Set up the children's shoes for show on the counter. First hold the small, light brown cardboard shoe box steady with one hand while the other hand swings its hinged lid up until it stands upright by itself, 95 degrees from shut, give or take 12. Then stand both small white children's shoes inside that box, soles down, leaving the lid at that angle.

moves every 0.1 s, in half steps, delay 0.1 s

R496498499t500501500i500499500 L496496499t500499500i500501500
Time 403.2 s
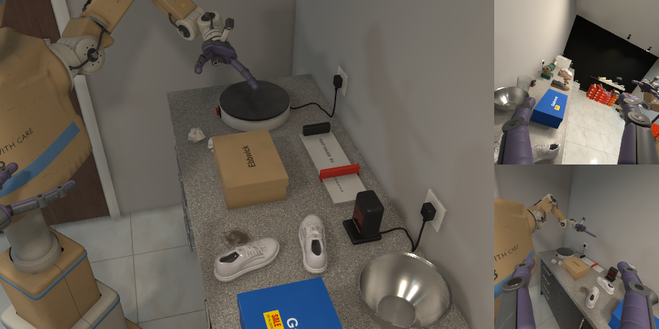C542 R409650412548509587588487453126t500426646i500574647e335681337 L489658507520507402412457479126t500575646i500426647e429619580

R504500501494500493500t500512500i500488500 L497500507503500505500t500488500i500512500
R519502504488500480500 L502504518509498514500t500488500i500512500
R537506512476498462500t500510499i500490499 L510508535516496527500t500490500i500511500
R555512519464498446500t500507499i500490499 L515514550523494540500t500498501i500503501
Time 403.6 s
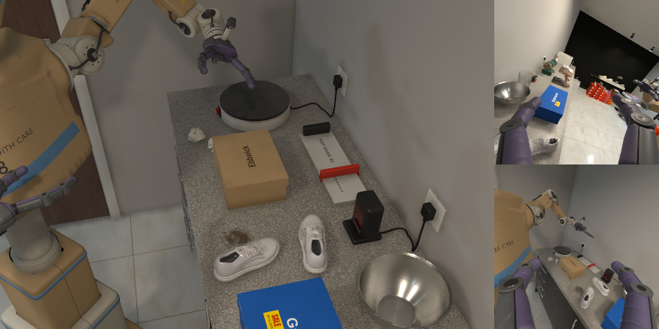C542 R412651412548509587586477455109t500437646i500562647e337680337 L490659510520512403416452476109t500563646i500437647e428618580

R566520529456496436500t500506500i500489500 L520520563527490549500t500490502i500519502
R567524537451496433500t500505500i500488500 L521522569530486553500t500501499i500503499
R565528543448496429500t500506500i500488500 L524522573534480554500t500500498
R560532551448494429500t500507500i500490500 L523524571536476554500t500500499i500500499
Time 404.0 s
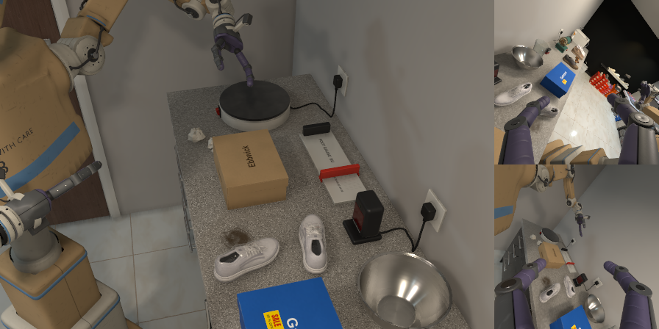C542 R426655419550514585565429473088t500445646i500549647e349679340 L495665523519538409440432459095t500559647i500447648e427614579

R555536558446494430500t500508500i500495500 L521522569536474552500t500499500i500496500
R553540564446492430500t500508500i500497500 L523524571536470552500i500497500
R550544569446490432500t500508500 L523524571537466547500
R544548572445490432500t500503500i500487499 L523524571536464543500
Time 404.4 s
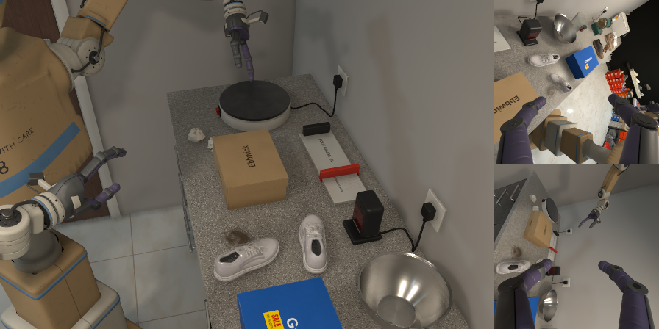C542 R439664431554520582523403508071t500454646i500542647e361679347 L500671539515565426477429433099t500559646i500443647e429610574

R539552578443488433500t500501500i500499500 L523524571537462541500
R536554580443488435500t500508499i500491499 L523524569539460539500
R533558587443486435500t500502500i500505500 L523526571541456536500
R529560588443484436500 L523526569539454530500
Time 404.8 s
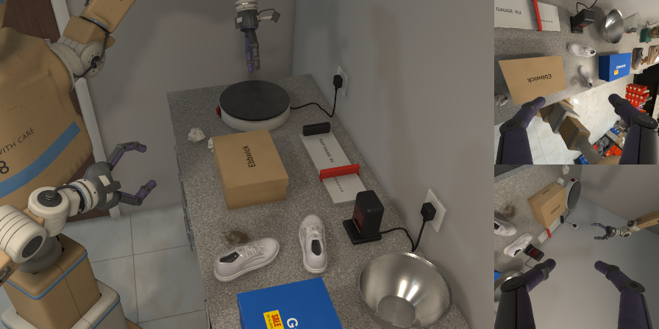C542 R448675448557526578474415547057t500461646i500535646e372680356 L506677554510586450518449416100t500559646i500442647e437607566

R523562587444484438500 L523526567540452526500
R519566590441482437500 L523526569542450524500
R515566587445482442500e536502562 L522526565541452520500
R511562581447484446500e533498560 L521524559540456514500
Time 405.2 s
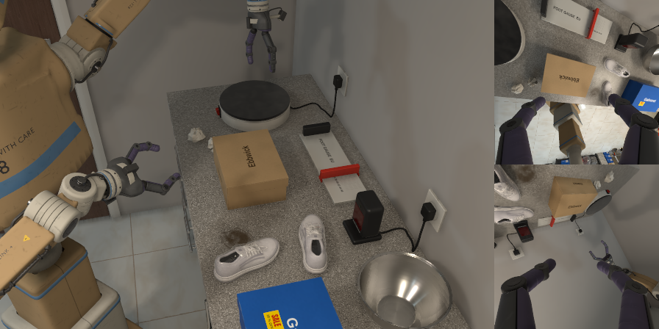C542 R454689466559531574438459567065t500459646i500540646e380683369 L511684569504597478554479419100t500559646i500442647e447608557

R508552568457486454500 L516518548533464509500
R502538549469490468500 L510512535524474505500
R498520529482494481500 L502506520515486503500
R496506511492498491500
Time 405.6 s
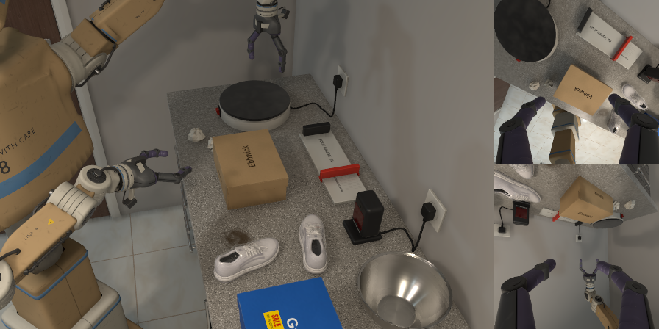C542 R456700479561535571425498566065t500459646i500540646e385683379 L515688579500600498573499432100t500559646i500442647e454613551

hold
hold
hold
R496498501
hold
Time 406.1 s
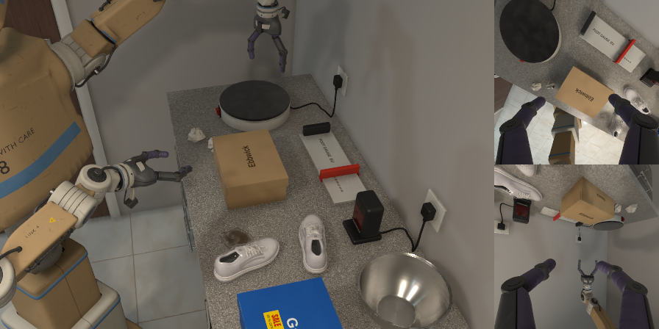C542 R456700479562534570425500566065t500459646i500540646e386683380 L515688580500600500574500432100t500559646i500442647e455613550

R492496502 L492494500
L489494498
hold
hold
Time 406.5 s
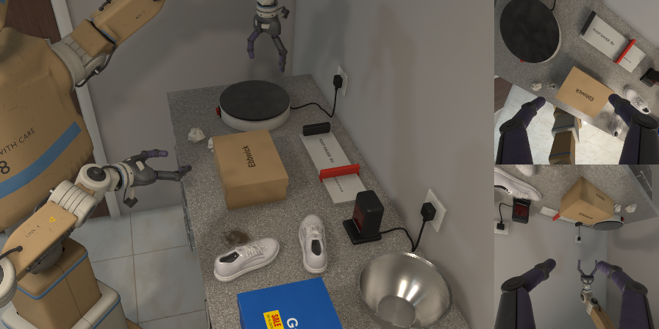C542 R456700480562534571425500566065t500459646i500540646e386683380 L515688580500600500574500432100t500559646i500442647e455612550

hold
hold
R496502499 L494502499
R496512499e499522506 L494512499e504524501
R496524499e498536509 L496524499e504538501
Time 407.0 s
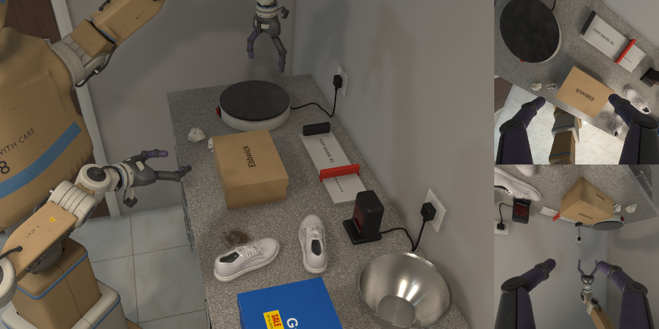C542 R456700480562534571425500566065t500459646i500540646e385683380 L515688580500600500574500432100t500559646i500442647e455612550

R496534499e500546508 L495532497e504548501
R498538498e500548508 L495538497e506552501
R496548499e498556509 L494548499e506556501
R496552501e496558509 L494552499e507558503
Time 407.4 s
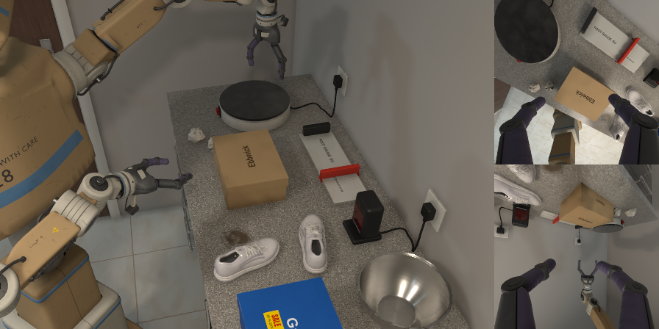C542 R456708480562535570425500566065t500459646i500540646e385692381 L515696580500600500574500432100t500559646i500442647e455620550

R496546501e497552507 L496546499e507554503
R496542499e499546506 L496542499e506552501
R496540499e501544504 L495540497e504550501
R496542499e501546504 L493542497e504552501
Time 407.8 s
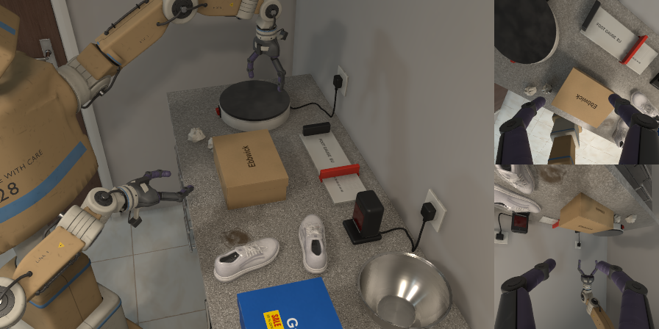C542 R456718480562534571425500566065t500459646i500540646e384703382 L515706580500600500574500432100t500559646i500442647e455629550

R496538499e501544506 L496536499e504552501
R496540499e501546506 L496538499e506552501
R496540499e501544506 L496538499e504552501
R498540498e501544506 L496540499e504552501
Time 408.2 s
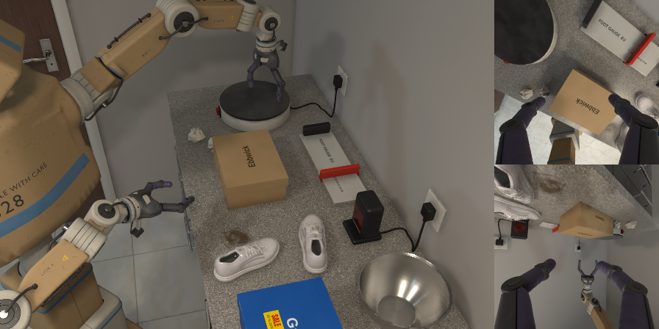C542 R456727480562535571425500566065t500459646i500540646e383713382 L515715580500600500573500432100t500559646i500442647e455639550

R498538498e503544505 L496538499e504550501
R496540501e501546506 L495540497e504552501
R496540501e501546506 L495540497e506552501
R496538499e501544504 L496538499e506550501
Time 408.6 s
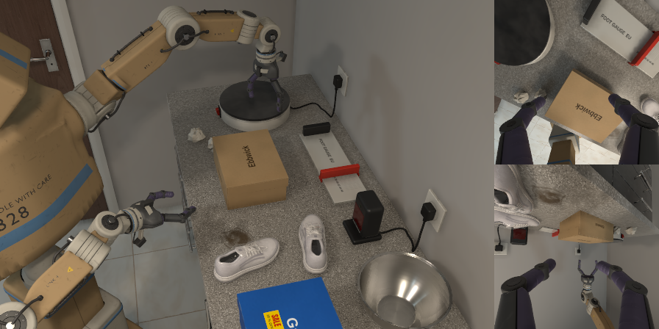C542 R456736480562535571425500566065t500459646i500540646e383723382 L515724580500600500574500432100t500559646i500442647e455648550

R498540498e503544503 L494538499e504550501
R498542498e503546503 L494540499e504550501
R496544499e501548506 L496542499e504554501
R496542499e501548504 L496542499500498500500e506554501
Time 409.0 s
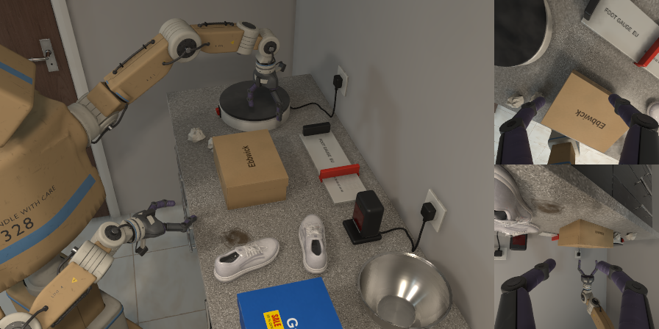C542 R456745480562534571425500566065t500459646i500540646e383732382 L515733580500600500573500432100t500559646i500442647e455656550

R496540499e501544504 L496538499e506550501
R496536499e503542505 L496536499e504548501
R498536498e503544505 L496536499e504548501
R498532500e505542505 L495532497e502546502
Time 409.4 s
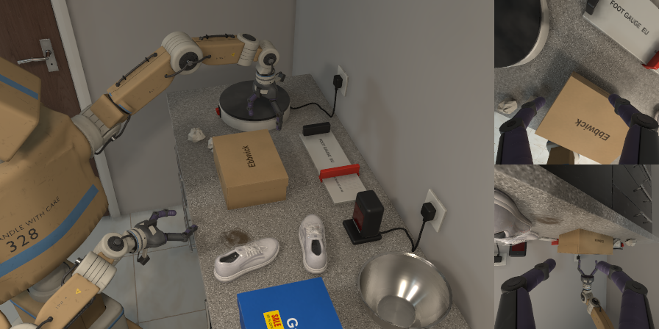C542 R456754480562535570425500566065t500459646i500540646e383742383 L515742580500600500574500433100t500559646i500442647e456665549

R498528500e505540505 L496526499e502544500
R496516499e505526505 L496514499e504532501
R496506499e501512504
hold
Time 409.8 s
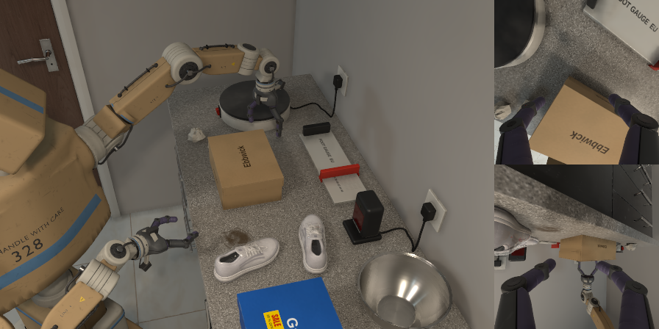C542 R456760480562534571425500566065t500459646i500540646e383750383 L515748580500600500574500433100t500559646i500442647e455672549

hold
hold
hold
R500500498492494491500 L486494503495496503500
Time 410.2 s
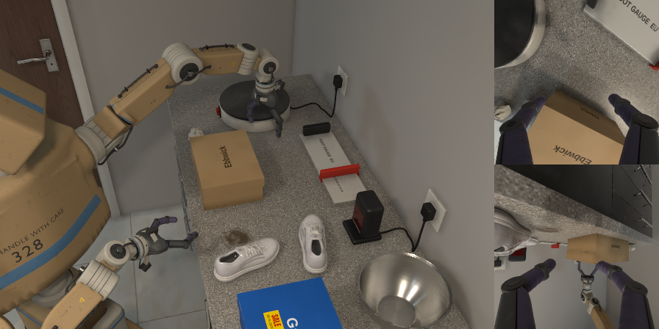C542 R456760480562534571425500566065t500459646i500540646e383751383 L515748580500600500574500433100t500559646i500442647e455672549

R502504498486490483500 L475490505490490508500
R503504497483488479500 L459486507483484516500
R501504496484490481500 L444488504478480523500
R499500496489494486500 L431494501475476528500
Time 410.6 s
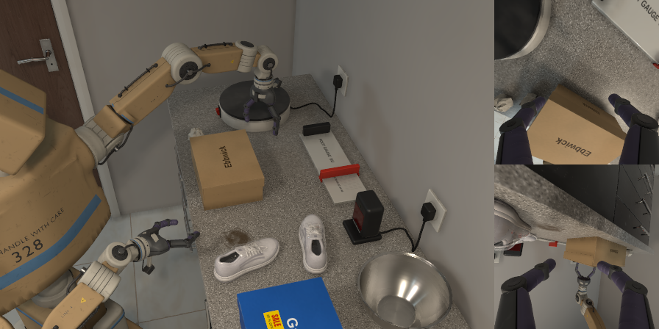C542 R457761480561534571422512561065t500459646i500540646e384749382 L510747581494600493578500438100t500559646i500442647e454674553

R498500498 L426506498478476529500
L442528498482482522500
L469550498490492512500
L487562499
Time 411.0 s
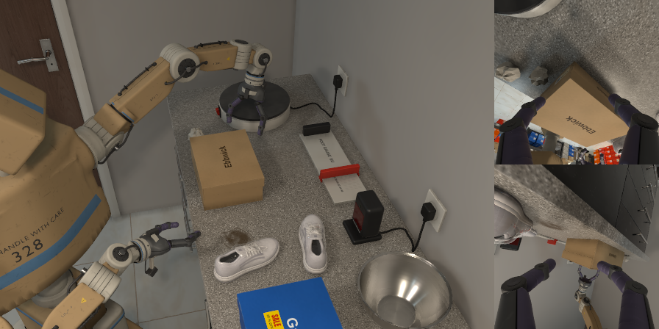C542 R457762479561534571421520558065t500459646i500540646e384748381 L497749581479595476586506450100t500559646i500442647e452678560

L493562497
L494546489
L490532484
L490514473
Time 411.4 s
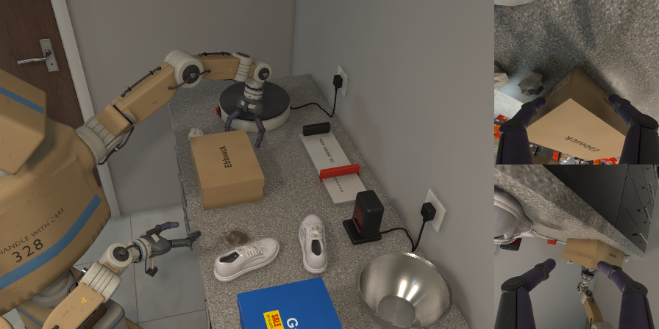C542 R457762479561534571421520558065t500459646i500540646e384748381 L496762580477594474587508451100t500559646i500442647e454683561

L489502466
L488496453
L486496444
L484496436
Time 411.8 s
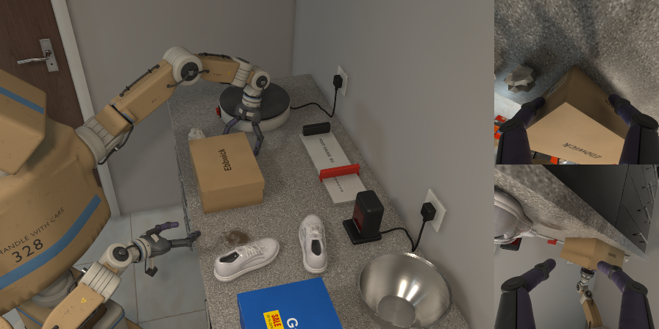C542 R457762479561534571421520558065t500459646i500540646e384748381 L495764573477594474587507451101t500559646i500442647e454678558

L483496432
L483496428
L483496432
L485496440
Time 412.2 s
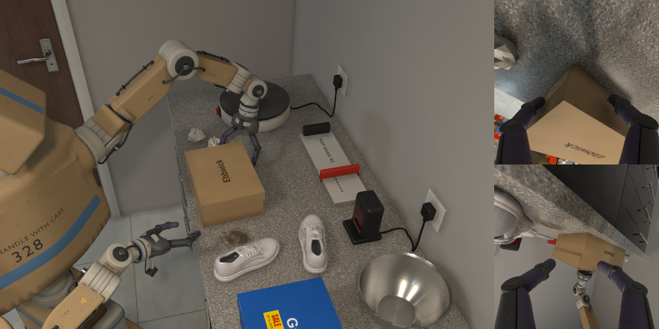C542 R457762479561534571421520558065t500459646i500540646e384748382 L492764561477594475587507451101t500559646i500442647e452670552

L488496453
L488496464
L490494473
L496486491
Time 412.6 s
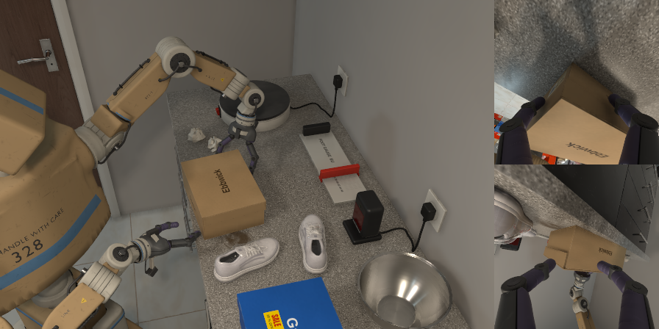C542 R457762479561534571421520558065t500459646i500540646e384748382 L490764549478594475587507450101t500559646i500442647e451666548

L500476510
L503454516
L504434511500496500500
L506428509497482503500
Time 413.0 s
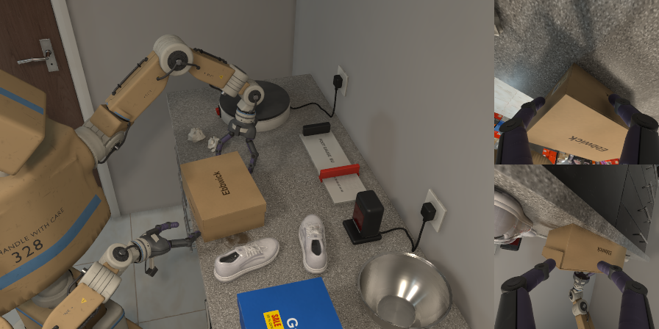C542 R457762479561534571421520558065t500459646i500540646e384748382 L490759550478594474587507451101t500559646i500442647e450664548

L507436515493464508500t500493500i500506500
L507466523487446515500t500488500i500512500
L506488529483430518500t500491500i500505500
L502500528480424523500t500495500i500510500
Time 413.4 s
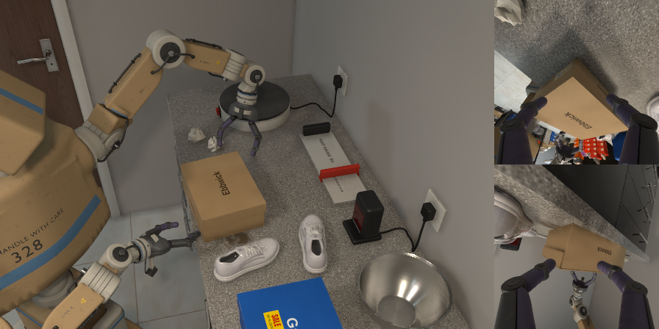C542 R457762479561534571421520558065t500459646i500540646e384748382 L493747553480592465595510472088t500552646i500447647e445664555

L499502525479424527500t500504500i500504500
L497502523476426532500t500502500
L494504522477428536500t500499500
L490504519475434538500i500505500
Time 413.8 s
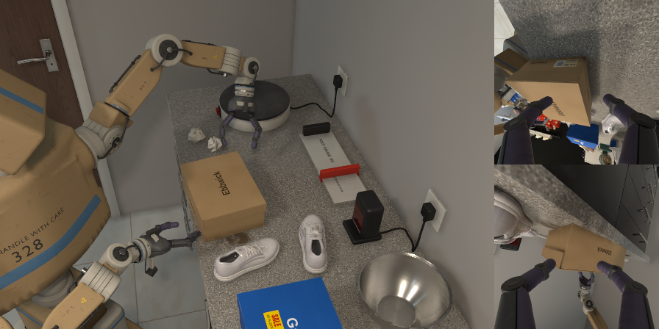C542 R457762479561534571421520558065t500459646i500540646e384748381 L494748558489581443593528523080t500551646i500454647e440674569

L485506516472438541500t500486499i500521498
L482510512470440543500t500498500i500499500
L477514509469442548500
L474518503469450548500t500505500
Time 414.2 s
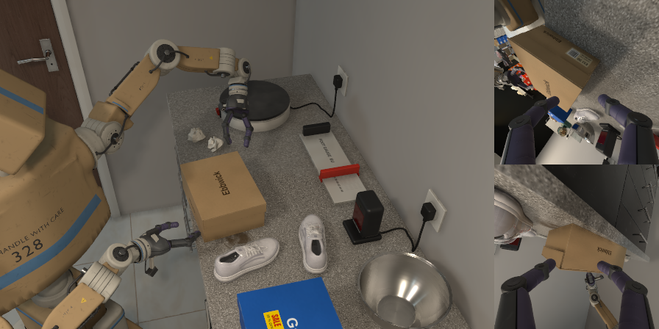C542 R457762479561534571421520558065t500459646i500540646e384748381 L492750561499566425562559552060t500542646i500465646e436685579

L471524500471456545500
L474522495477466536500
L478518494483478524500
L485510497490490512500
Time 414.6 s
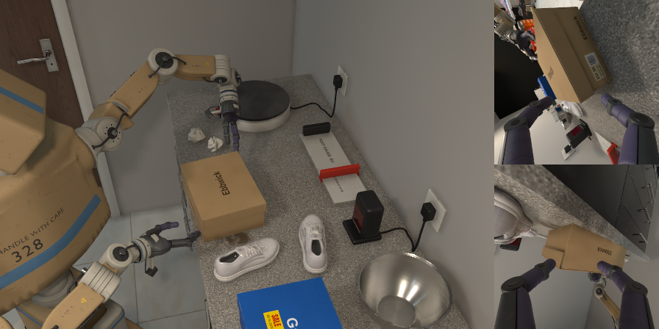C542 R457762479561534571421520558065t500459646i500540646e384748381 L488754562507551414522583551076t500547646i500454647e433695584

hold
L495498497
hold
hold
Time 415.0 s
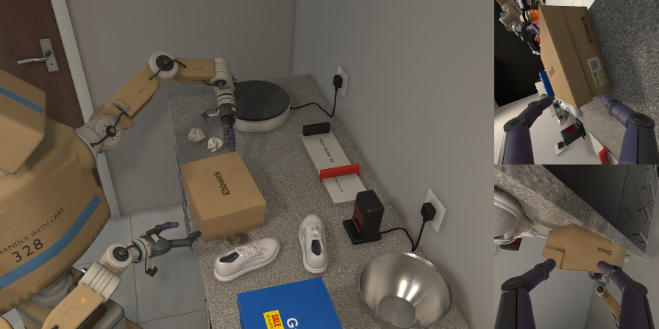C542 R457762479561534571421520558065t500459646i500540646e384748381 L486756561509547412515587548076t500547646i500454647e433698584

hold
R498496498
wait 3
R501498494511502506500t500501500i500498500 L487496497503498495500
R506498490523504513500 L474496493505494493500
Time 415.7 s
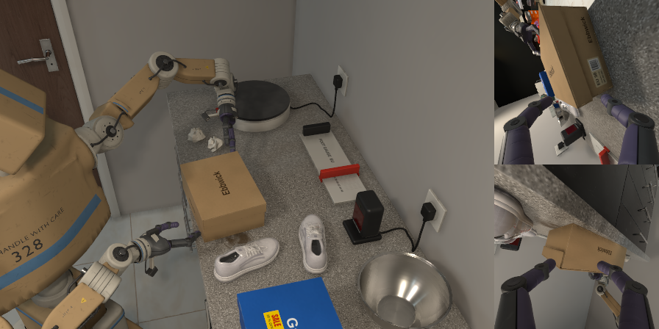C542 R457762479561534571421520558065t500459646i500540646e384748381 L486756561508547412515586548076t500547646i500454647e433698584

R508496488533506520500 L461494492506494489500
R510496488538506523500t500501500i500498500 L455494491505494487500
R513502495533506520500t500505500i500495500 L458500486506494489500e416532528
R521512514521504512500 L469506478504496491500e425530524
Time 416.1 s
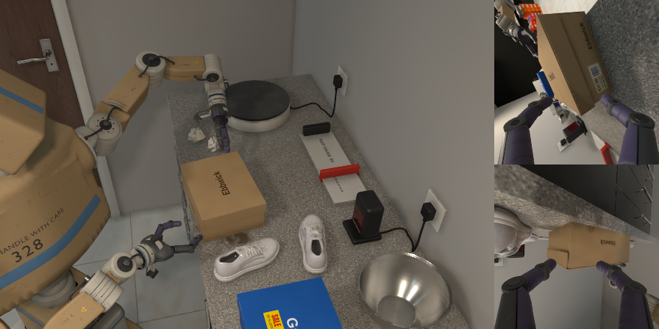C542 R459761478560528575422501563063t500460646i500539646e381753381 L482755561515549414518584551076t500547646i500454647e422701590

R527518529t500505500i500496500 L482508473503496493500
R526522533t500501500i500498500 L496508470
R518516527t500502500e515490534 L503506475
R507506513i500498500e518478508 L501502485
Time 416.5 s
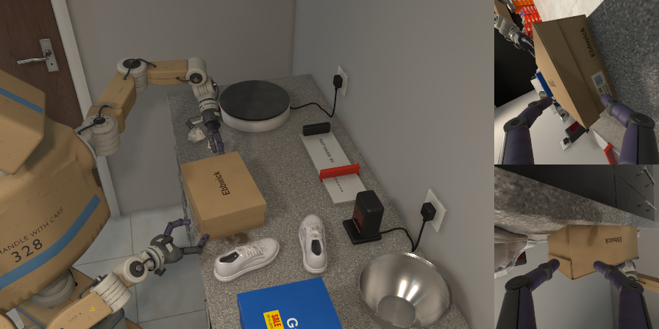C542 R465765482560523577424487563053t500465646i500534646e382754389 L477758555521550416521581554076t500547646i500454647e410708593

Rt500501500i500499500e520468490
Rt500501500e521464485
R501500504t500501500i500499500 L497496495
R506504511e511486514 L500498490
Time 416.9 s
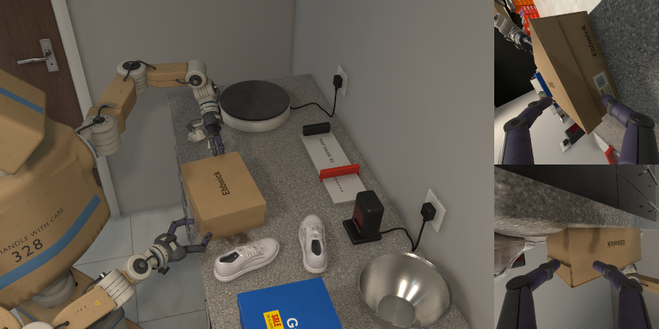C542 R466766484560523577424487564050t500466646i500533646e386749387 L478758554521550416521581554076t500547646i500454647e409709593

R507504515t500501500i500498500e511492522 L503498487
R509504514t500501500 L503498485
R504502509t500505500i500495500 L499498488
Rt500505500 L498496492
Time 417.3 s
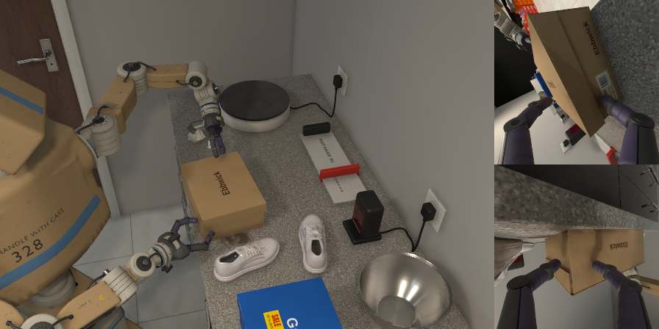C542 R468768486560523577424487564048t500467646i500532646e388747390 L479759552521550416521581554076t500547646i500454647e409710593

R498498498t500505500i500495500
Rt500504500i500495500 L497496497
Rt500501500i500498500 L497496497
Rt500501500 L497496497
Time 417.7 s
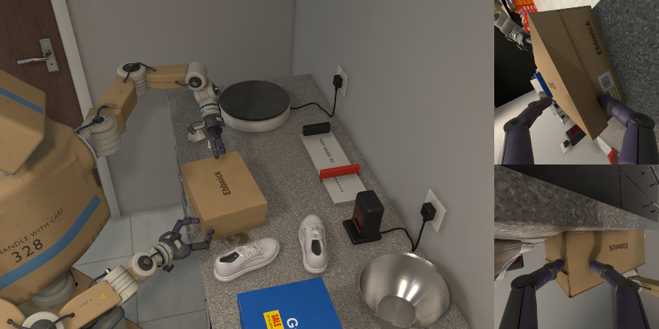C542 R468768487560523577424487564037t500473646i500527646e388747391 L479758551521550416521581554076t500547646i500454647e409711593

Rt500502500i500499500 L499496496
Ri500498500
L497496495
L497496495t500499500
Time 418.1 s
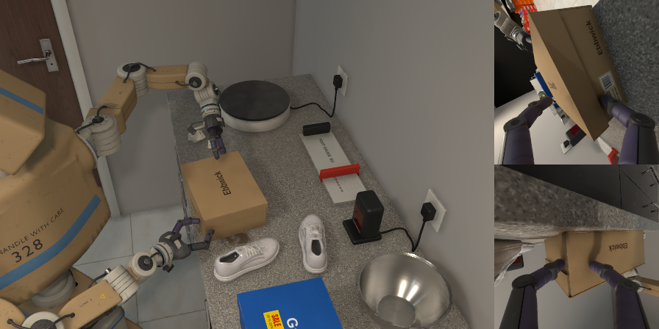C542 R468768487560523577424487564037t500473646i500527647e388747391 L479758550521550416521581554076t500547646i500454647e409711593

L497490497
L499484496
L500476498500502498500
Rt500501499 L500472500501502496500t500498500
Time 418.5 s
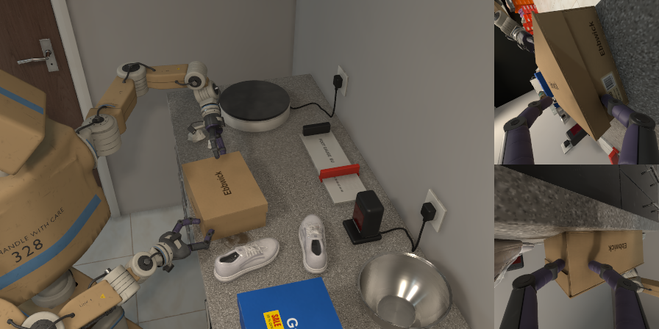C542 R468768487560523577424487564035t500474647i500526647e388747391 L479757550521550416521581554077t500547646i500454647e409711593

L498466500502506491500
Rt500502500i500498500 L494462501503514485500
Rt500502500 L489456498503522475500
L487448495503528467500
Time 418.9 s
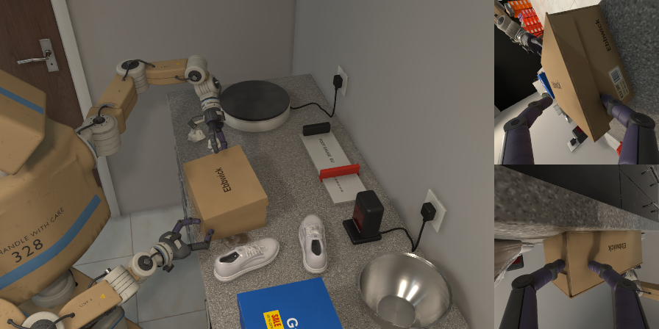C542 R468768487560523577424487564035t500474646i500526647e388747391 L480752550520551416526580554076t500547646i500454647e410707593

L478440492503536456500
L468434493503542448500
Rt500502500 L456432493502546440500
L446432497501550436500
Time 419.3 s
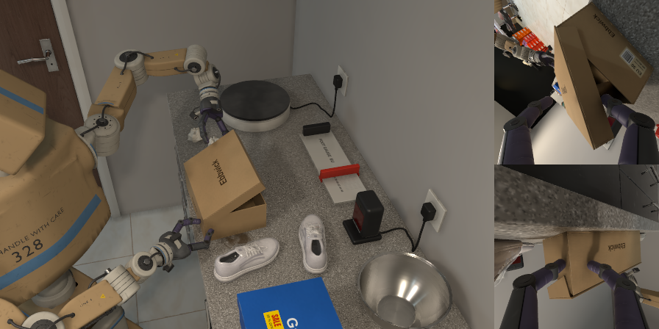C542 R468768487560523577424487564033t500475646i500524647e388747391 L475740549513548413563564545076t500546646i500454647e409698592

Ri500498500 L438438497498550435500
Rt500502499 L432446496496550435500t500501500
L427458495494550436500
L423466494492550436500
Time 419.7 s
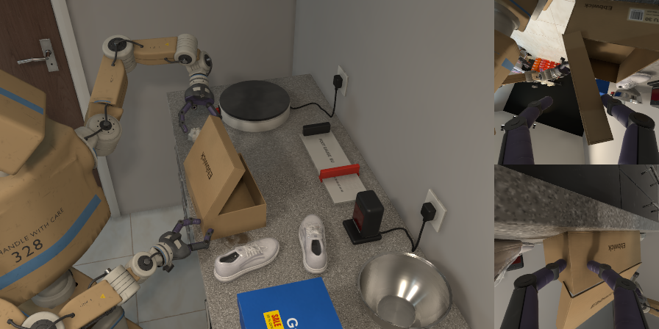C542 R468768487560523577424487564031t500476646i500524647e388747391 L463727549503544410595526516075t500546646i500454647e402685589

Rt500501500 L431478492492542442500
L443486492491534451500
L455494491492526465500
Ri500498499 L463496491495518475500
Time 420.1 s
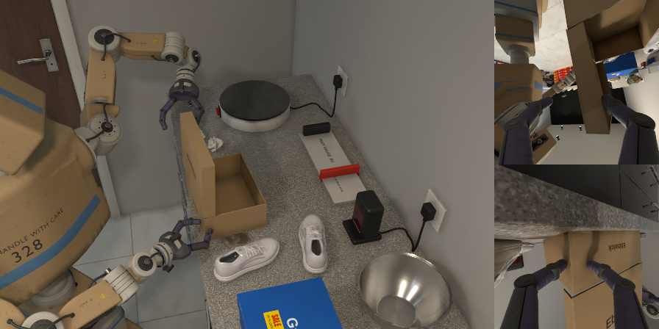C542 R468768487560523577424487564029t500477646i500523647e388747391 L450722547493541409598485486076t500547646i500454647e394677585

Rt500501500 L476498495497510484500
hold
L496498499500502500500
hold
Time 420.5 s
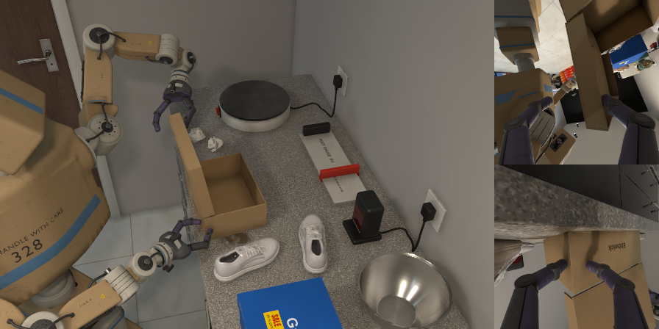C542 R468768487560523577424487564028t500478646i500522646e388747391 L445722546490539408593472478076t500547646i500454647e391675584

hold
Rt500499500i500501500 L499496506500498502500
Rt500495500i500506500 L502496518501496506500
Rt500490500i500510500 L495496536501496506500
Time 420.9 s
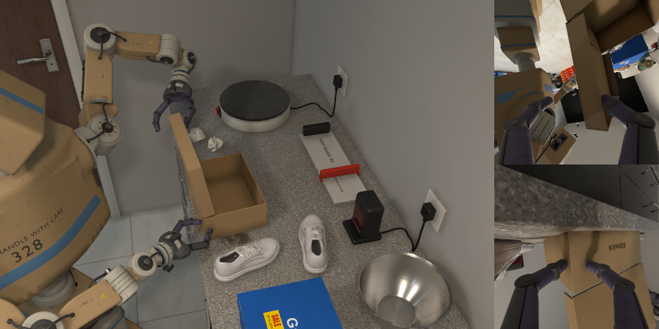C542 R468768487560523577424487564028t500478646i500522646e388747391 L445722547490539409594473478076t500547646i500454647e392674584

Rt500490500i500510500 L485496552
L486490566502500500500
L497480580504500499500t500501500i500498500
R492492491 L523494559516502497500t500512500i500488500
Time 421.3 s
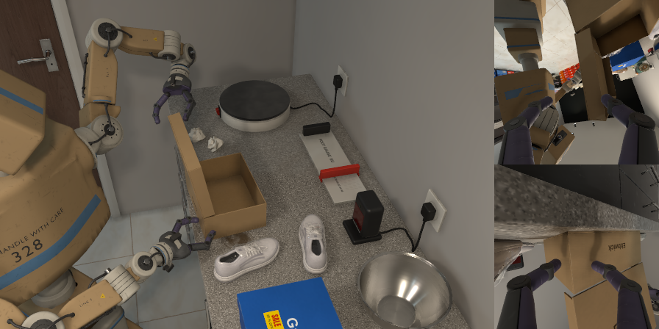C542 R468768487560523577424487564047t500468646i500531646e388747391 L444722555491539409595476480076t500547646i500454647e398668580

R481484479 L554528515531504491500
R472476465 L573552478540506487500
R466472458 L577558459546504486500
R461472453 L577554449548504486500
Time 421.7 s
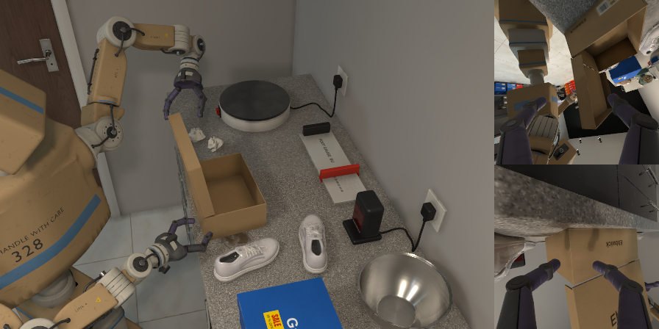C542 R466766483560523576424487564050t500466646i500533646e386747386 L453727563490556418593475472098t500558646i500443647e408665578

R458472448 L576550443550504485500
R452476437 L574544435550506487500e542482475
R442478422 L570536428550506487500e548480467
R436478409 L565530421547506488500e554484466
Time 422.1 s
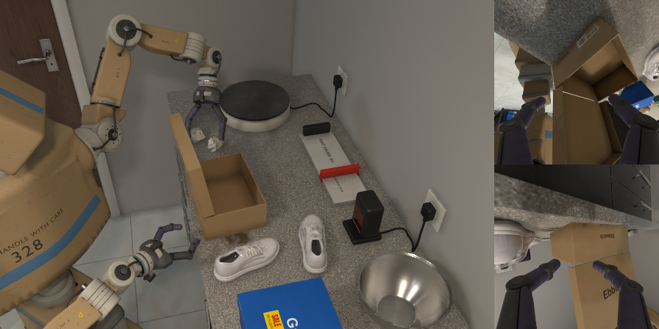C542 R457761472561523576424487564050t500466646i500533646e381747373 L470739553493581442589479460100t500559646i500442647e415662573

R433480406 L556526416541506489500e557496471
R431480406502498500500 L542520428531504491500e552502477
R431480408 L526512447521502491500e541504481
R431480408 L513506466513502493500e526504488
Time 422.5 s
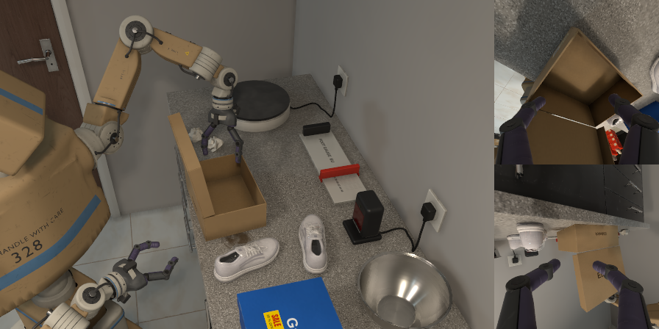C542 R444757453561523576424487564050t500466646i500533646e368745354 L482745538496594467586487451100t500559646i500442647e426660566

R436480413
R448482427
R460488447
R477492468
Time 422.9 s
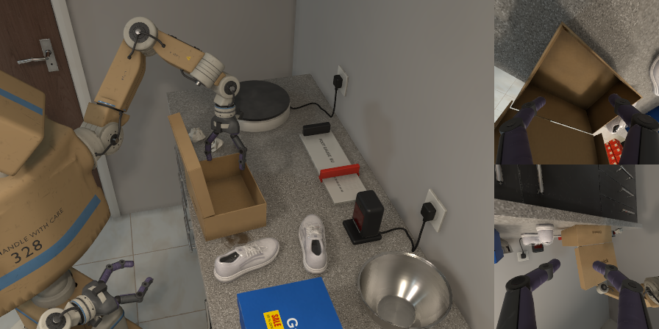C542 R433754437561523576424487564050t500466646i500533646e351740340 L484746534498596473585488449100t500559646i500442647e429660565

R489496486
hold
hold
hold
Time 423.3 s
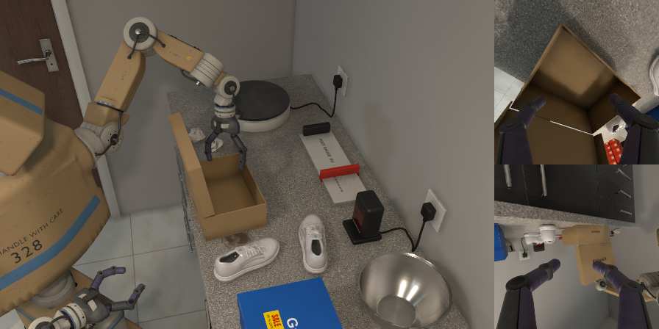C542 R429753431560522577424487564050t500466646i500533646e346739338 L484746534498596473585487450100t500559646i500442647e429660565

hold
hold
L498494500
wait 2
L498500498
L500514500
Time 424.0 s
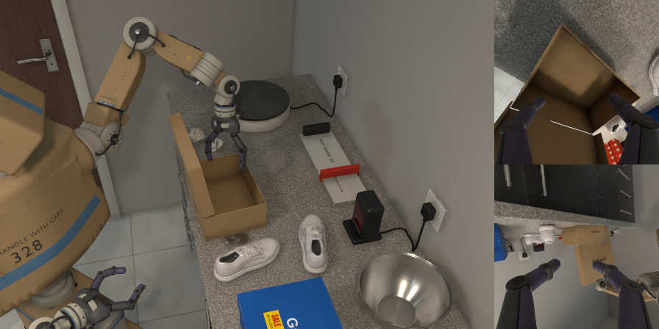C542 R429753431560522577424486563050t500466646i500533646e347739338 L484746534498596473585487450100t500559646i500442647e429660565

L502530502500502500500
L505546503
L507556505500504500500
L508552509
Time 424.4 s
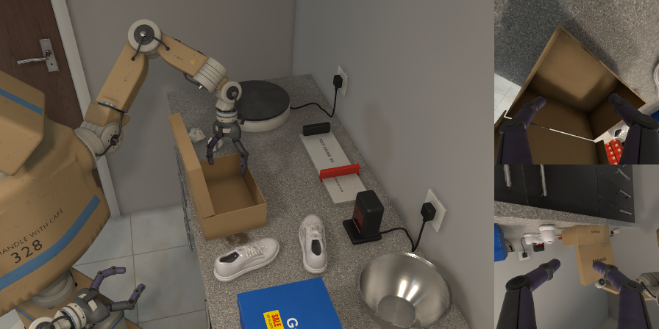C542 R429753431560522577424486563050t500466646i500533646e347739338 L485752534497596473585488449100t500559646i500442647e432663566

L509540512
L510520520
L514504528
L521496539
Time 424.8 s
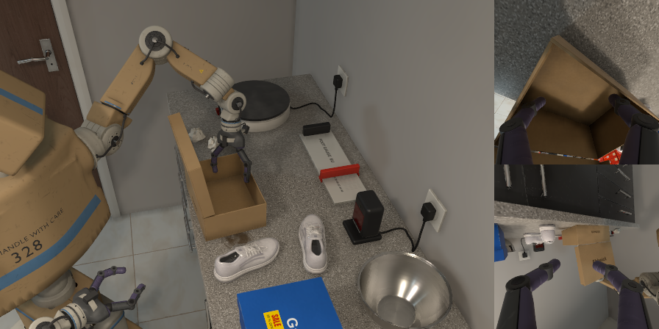C542 R429753431560522577424487564050t500466646i500533646e346739338 L487761536497596473584488448100t500559646i500442647e437668567

L526498546
L533498556
L536498562
L536496564
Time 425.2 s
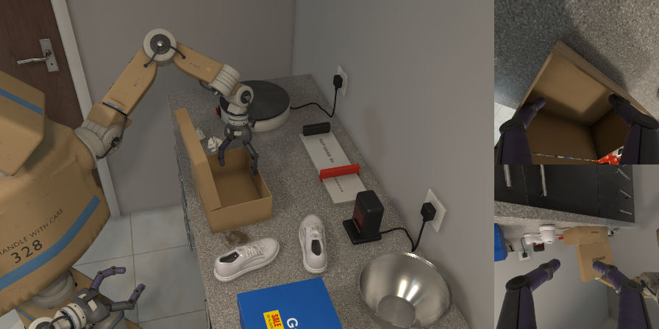C542 R429753431560522577424487564050t500466646i500533646e346739338 L494761546497596472584488448100t500559646i500442647e440669566

L533496560
L529496551
L523496542
L517496533
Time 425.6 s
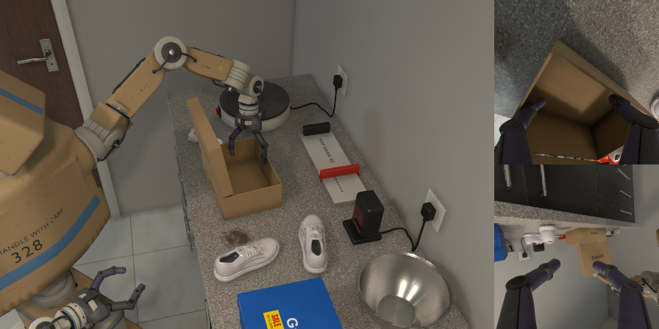C542 R429753431560522577424487564050t500466646i500533646e346739338 L500761558497596472584488448100t500559646i500442647e446673563

L514498528
L507498515
hold
hold
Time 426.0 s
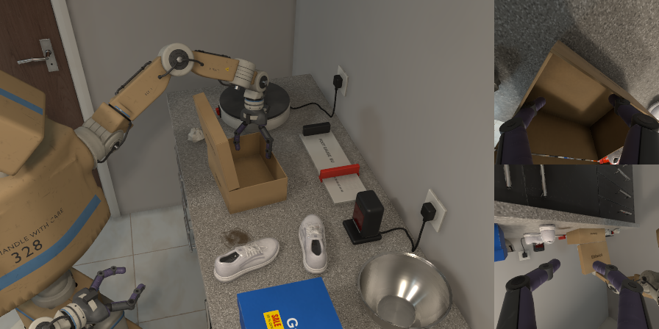C542 R429753431560522577424487564050t500466646i500533646e346739338 L505762564497596473584488448100t500559646i500442647e450676562

hold
L490486490
L486472481
L486448483
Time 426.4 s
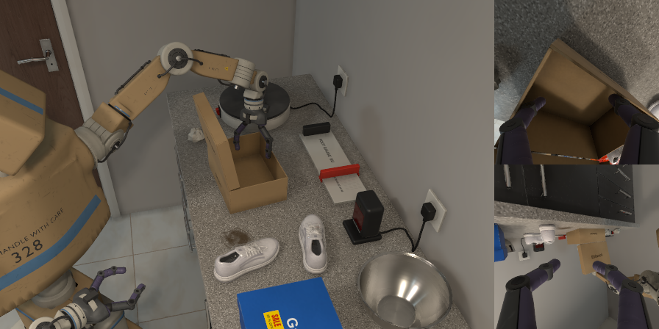C542 R429753431560522577424486563050t500466646i500533646e346739338 L504761564497596473584488448100t500559646i500442647e449675562

L492432490
L494434493
L497448495
L498470498
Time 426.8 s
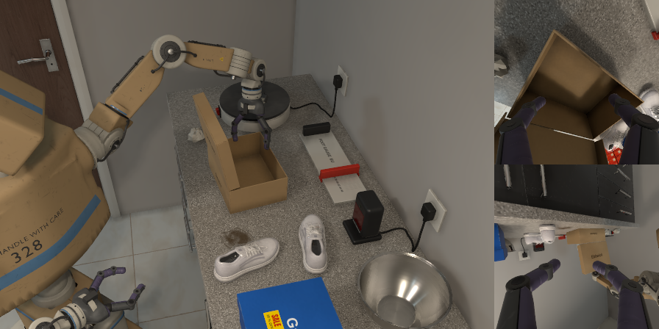C542 R429753431560522577424486563050t500466646i500533646e346739338 L503748561497596473584487448100t500559646i500442647e446669559

hold
L496496499
hold
R498496498
R498490498e502494502 L496488499e503494497
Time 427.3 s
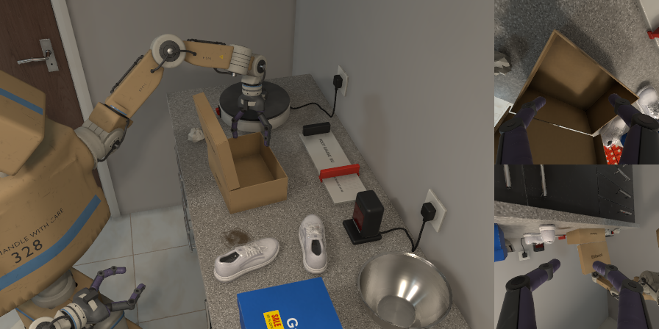C542 R429753432560522577424486563050t500466646i500533646e346739338 L503746561497596473584488448100t500559646i500442647e445667558

R498476498e499490506 L496474501e503478495
R496460499e496484511 L496460501e501462496
R496446499e498478511 L496448499e501452494
R496444501e500472510 L496444499e501452494
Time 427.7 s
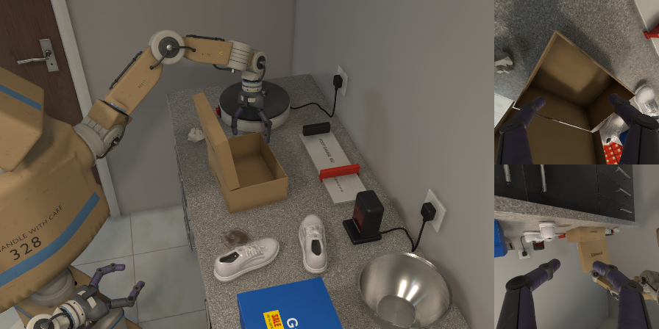C542 R429748431560522577424486563050t500466646i500533646e346737339 L503742561497596473584488447100t500559646i500442647e445663558

R498450500e502470508 L498448498e501456496
R498452498e502468508 L498452500e503458497
R498458498e500470508 L496456501e503460497
R498458500e500470508 L496456499e502460500
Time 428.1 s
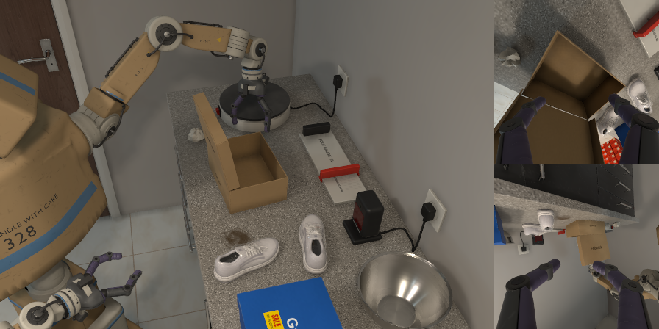C542 R429739431560522577424487563050t500466646i500533646e345731340 L503732561497596473584488448100t500559646i500442647e445652557

R496456501e500468508 L498454498e503458497
R496454499e500466508 L498454498e503458497
R496454499e500468508 L496454499e503458497
R498458498e500472510 L496456499e504460499
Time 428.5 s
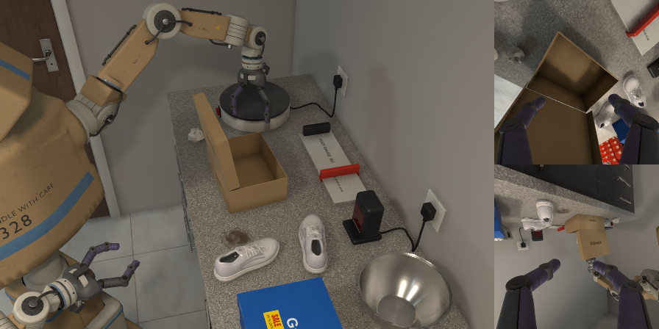C542 R429729431560522577424487563050t500466646i500533646e345724342 L503723561497596473584488448100t500559646i500442647e444643557

R498468498e497478513 L496466499e506462501
R496482501e499490513 Le506478499
R496494501e499502506 L496494499
Re503504503
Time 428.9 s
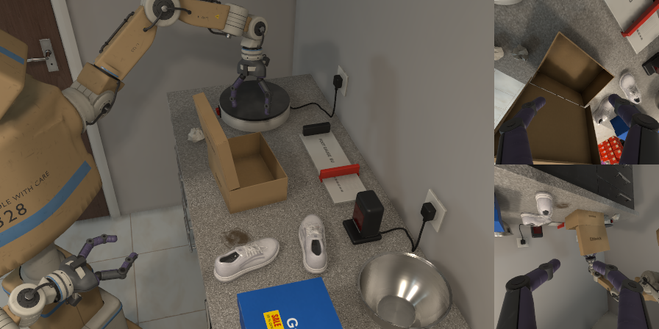C542 R429723431560522577424487563050t500466646i500533646e344720344 L503716561497596473584488448100t500559646i500442647e445635557

hold
hold
L492498502494488501500t500494500i500503500
L491500504488472503500t500493500i500511500
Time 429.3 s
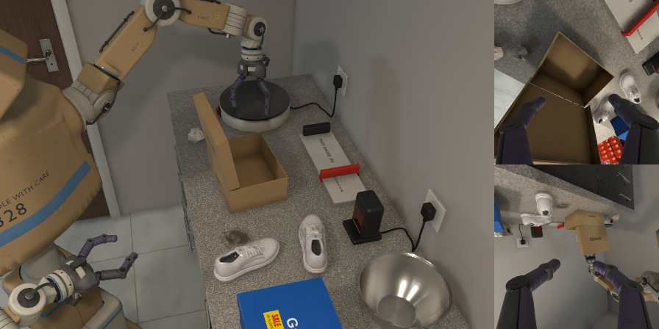C542 R429723431560522577424486563050t500466646i500533646e344720344 L503717561497596473584488448100t500559646i500442647e444635557

L487504507479454507500t500491500i500511500
L487508505471440508500t500497500i500504500
L487512499466432513500t500487500i500517500
L490514490461428519500t500501500i500502500
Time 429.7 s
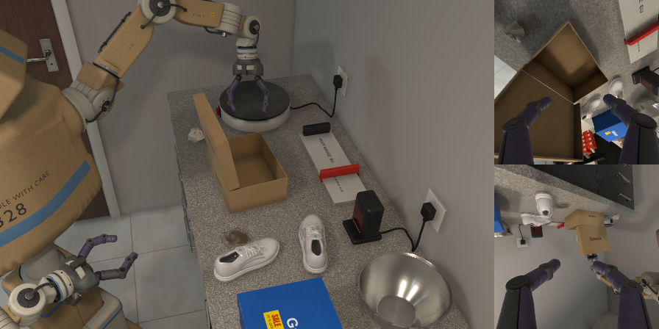C542 R429723431560522577424486563050t500466646i500533646e344720344 L502718562503591460596486477082t500550646i500452647e440639566

L496512480458430521500t500501500
L501510475456434524500t500502500
L510506469454438526500
L517502464451440527500
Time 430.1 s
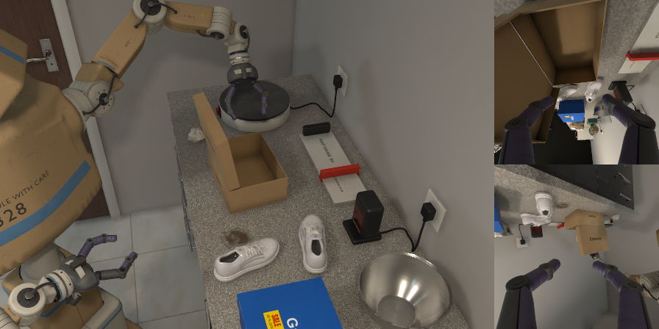C542 R429723432560522577424487563050t500466646i500533646e344720344 L501721559515580442597498523076t500548646i500456647e431651580

L528496457449442529500
L537492451450444533500
L547486443449444538500
L556480437447446540500
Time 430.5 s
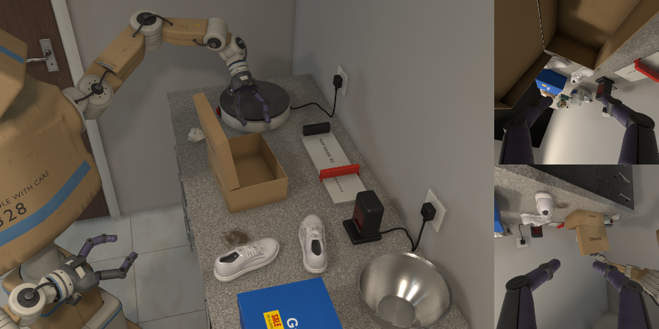C542 R429723432560522577424487563050t500466646i500533646e344720344 L507721551529561426576532556076t500547646i500454647e427668587

L560476428452450545500
L559474420460456550500
L549474406471462555500
L535478398485470554500
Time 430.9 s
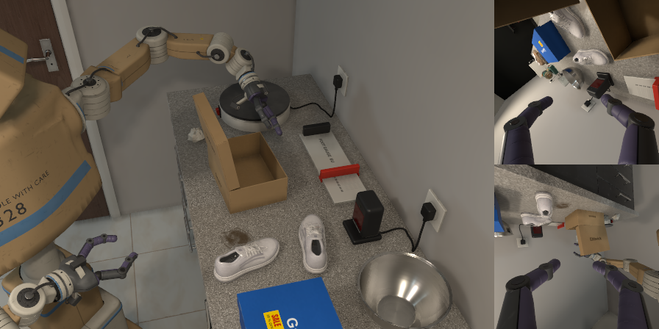C542 R429723431560522577424487564050t500466646i500533646e344720344 L521717535542545421531575559076t500547646i500454647e432678587

L516482392501476553500
L498486394515482552500
L484492405528488545500
L474498416537490537500
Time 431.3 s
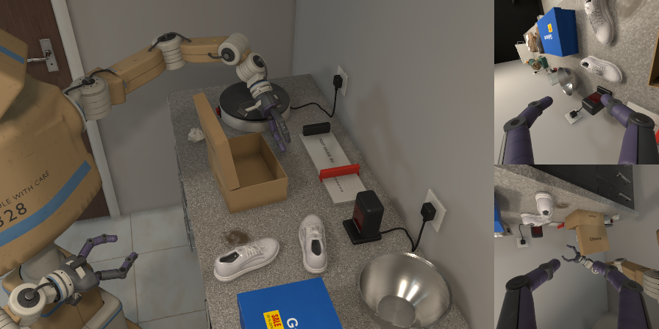C542 R429723431560522577424486564050t500466646i500533646e344720344 L526715513536559428489580559076t500547646i500454647e446679577

L467504423544490532500e572462409
L467508431544488525500e560448407
L468510437547488517500e547434406
L467518440548486512500e536428402
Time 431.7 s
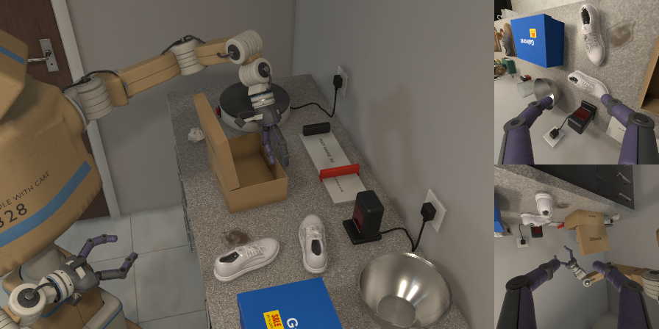C542 R429723431560522577424486563050t500466646i500533646e344720344 L521717499525581446469559575076t500547646i500454647e460672560

L465526440548484506500e528430394
L462534437549484502500e523440378
L454544430548484496500e514450366
L449554423545484490500e505458350
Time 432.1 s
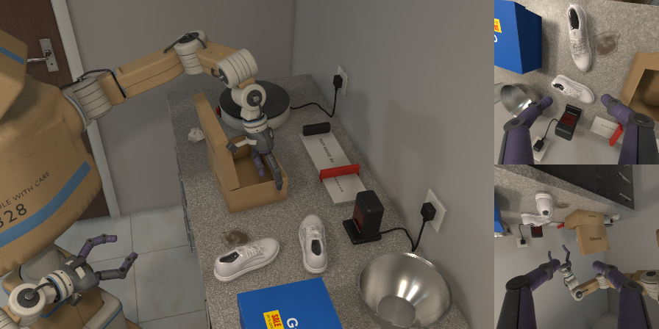C542 R429723431560522577424486563050t500466646i500533646e344720344 L514723486523596483456525586076t500547646i500454647e466659539

L443562426538488486500e493474352
L438566429533492483500e481488346
L433568435527494484500e469498355
L430570439521496483500e460510361
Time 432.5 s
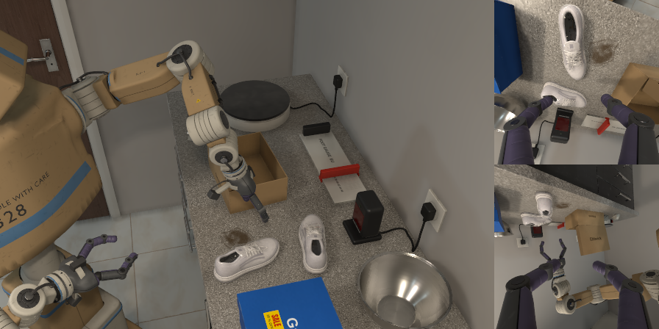C542 R429723431560522577424486563050t500466646i500533646e344720344 L503736472532594514449505586076t500547646i500454647e465652509

L430566450515500484500e461526386
L434560459511502485500e466538407
L446548469506502489500
L460534478504502491500
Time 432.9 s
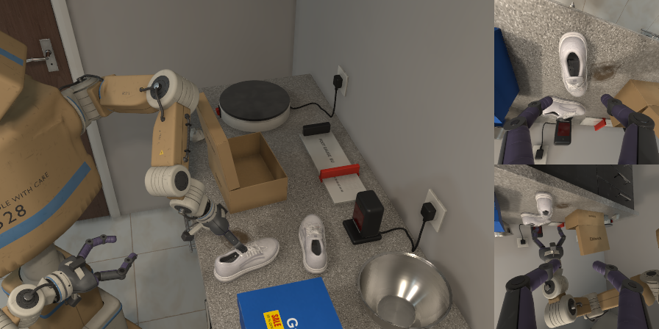C542 R429723431560522577424486563050t500466646i500533646e344720344 L490750461542587526448499586076t500547646i500454647e457656484

L479516490
hold
hold
L499498504
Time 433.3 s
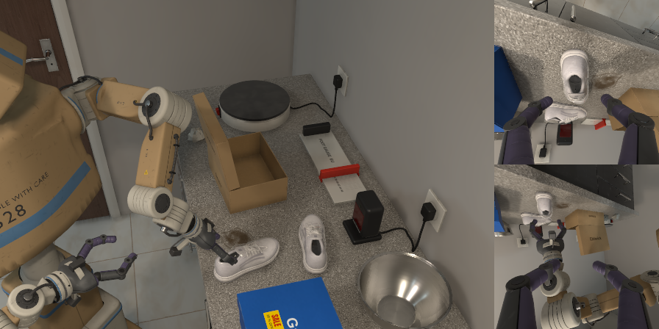C542 R428723431560522577424486563050t500466646i500533646e344720344 L485755457546584528449500586076t500547646i500454647e455661478

hold
hold
hold
L501498506
hold
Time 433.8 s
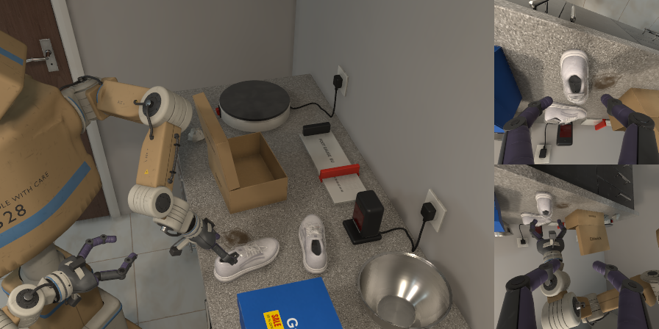C542 R429723431560522577424486563050t500466646i500533646e344720344 L485755457546585527449500586076t500547646i500454647e455661478

hold
L498498502
hold
L501504504t500498500i500504500
L505518505500498500500t500489499i500516498
L512530508t500496500i500506500
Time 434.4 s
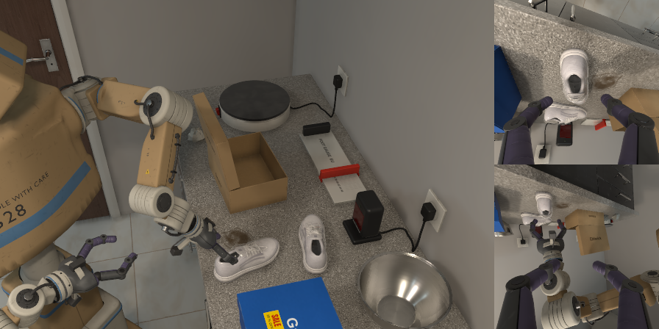C542 R429723431560522577424486563050t500466646i500533646e344720344 L485755458546585527449500586075t500546646i500455647e455661478

L516540509500496500500t500501500i500498500
L516540509t500503500i500494501
L512534508
L508526507
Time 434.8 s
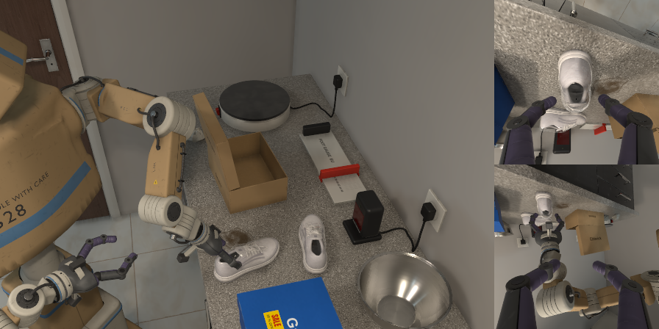C542 R429723431560522577424486563050t500466646i500533646e344720344 L488762459545585529447499585066t500542646i500460647e456667477

L506522507
L504516507
L503506505
hold
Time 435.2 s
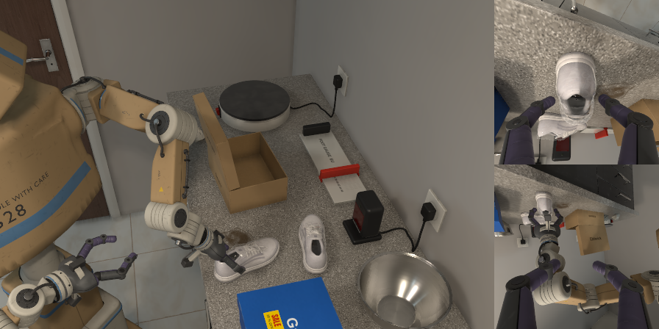C542 R429723431560522577424487563050t500466646i500533646e344720344 L490768460545585529447499585068t500543646i500458647e457672477

L498498502
Lt500495500i500505500
hold
Lt500495500i500505500
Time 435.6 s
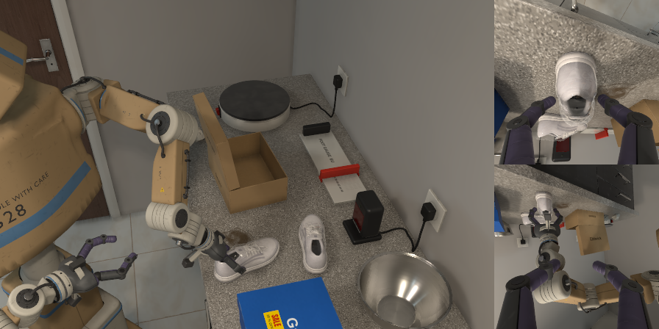C542 R429723431560522577424486563050t500466646i500533646e344720344 L490769460545585529447499585063t500540646i500460647e457672478

Lt500495500i500505500
Lt500495500i500505500
Lt500495500i500505500
Lt500495500i500505500
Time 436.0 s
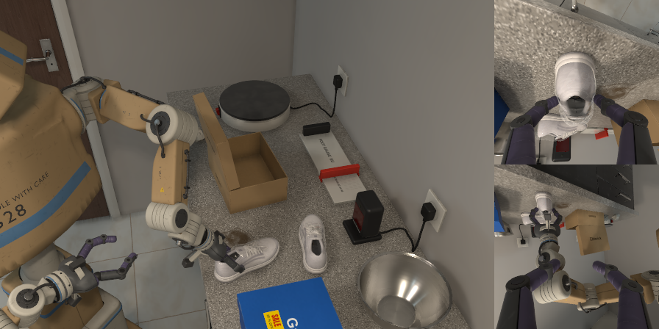C542 R429723431560522577424486563050t500466646i500533646e344720344 L490769460545585529447499585052t500534646i500466647e457672478

Lt500496499i500507498
Lt500485496i500524493
Lt500474491i500539485
Lt500470489i500542482
Lt500470489i500543481
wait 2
L498480502
L498462502
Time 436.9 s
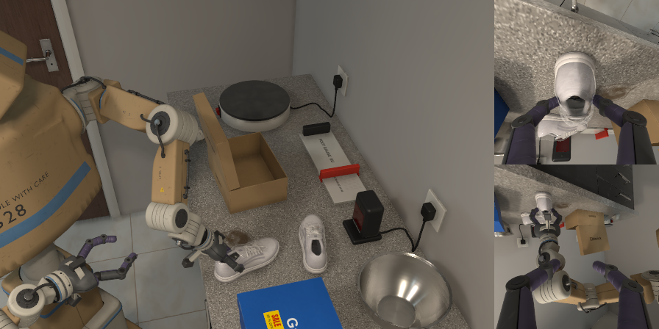C542 R429723431560522577424486563050t500466646i500533646e344720344 L490769460545585528447499585046t500531645i500468646e457672478

L507444505500504500500
L522434508500512500500e503448522
L550430514502530502500
L576436521505544503500e524454564
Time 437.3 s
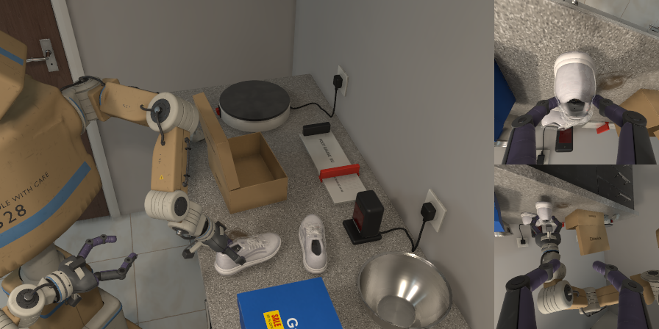C542 R429723431560522577424486563050t500466646i500533646e344720344 L492761460545585527449500586046t500531645i500468646e458664481

L588440528507554503500e535470589
L586442531506556501500e539488604
L580446538506556499500e537502617
L571452544506556499500e530508618
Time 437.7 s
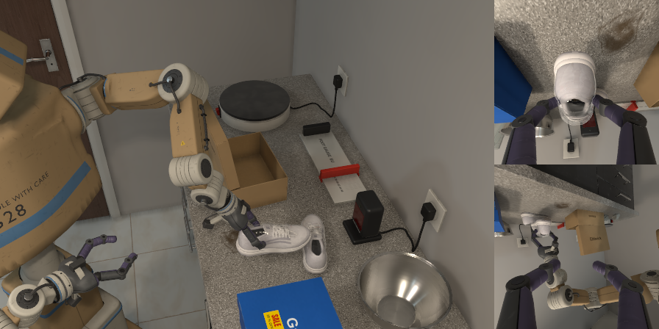C542 R429723431560522577424486563050t500466646i500533646e344720344 L510747464551585512484495599046t500531645i500468646e464656499

L562456550506556499500e520514621
L555460558505556497500e510516621
L545468566505556497500e497516619
L532472575505556497500e487520619
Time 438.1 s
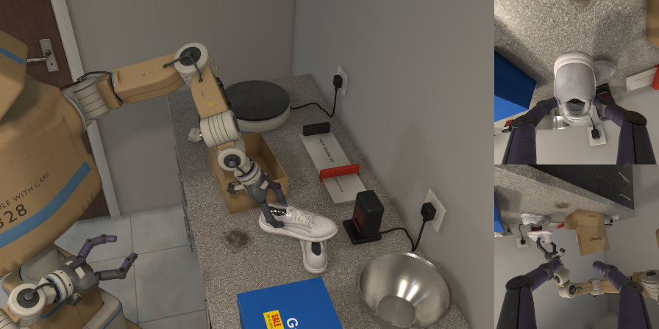C542 R429723431560522577424486563050t500466646i500533646e344720344 L524738474553585495524491597046t500531645i500468646e469658525

L519478588505556497500e475526624
L507480601505556495500e463530624
L493488610505552495500e454538618
L480494609503546495500e447544605
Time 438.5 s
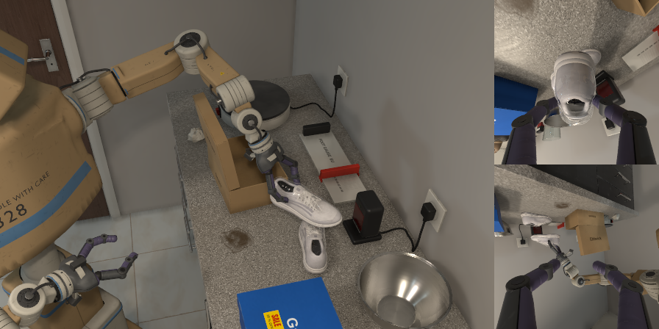C542 R429723431560522577424487563050t500466646i500533646e344720344 L529734492549584477559487579046t500531645i500468646e463663551

L471498611503540497500e444548592
L463500606503534497500
L455504606503530497500
L452506602502526498500
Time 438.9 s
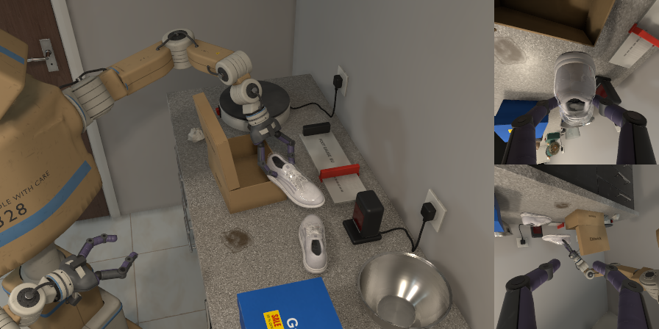C542 R429723431560522577424487563050t500466646i500533646e344720344 L524734515542584465580484558046t500531645i500468646e451673572

L448506603502524498500
L446508602503520497500
L442508600502518498500
L443506596502516500500
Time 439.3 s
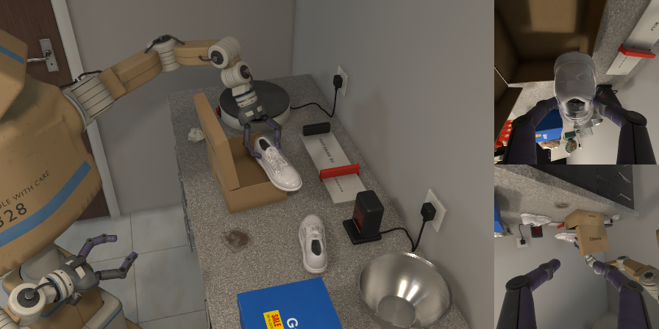C542 R429723431560522577424486563050t500466646i500533646e344720344 L515735533538583459588482545046t500531645i500468646e438684583

L446506589502514500500e458506523
L451504578502512500500e461494519
L461502557502508502500e474486512
L473498538502506502500e487484507
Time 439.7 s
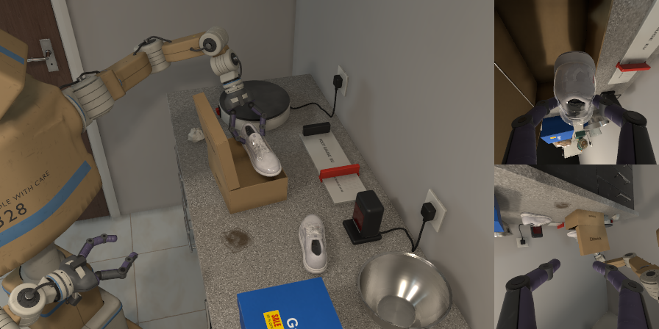C542 R429723431560522577424487563050t500466646i500533646e344720344 L504738553534583456592481535046t500531645i500468646e427687588

L486498519
R498498498
hold
hold
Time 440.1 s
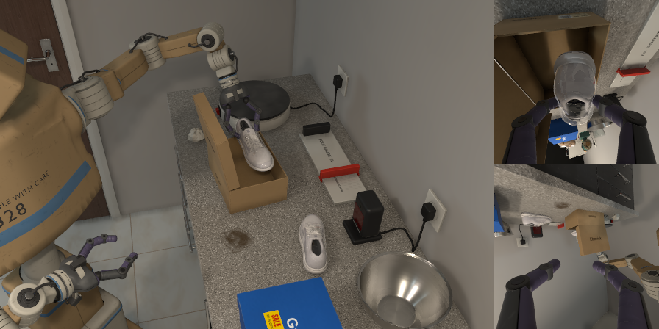C542 R429723431560522577424486563050t500466646i500533646e344720344 L500738560532583455593481531046t500531645i500468646e425686589

hold
hold
hold
L495494495
hold
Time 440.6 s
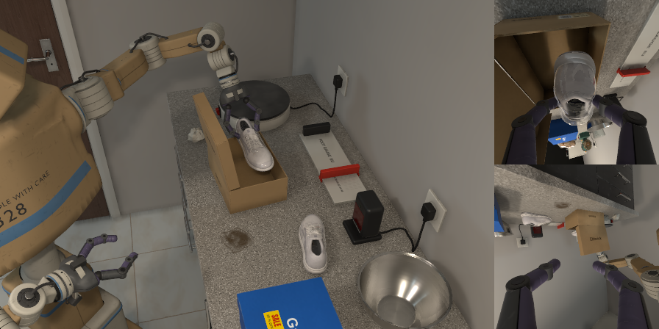C542 R429723431560522577424487563050t500466646i500533646e344720344 L500738560532584455593481531046t500531645i500468646e425686589

hold
hold
L495506503503504493500
L495520505505508487500e478498511
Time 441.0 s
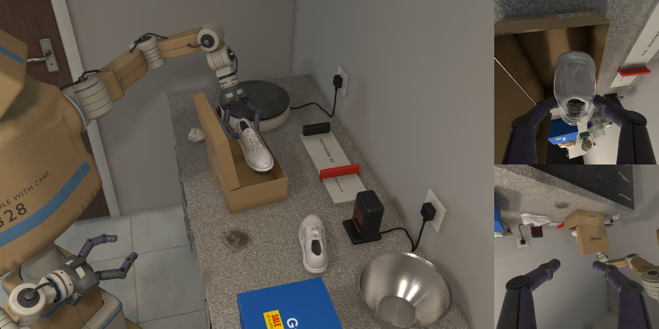C542 R429723431560522577424487563050t500466646i500533646e344720344 L500738560532584455593481531046t500531645i500468646e425686589

L495544507e478490511
L499562504
L502568502
L504564501
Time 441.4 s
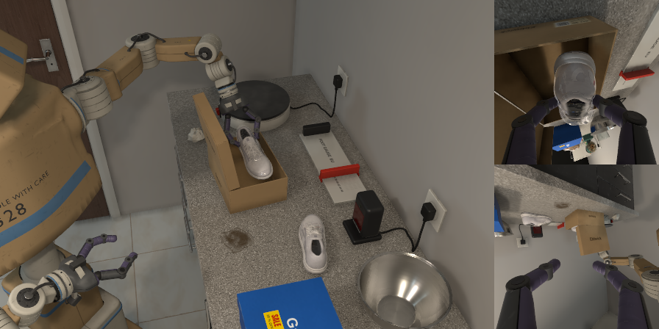C542 R429723431560522577424487564050t500466646i500533646e344720344 L500749561535583456593475527046t500531645i500468646e421685591

L503556503
L501546504
L500536502
L500526500
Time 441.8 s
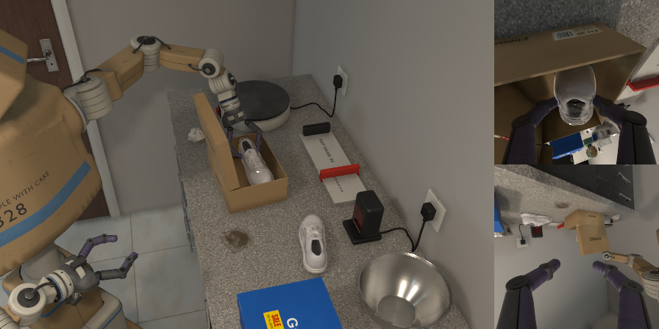C542 R429723431560522577424487563050t500466646i500533646e344720344 L501761561535583456593475528046t500531645i500468646e423686590

L500520500
L500514502t500477493i500534488
L498506500t500492499i500512498
Lt500501500i500499500
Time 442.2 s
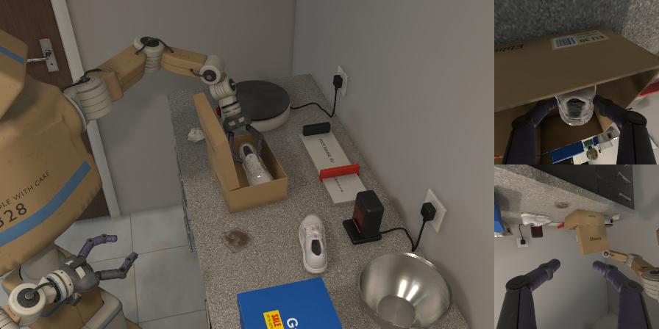C542 R429723431560522577424487564050t500466646i500533646e344720344 L502765561535583456593475528047t500531645i500468646e425687589

L496496499t500503500i500497500
Lt500505500i500496500
Lt500510500i500491500
Lt500508500i500493500
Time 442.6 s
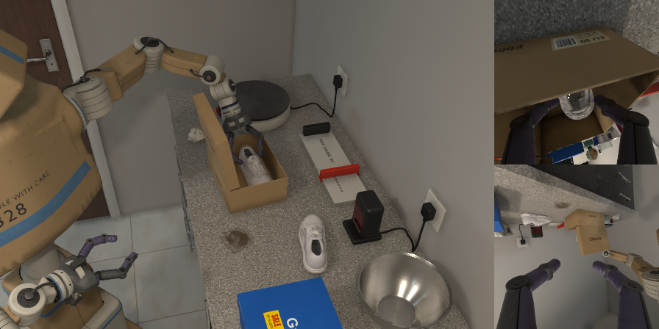C542 R429723431560522577424487563050t500466646i500533646e344720344 L502765561535583456593475528056t500536646i500464647e425687589

Lt500504500
hold
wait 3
L494480501
L490462502
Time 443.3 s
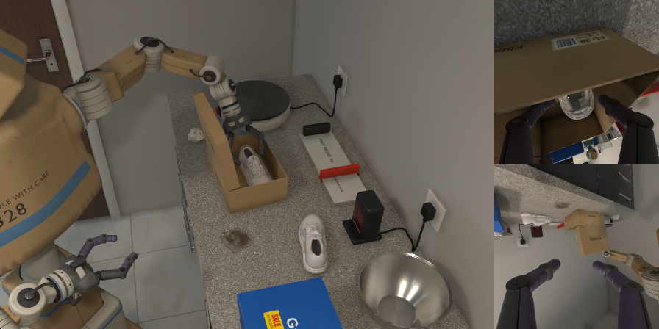C542 R429723431560522577424487563050t500466646i500533646e344720344 L502765561535583456593475528067t500542646i500458647e425687589

L486450503
L486446503500502500500e488498503
L485440505
L487432505
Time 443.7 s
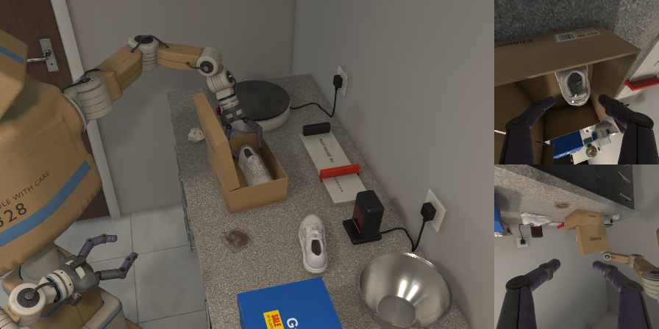C542 R429723431560522577424487563050t500466646i500533646e344720344 L500758562536583456593475528067t500542646i500458647e421686591

L488418503502502500500
L496410493505506495500t500495500i500505500
L523424462510514490500e523464493
L550448428517522484500t500495500i500505500
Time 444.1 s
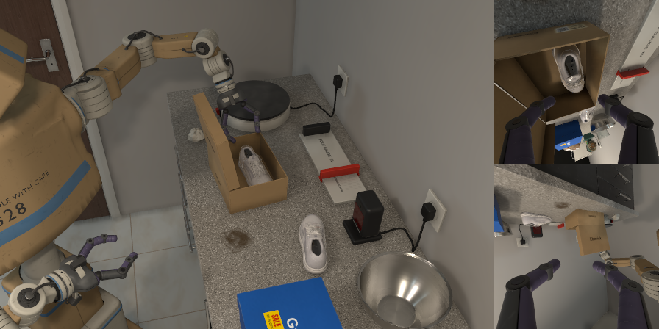C542 R429723431560522577424486563050t500466646i500533646e344720344 L499744563536583457593474526067t500542646i500458647e419683591

L568468408521526483500t500493500i500510499
L572474407522526481500t500499500i500501500
L571480409524528478500i500499500
L569484412526532476500
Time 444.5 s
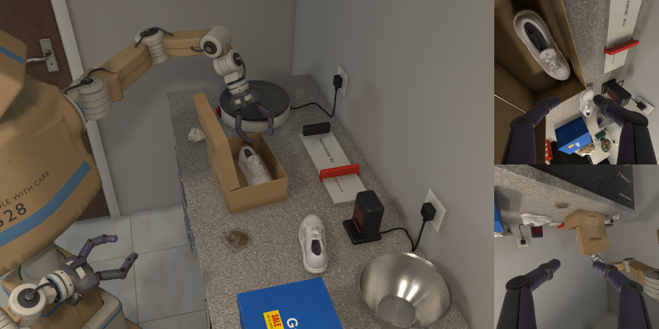C542 R429723431560522577424486564050t500466646i500533646e344720344 L512734546539584462591460505051t500534646i500467646e433679586

L569492412530534477500
L571498411532534477500
L573506411536536476500
L575512412540540475500
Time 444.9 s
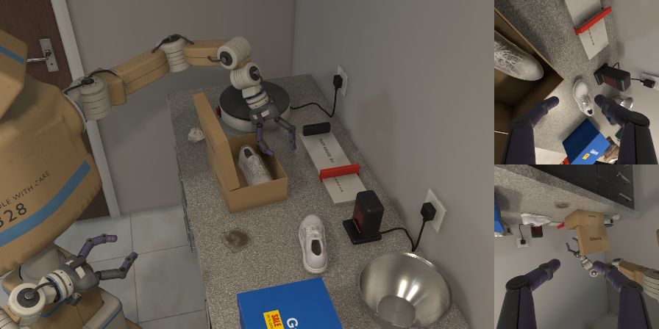C542 R429723431560522577424487564050t500466646i500533646e344720344 L527733528544585469582448474055t500536646i500464646e450679574

Re502502502 L574522415542542475500e568498408
L571532413546544474500
L564540419548546475500
L560552420552548477500
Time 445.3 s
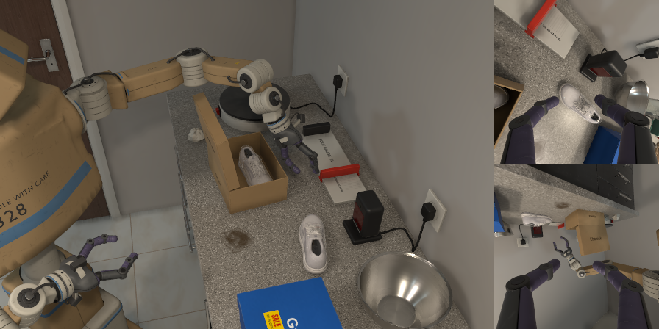C542 R429723431560522577424486564050t500466646i500533646e344721344 L543738510550584480559450437056t500536646i500464646e464679555

L553558425553546478500
L543558435549542481500
L529548453536532486500
L518536468525522491500
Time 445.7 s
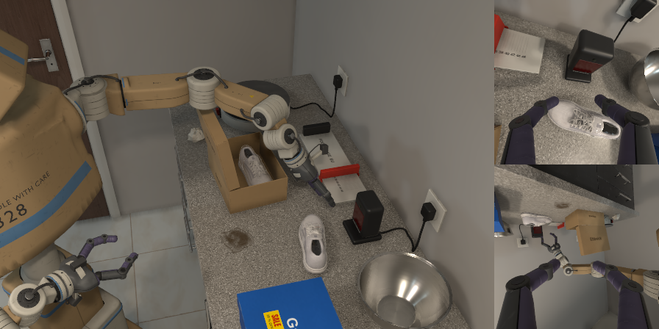C542 R429723431560522577424486564050t500466646i500533646e344721344 L554748496555583490532468411056t500536646i500464646e471682532

L506516489513510495500
L500504498
hold
hold
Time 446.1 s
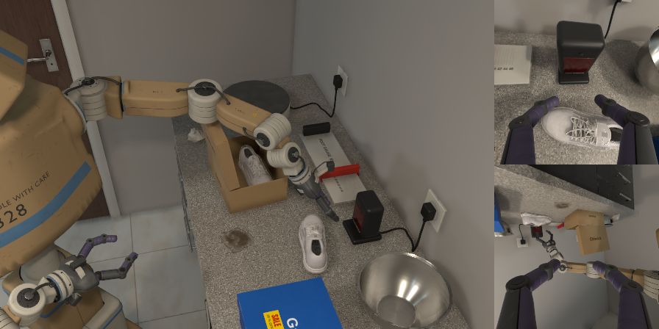C542 R429723431560522577424487563050t500466646i500533646e344721344 L558755491558581496518482403056t500536646i500464646e472685523

hold
hold
L494498501
hold
L495496503
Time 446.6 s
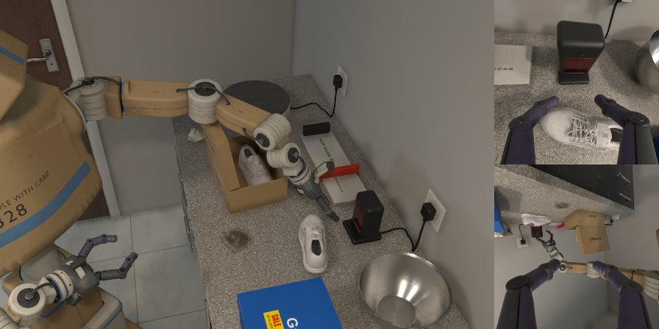C542 R429723431560522577424486563050t500466646i500533646e344721344 L558755491558581496518482403056t500536646i500464646e472685523

L494496501
hold
hold
hold
Le501486485
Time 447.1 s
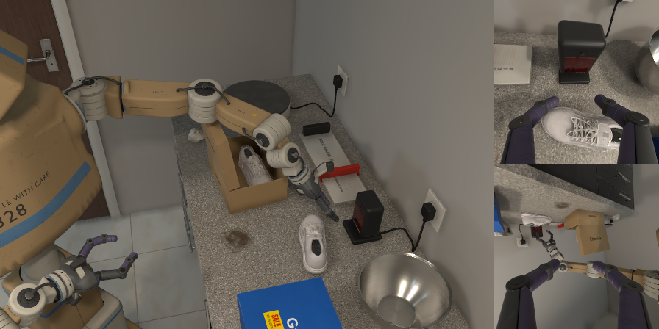C542 R429723431560522577424487563050t500466646i500533646e344721344 L558755491558581496518482403056t500536646i500464646e472685524

hold
Le501476484
Le502478481
Le500476482
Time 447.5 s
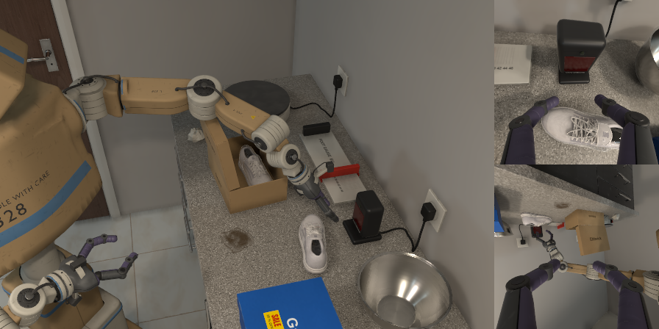C542 R429723431560522577424486563050t500466646i500533646e344720345 L558756491558581496518482403056t500536646i500464646e472682523

Le498480480
hold
hold
hold
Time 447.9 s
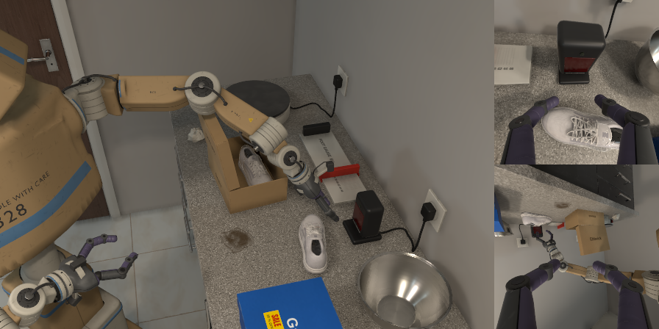C542 R429723431560522577424487563050t500466646i500533646e344720345 L558755491559581496518482403056t500536646i500464646e472677521

L492510493506498501500
L491524486513496501500
L492540483515494503500
L491552486513496501500e491566428
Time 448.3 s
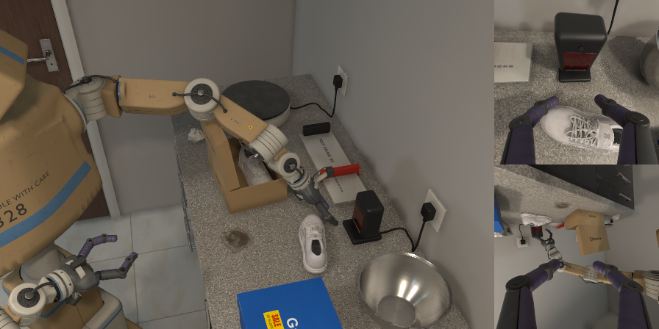C542 R429723431560522577424487564050t500466646i500533646e344721345 L557759489558582501519487403056t500536646i500464646e472679516

L488548492508498500500e487562458
L482540502504498499500e495542485
L474522503502496500500e497510507
L464504502500492498500
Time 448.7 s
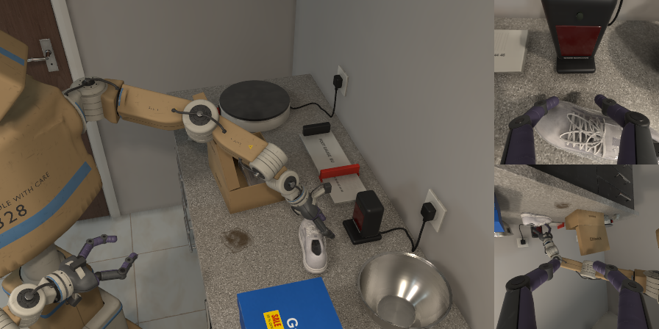C542 R429723431560522577424486563050t500466646i500533646e344721344 L556769488557582506521493403056t500536646i500464646e470690508

L452496496500486500500
L445496493500478500500
L445496491500474500500
L445496489500474500500
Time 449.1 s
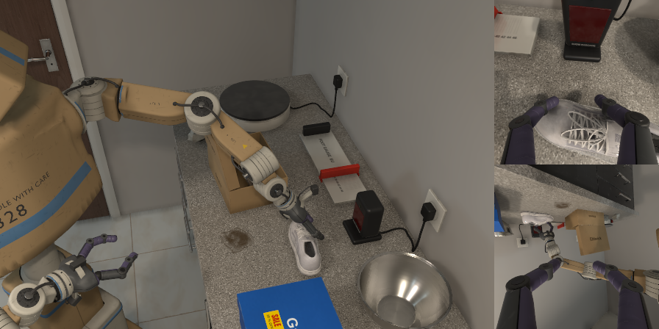C542 R429723431560522577424487563050t500466646i500533646e344721344 L546770487556582513533492406056t500536646i500464646e471687512

L446496487500476502500
L448496485500478502500
L450498484500478500500
L452498484500478500500
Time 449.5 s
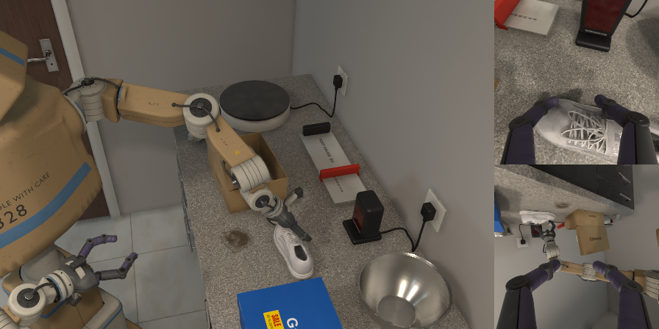C542 R429723431560522577424486563050t500466646i500533646e344721344 L536769485553582522548492413056t500536646i500464646e471686509

L455496483502480502500
L457496483502480502500
L462498486500482500500
L469496488500484500500
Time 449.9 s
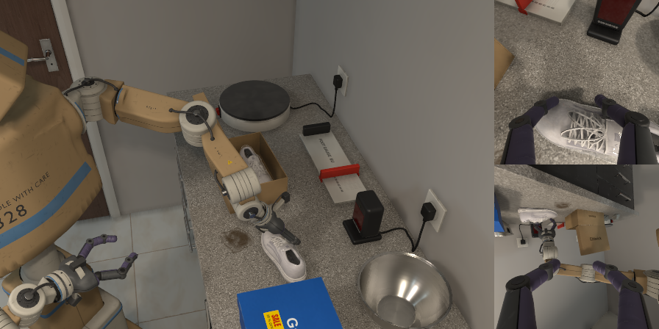C542 R429723431560522577424486563050t500466646i500533646e344721344 L528769481550582529559492420056t500536646i500464646e469687502

L485482495
L501464504e497474488
L508440509498498500500e502450500
Re500496502 L510422510494494499500t500506500i500494500e503436503
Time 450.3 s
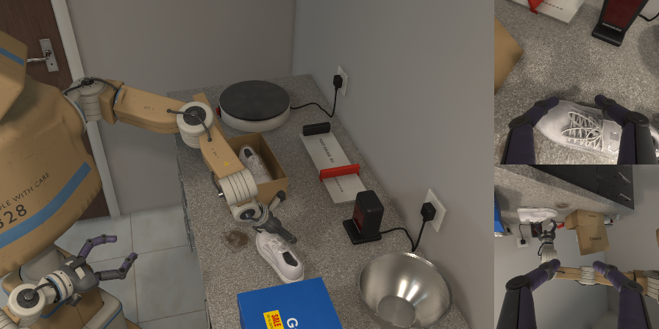C542 R429723431560522577424486563050t500466646i500533646e344721344 L526765480548582532564492424056t500536646i500464646e469686499

L529434520474478502500t500510500i500490500e506446529
L551454530451462502500e511466553
L548464524438450505500
L526470507435446510500
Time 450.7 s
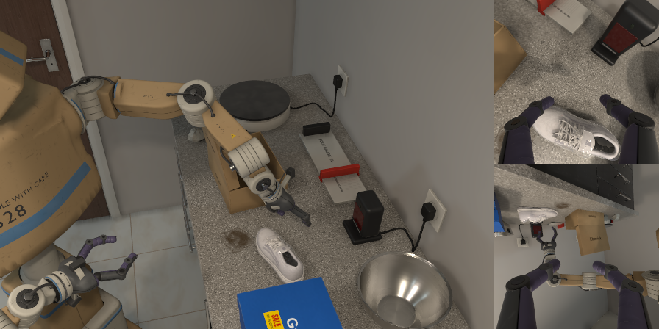C542 R429723431560522577424487563050t500466646i500533646e344721345 L533754484542588520578477441073t500546646i500456646e470675506

L499472486437444513500
L479478470441442519500
L466486456444442524500
L462496445445440528500
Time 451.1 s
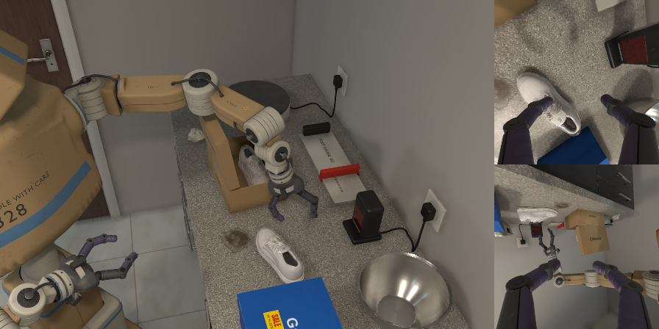C542 R429723431560522577424487563050t500466646i500533646e344721344 L533749479529596494595471490075t500546646i500455646e472673516

L462512439451444531500
L469522439456450534500
L477526450465462528500
L486520464478472519500
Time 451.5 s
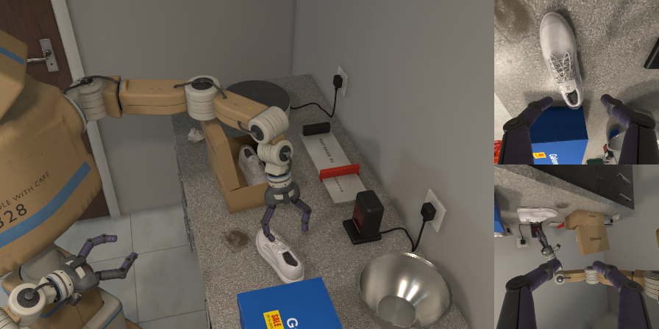C542 R429723431560522577424486563050t500466646i500533646e344721344 L526752466514594470594497534075t500546646i500455646e472679518

L492510481488486511500
L494502493
hold
hold
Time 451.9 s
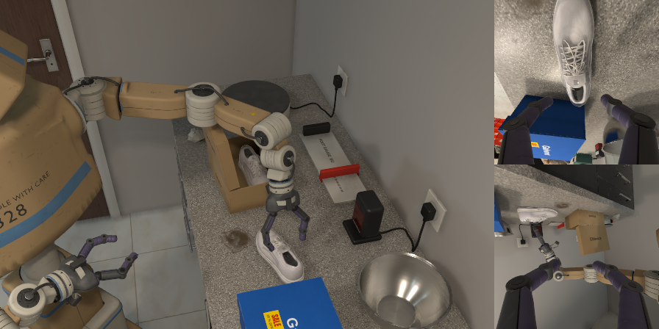C542 R429723431560522577424487563050t500466646i500533646e344721344 L526755463511593464591506542075t500546646i500455646e472682515

L495510497t500499500i500501500
L496526493500498500500t500494500i500508500
L496538491500496500500t500499500i500501500
L498542490t500493500i500509500
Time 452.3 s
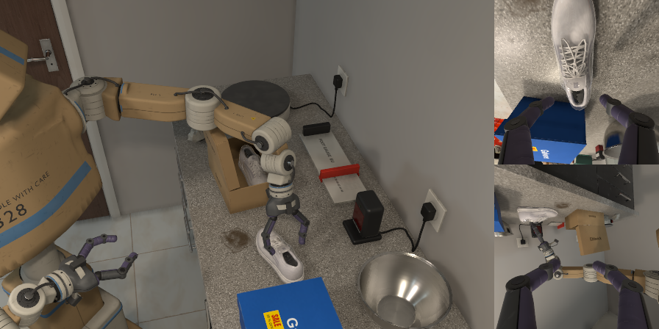C542 R429723431560522577424487563050t500466646i500533646e344721345 L526758462511593464590506542071t500544646i500456646e472683514

L498536490t500500501i500499500
L498526492500498498500i500499500
L495520495t500502500
L495518497
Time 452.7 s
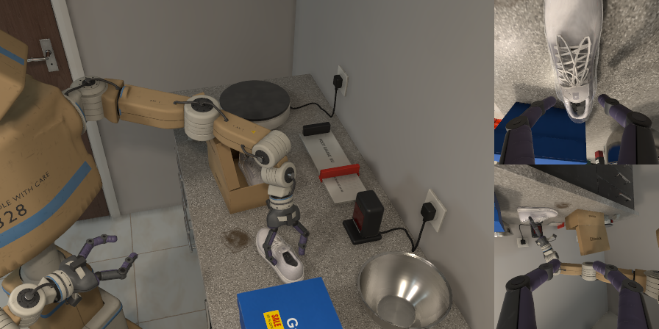C542 R429723431560522577424486563050t500466646i500533646e344721344 L527766459512593464590506544067t500542647i500459646e471688509

L496510499
hold
L494496501
Lt500495500i500505500
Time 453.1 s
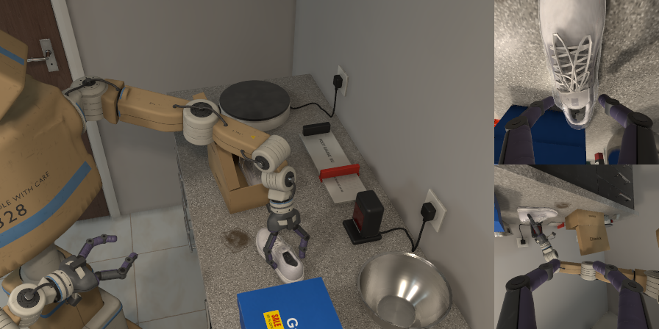C542 R429723431560522577424486563050t500466646i500533646e344721344 L527769459512593464590506544068t500542646i500458646e470689507

hold
Lt500495500i500505500
Lt500495500i500505500
Lt500495500i500505500
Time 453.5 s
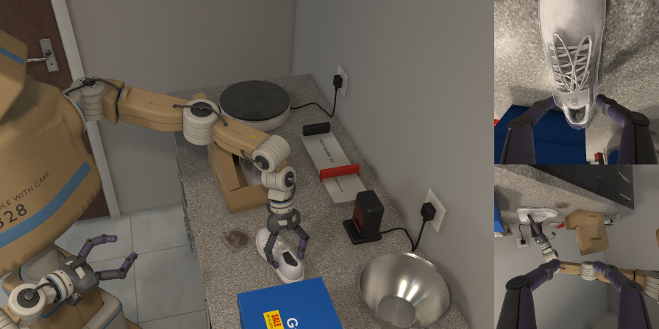C542 R429723431560522577424486563050t500466646i500533646e344721345 L527768459512593464590506544058t500537646i500463646e470689507

Lt500495500i500505500
Lt500495500i500505500
Lt500495499i500507499
Lt500484496i500524494
Lt500473491i500538485
Lt500471489i500542482
Lt500469489i500543481
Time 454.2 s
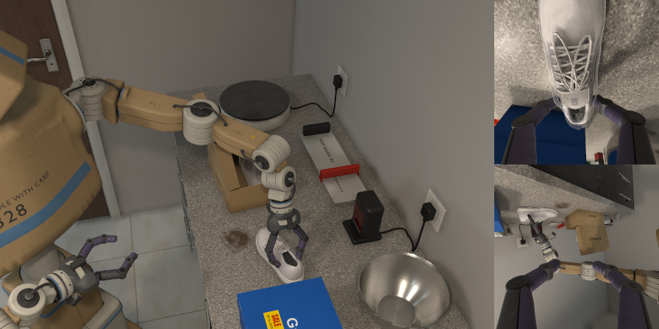C542 R429723431560522577424486563050t500466646i500533646e344721344 L527768459512593464590506544047t500532646i500468646e470689507

Lt500470489
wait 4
L490498502
hold
L490498502
hold
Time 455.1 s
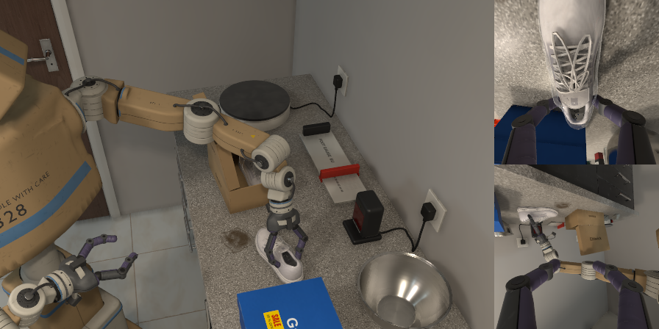C542 R429723431560522577424487563050t500466646i500533646e344721344 L527768459512593464590505544046t500531646i500469646e470689508

hold
L492482502
L493464504
L493444508
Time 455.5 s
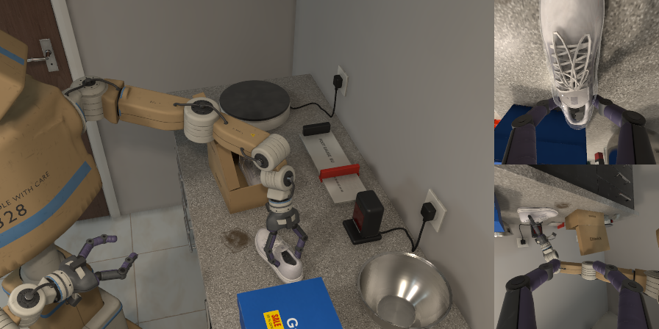C542 R429723431560522577424486563050t500466646i500533646e344721345 L526767459512593464590505544046t500531646i500469646e471689508

L494432518
L490424541500502502500
L489422564500504502500
L489422580498506502500
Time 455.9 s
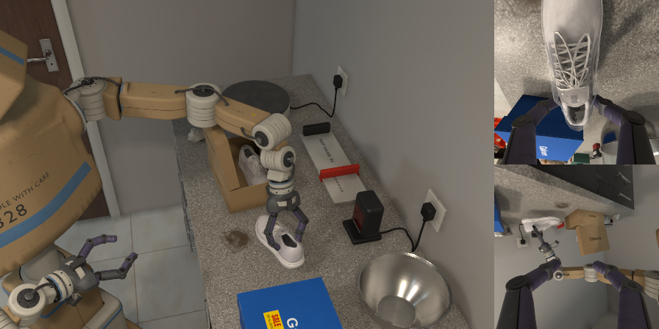C542 R429723431560522577424486563050t500466646i500533646e344721345 L526755463512593464590505544046t500531646i500469646e472683516

L487424585499506504500e497448562
L486428587499506504500e490438557
L484432587499506504500e485438554
L479438591499508504500e481448555
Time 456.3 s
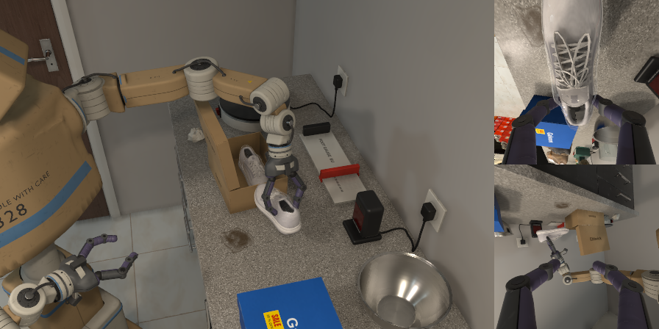C542 R429723431560522577424487563050t500466646i500533646e344721344 L525739482509592463591507540046t500531646i500469646e471673531

L472448596499508504500e479456554
L466464597499508506500e475468556
L458480601499508506500e470474562
L454496598499508506500e471496564
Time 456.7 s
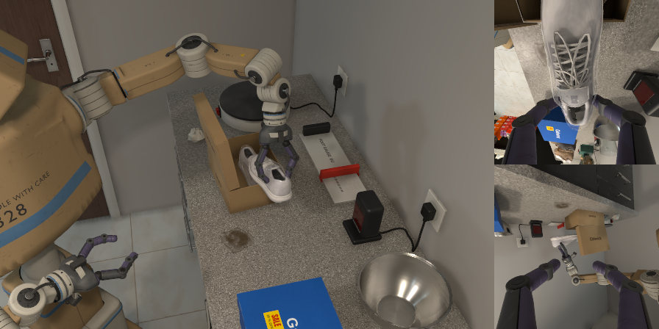C542 R429723431560522577424486563050t500466646i500533646e344721345 L519730502504592461593511535046t500531646i500469646e466664546

L451510594499508504500e472512561
L448520593499508504500
L448524589499508504500
L450524580501506504500
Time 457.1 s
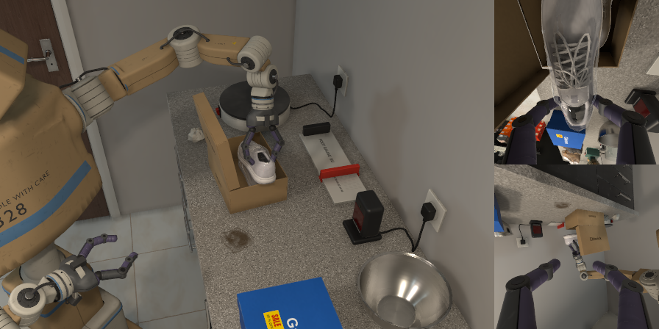C542 R429723431560522577424487563050t500466646i500533646e344720345 L510733521499591459595514530046t500531646i500469646e459665561

L456522571501504504500
L466516550
L477510534500502502500
L485504517
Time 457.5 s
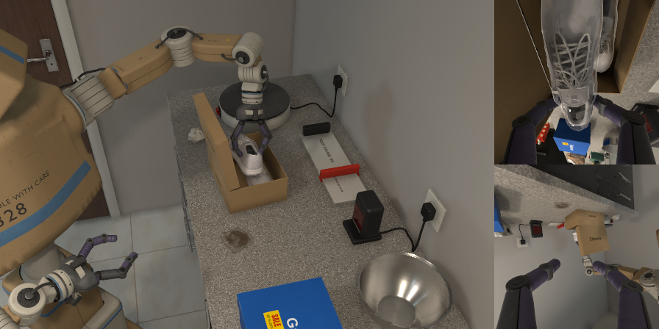C542 R429723431560522577424487563050t500466646i500533646e344720344 L503738534497591459595516527046t500531646i500469646e452670570

L493498506502502500500
hold
hold
hold
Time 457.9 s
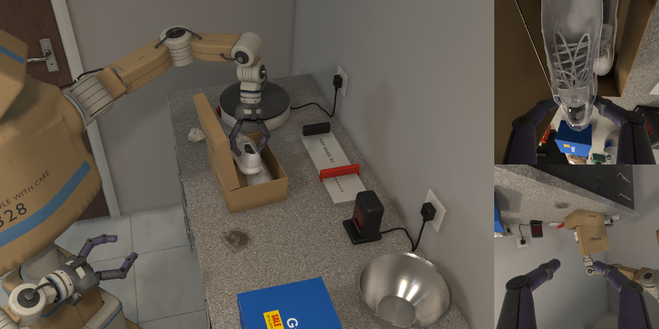C542 R429723431560522577424486563050t500466646i500533646e344720344 L501739536496591460595516526046t500531646i500469646e451670571

hold
L498496498
L500496498
hold
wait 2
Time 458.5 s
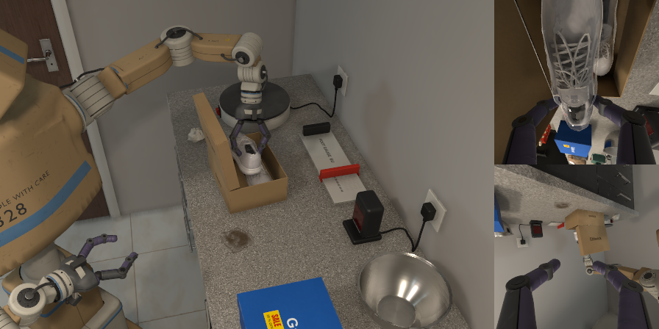C542 R429723431560522577424487563050t500466646i500533646e344720344 L502739536496591460595516526046t500531646i500469646e452670571

L493512497
L489534496
L483554496
L480564494500498500500
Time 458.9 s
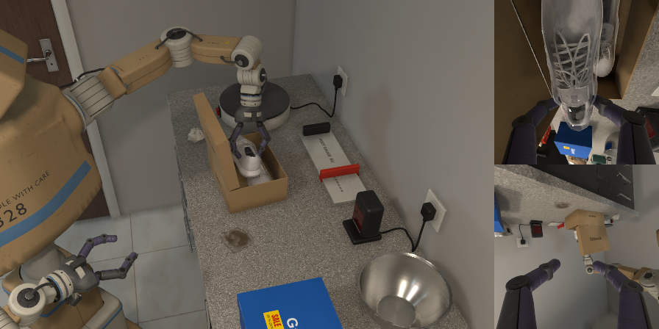C542 R429723431560522577424487563050t500466646i500533646e344720344 L501742535496591460595516526046t500531646i500469646e451672571

L480562494
L485556495
L487552499e500522500
L491548498e503520497
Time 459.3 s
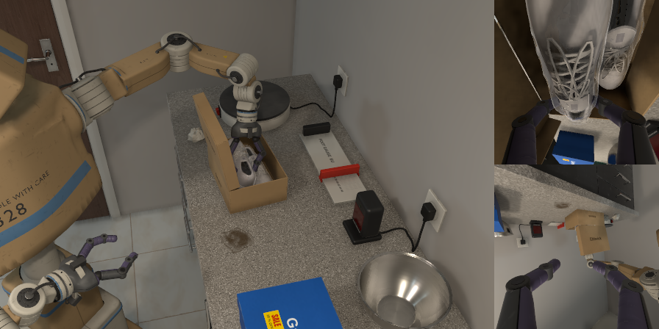C542 R429723431560522577424487563050t500466646i500533646e344720344 L498756534496592460595516527046t500531645i500468646e450677574

L494534499e503514497
L494524499
L494516499
L495512497t500478493i500534488
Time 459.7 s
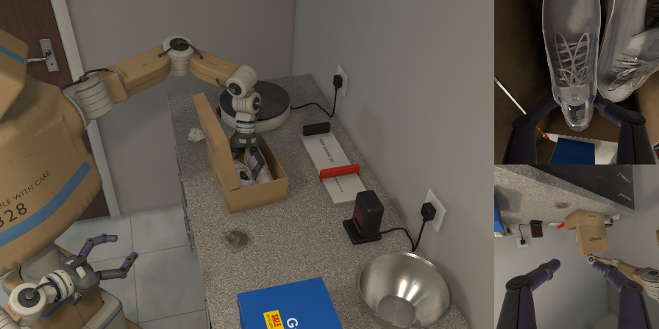C542 R429723431560522577424487563050t500466646i500533646e344720344 L498764534496591460595516527045t500530645i500469646e450680574

L496506499t500492499i500512498
Lt500501500i500499500
Lt500503500i500497500
Lt500505500i500496500
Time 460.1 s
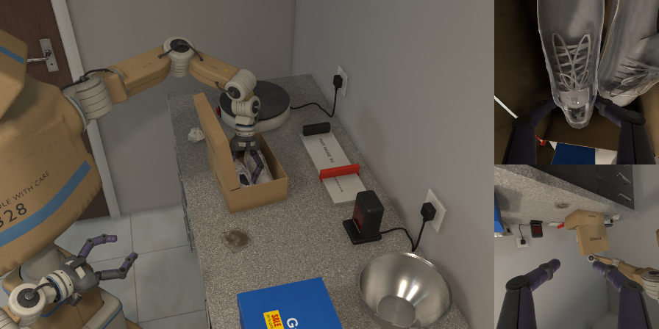C542 R429723431560522577424486563050t500466646i500533646e344720344 L497767534496591460595516527048t500532646i500467647e450680574

Lt500511500i500491500
Lt500509500i500492500
Lt500505500i500495500
hold
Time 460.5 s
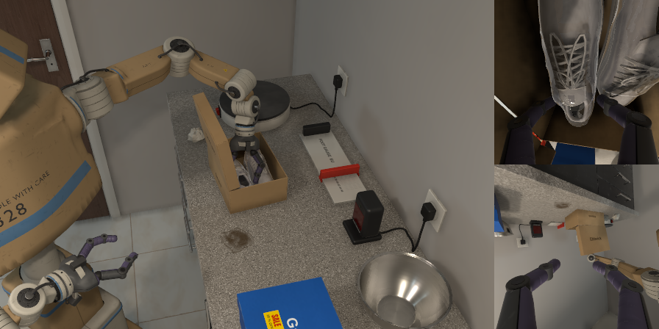C542 R429723431560522577424487563050t500466646i500533646e344720344 L497767534496591460595516527065t500541646i500459647e450680574

hold
hold
Lt500501500
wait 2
L498482500
L501466504t500502501
L501454504t500501501
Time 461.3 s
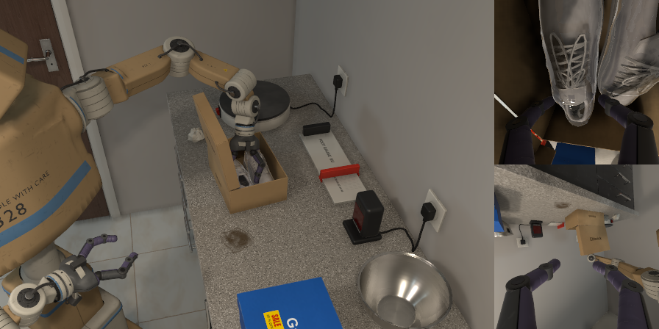C542 R429723431560522577424486563050t500466646i500533646e344720344 L497766534496591460595516527068t500542646i500458647e450680574

L501450506t500499500
L502446508
L506442509
L511436512
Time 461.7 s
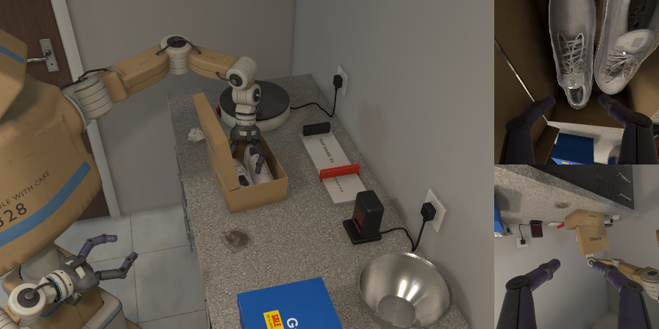C542 R429723431560522577424487563050t500466646i500533646e344720344 L498758536496591460595516527068t500543646i500458647e449679575

L515430511
L526428509
L541430499
L548440496
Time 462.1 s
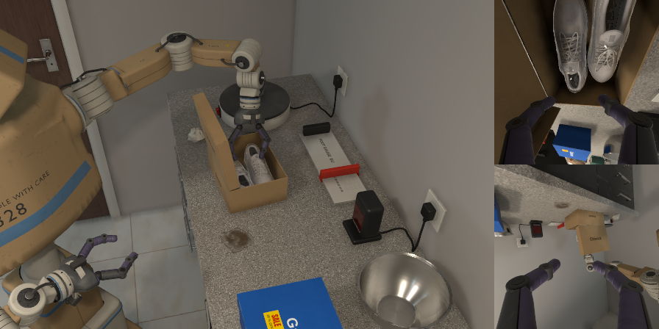C542 R429723431560522577424487563050t500466646i500533646e344720344 L502743538496591459595516527067t500542646i500458647e452673571

L537460492
L521476493
L507488496
hold
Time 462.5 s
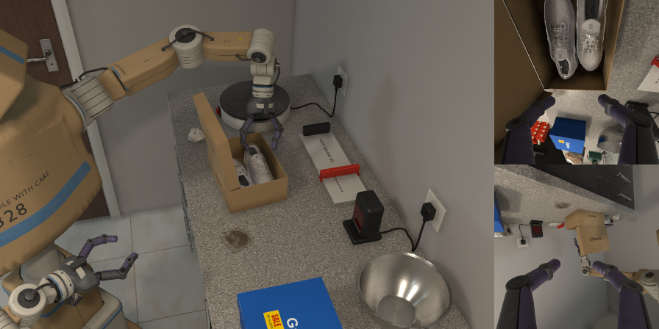C542 R429723431560522577424486563050t500466646i500533646e344720344 L511734537496591460595516527067t500542646i500458647e460664559

hold
hold
L496496499
hold
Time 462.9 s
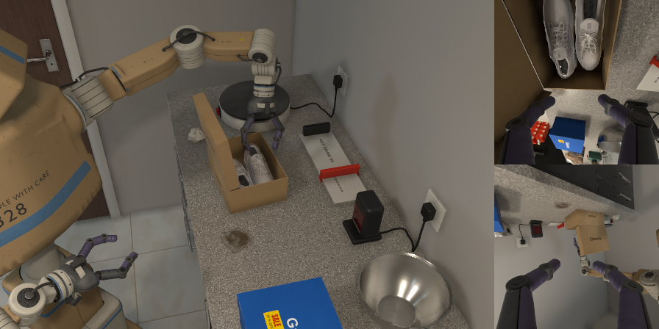C542 R429723431560522577424487563050t500466646i500533646e344720344 L511734537496591460595516527067t500542646i500458647e460664558

hold
hold
hold
hold
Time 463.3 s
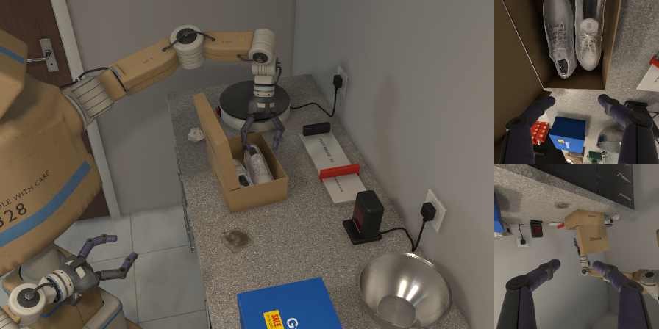C542 R429723431560522577424487564050t500466646i500533646e344720344 L511734537496591460595516527067t500542646i500458647e460664558

hold
hold
hold
hold
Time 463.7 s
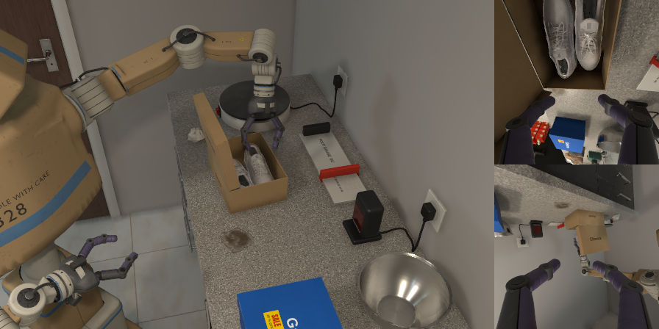C542 R429723431560522577424487563050t500466646i500533646e344720344 L511734537496591460595516527067t500542646i500458647e460664558

done
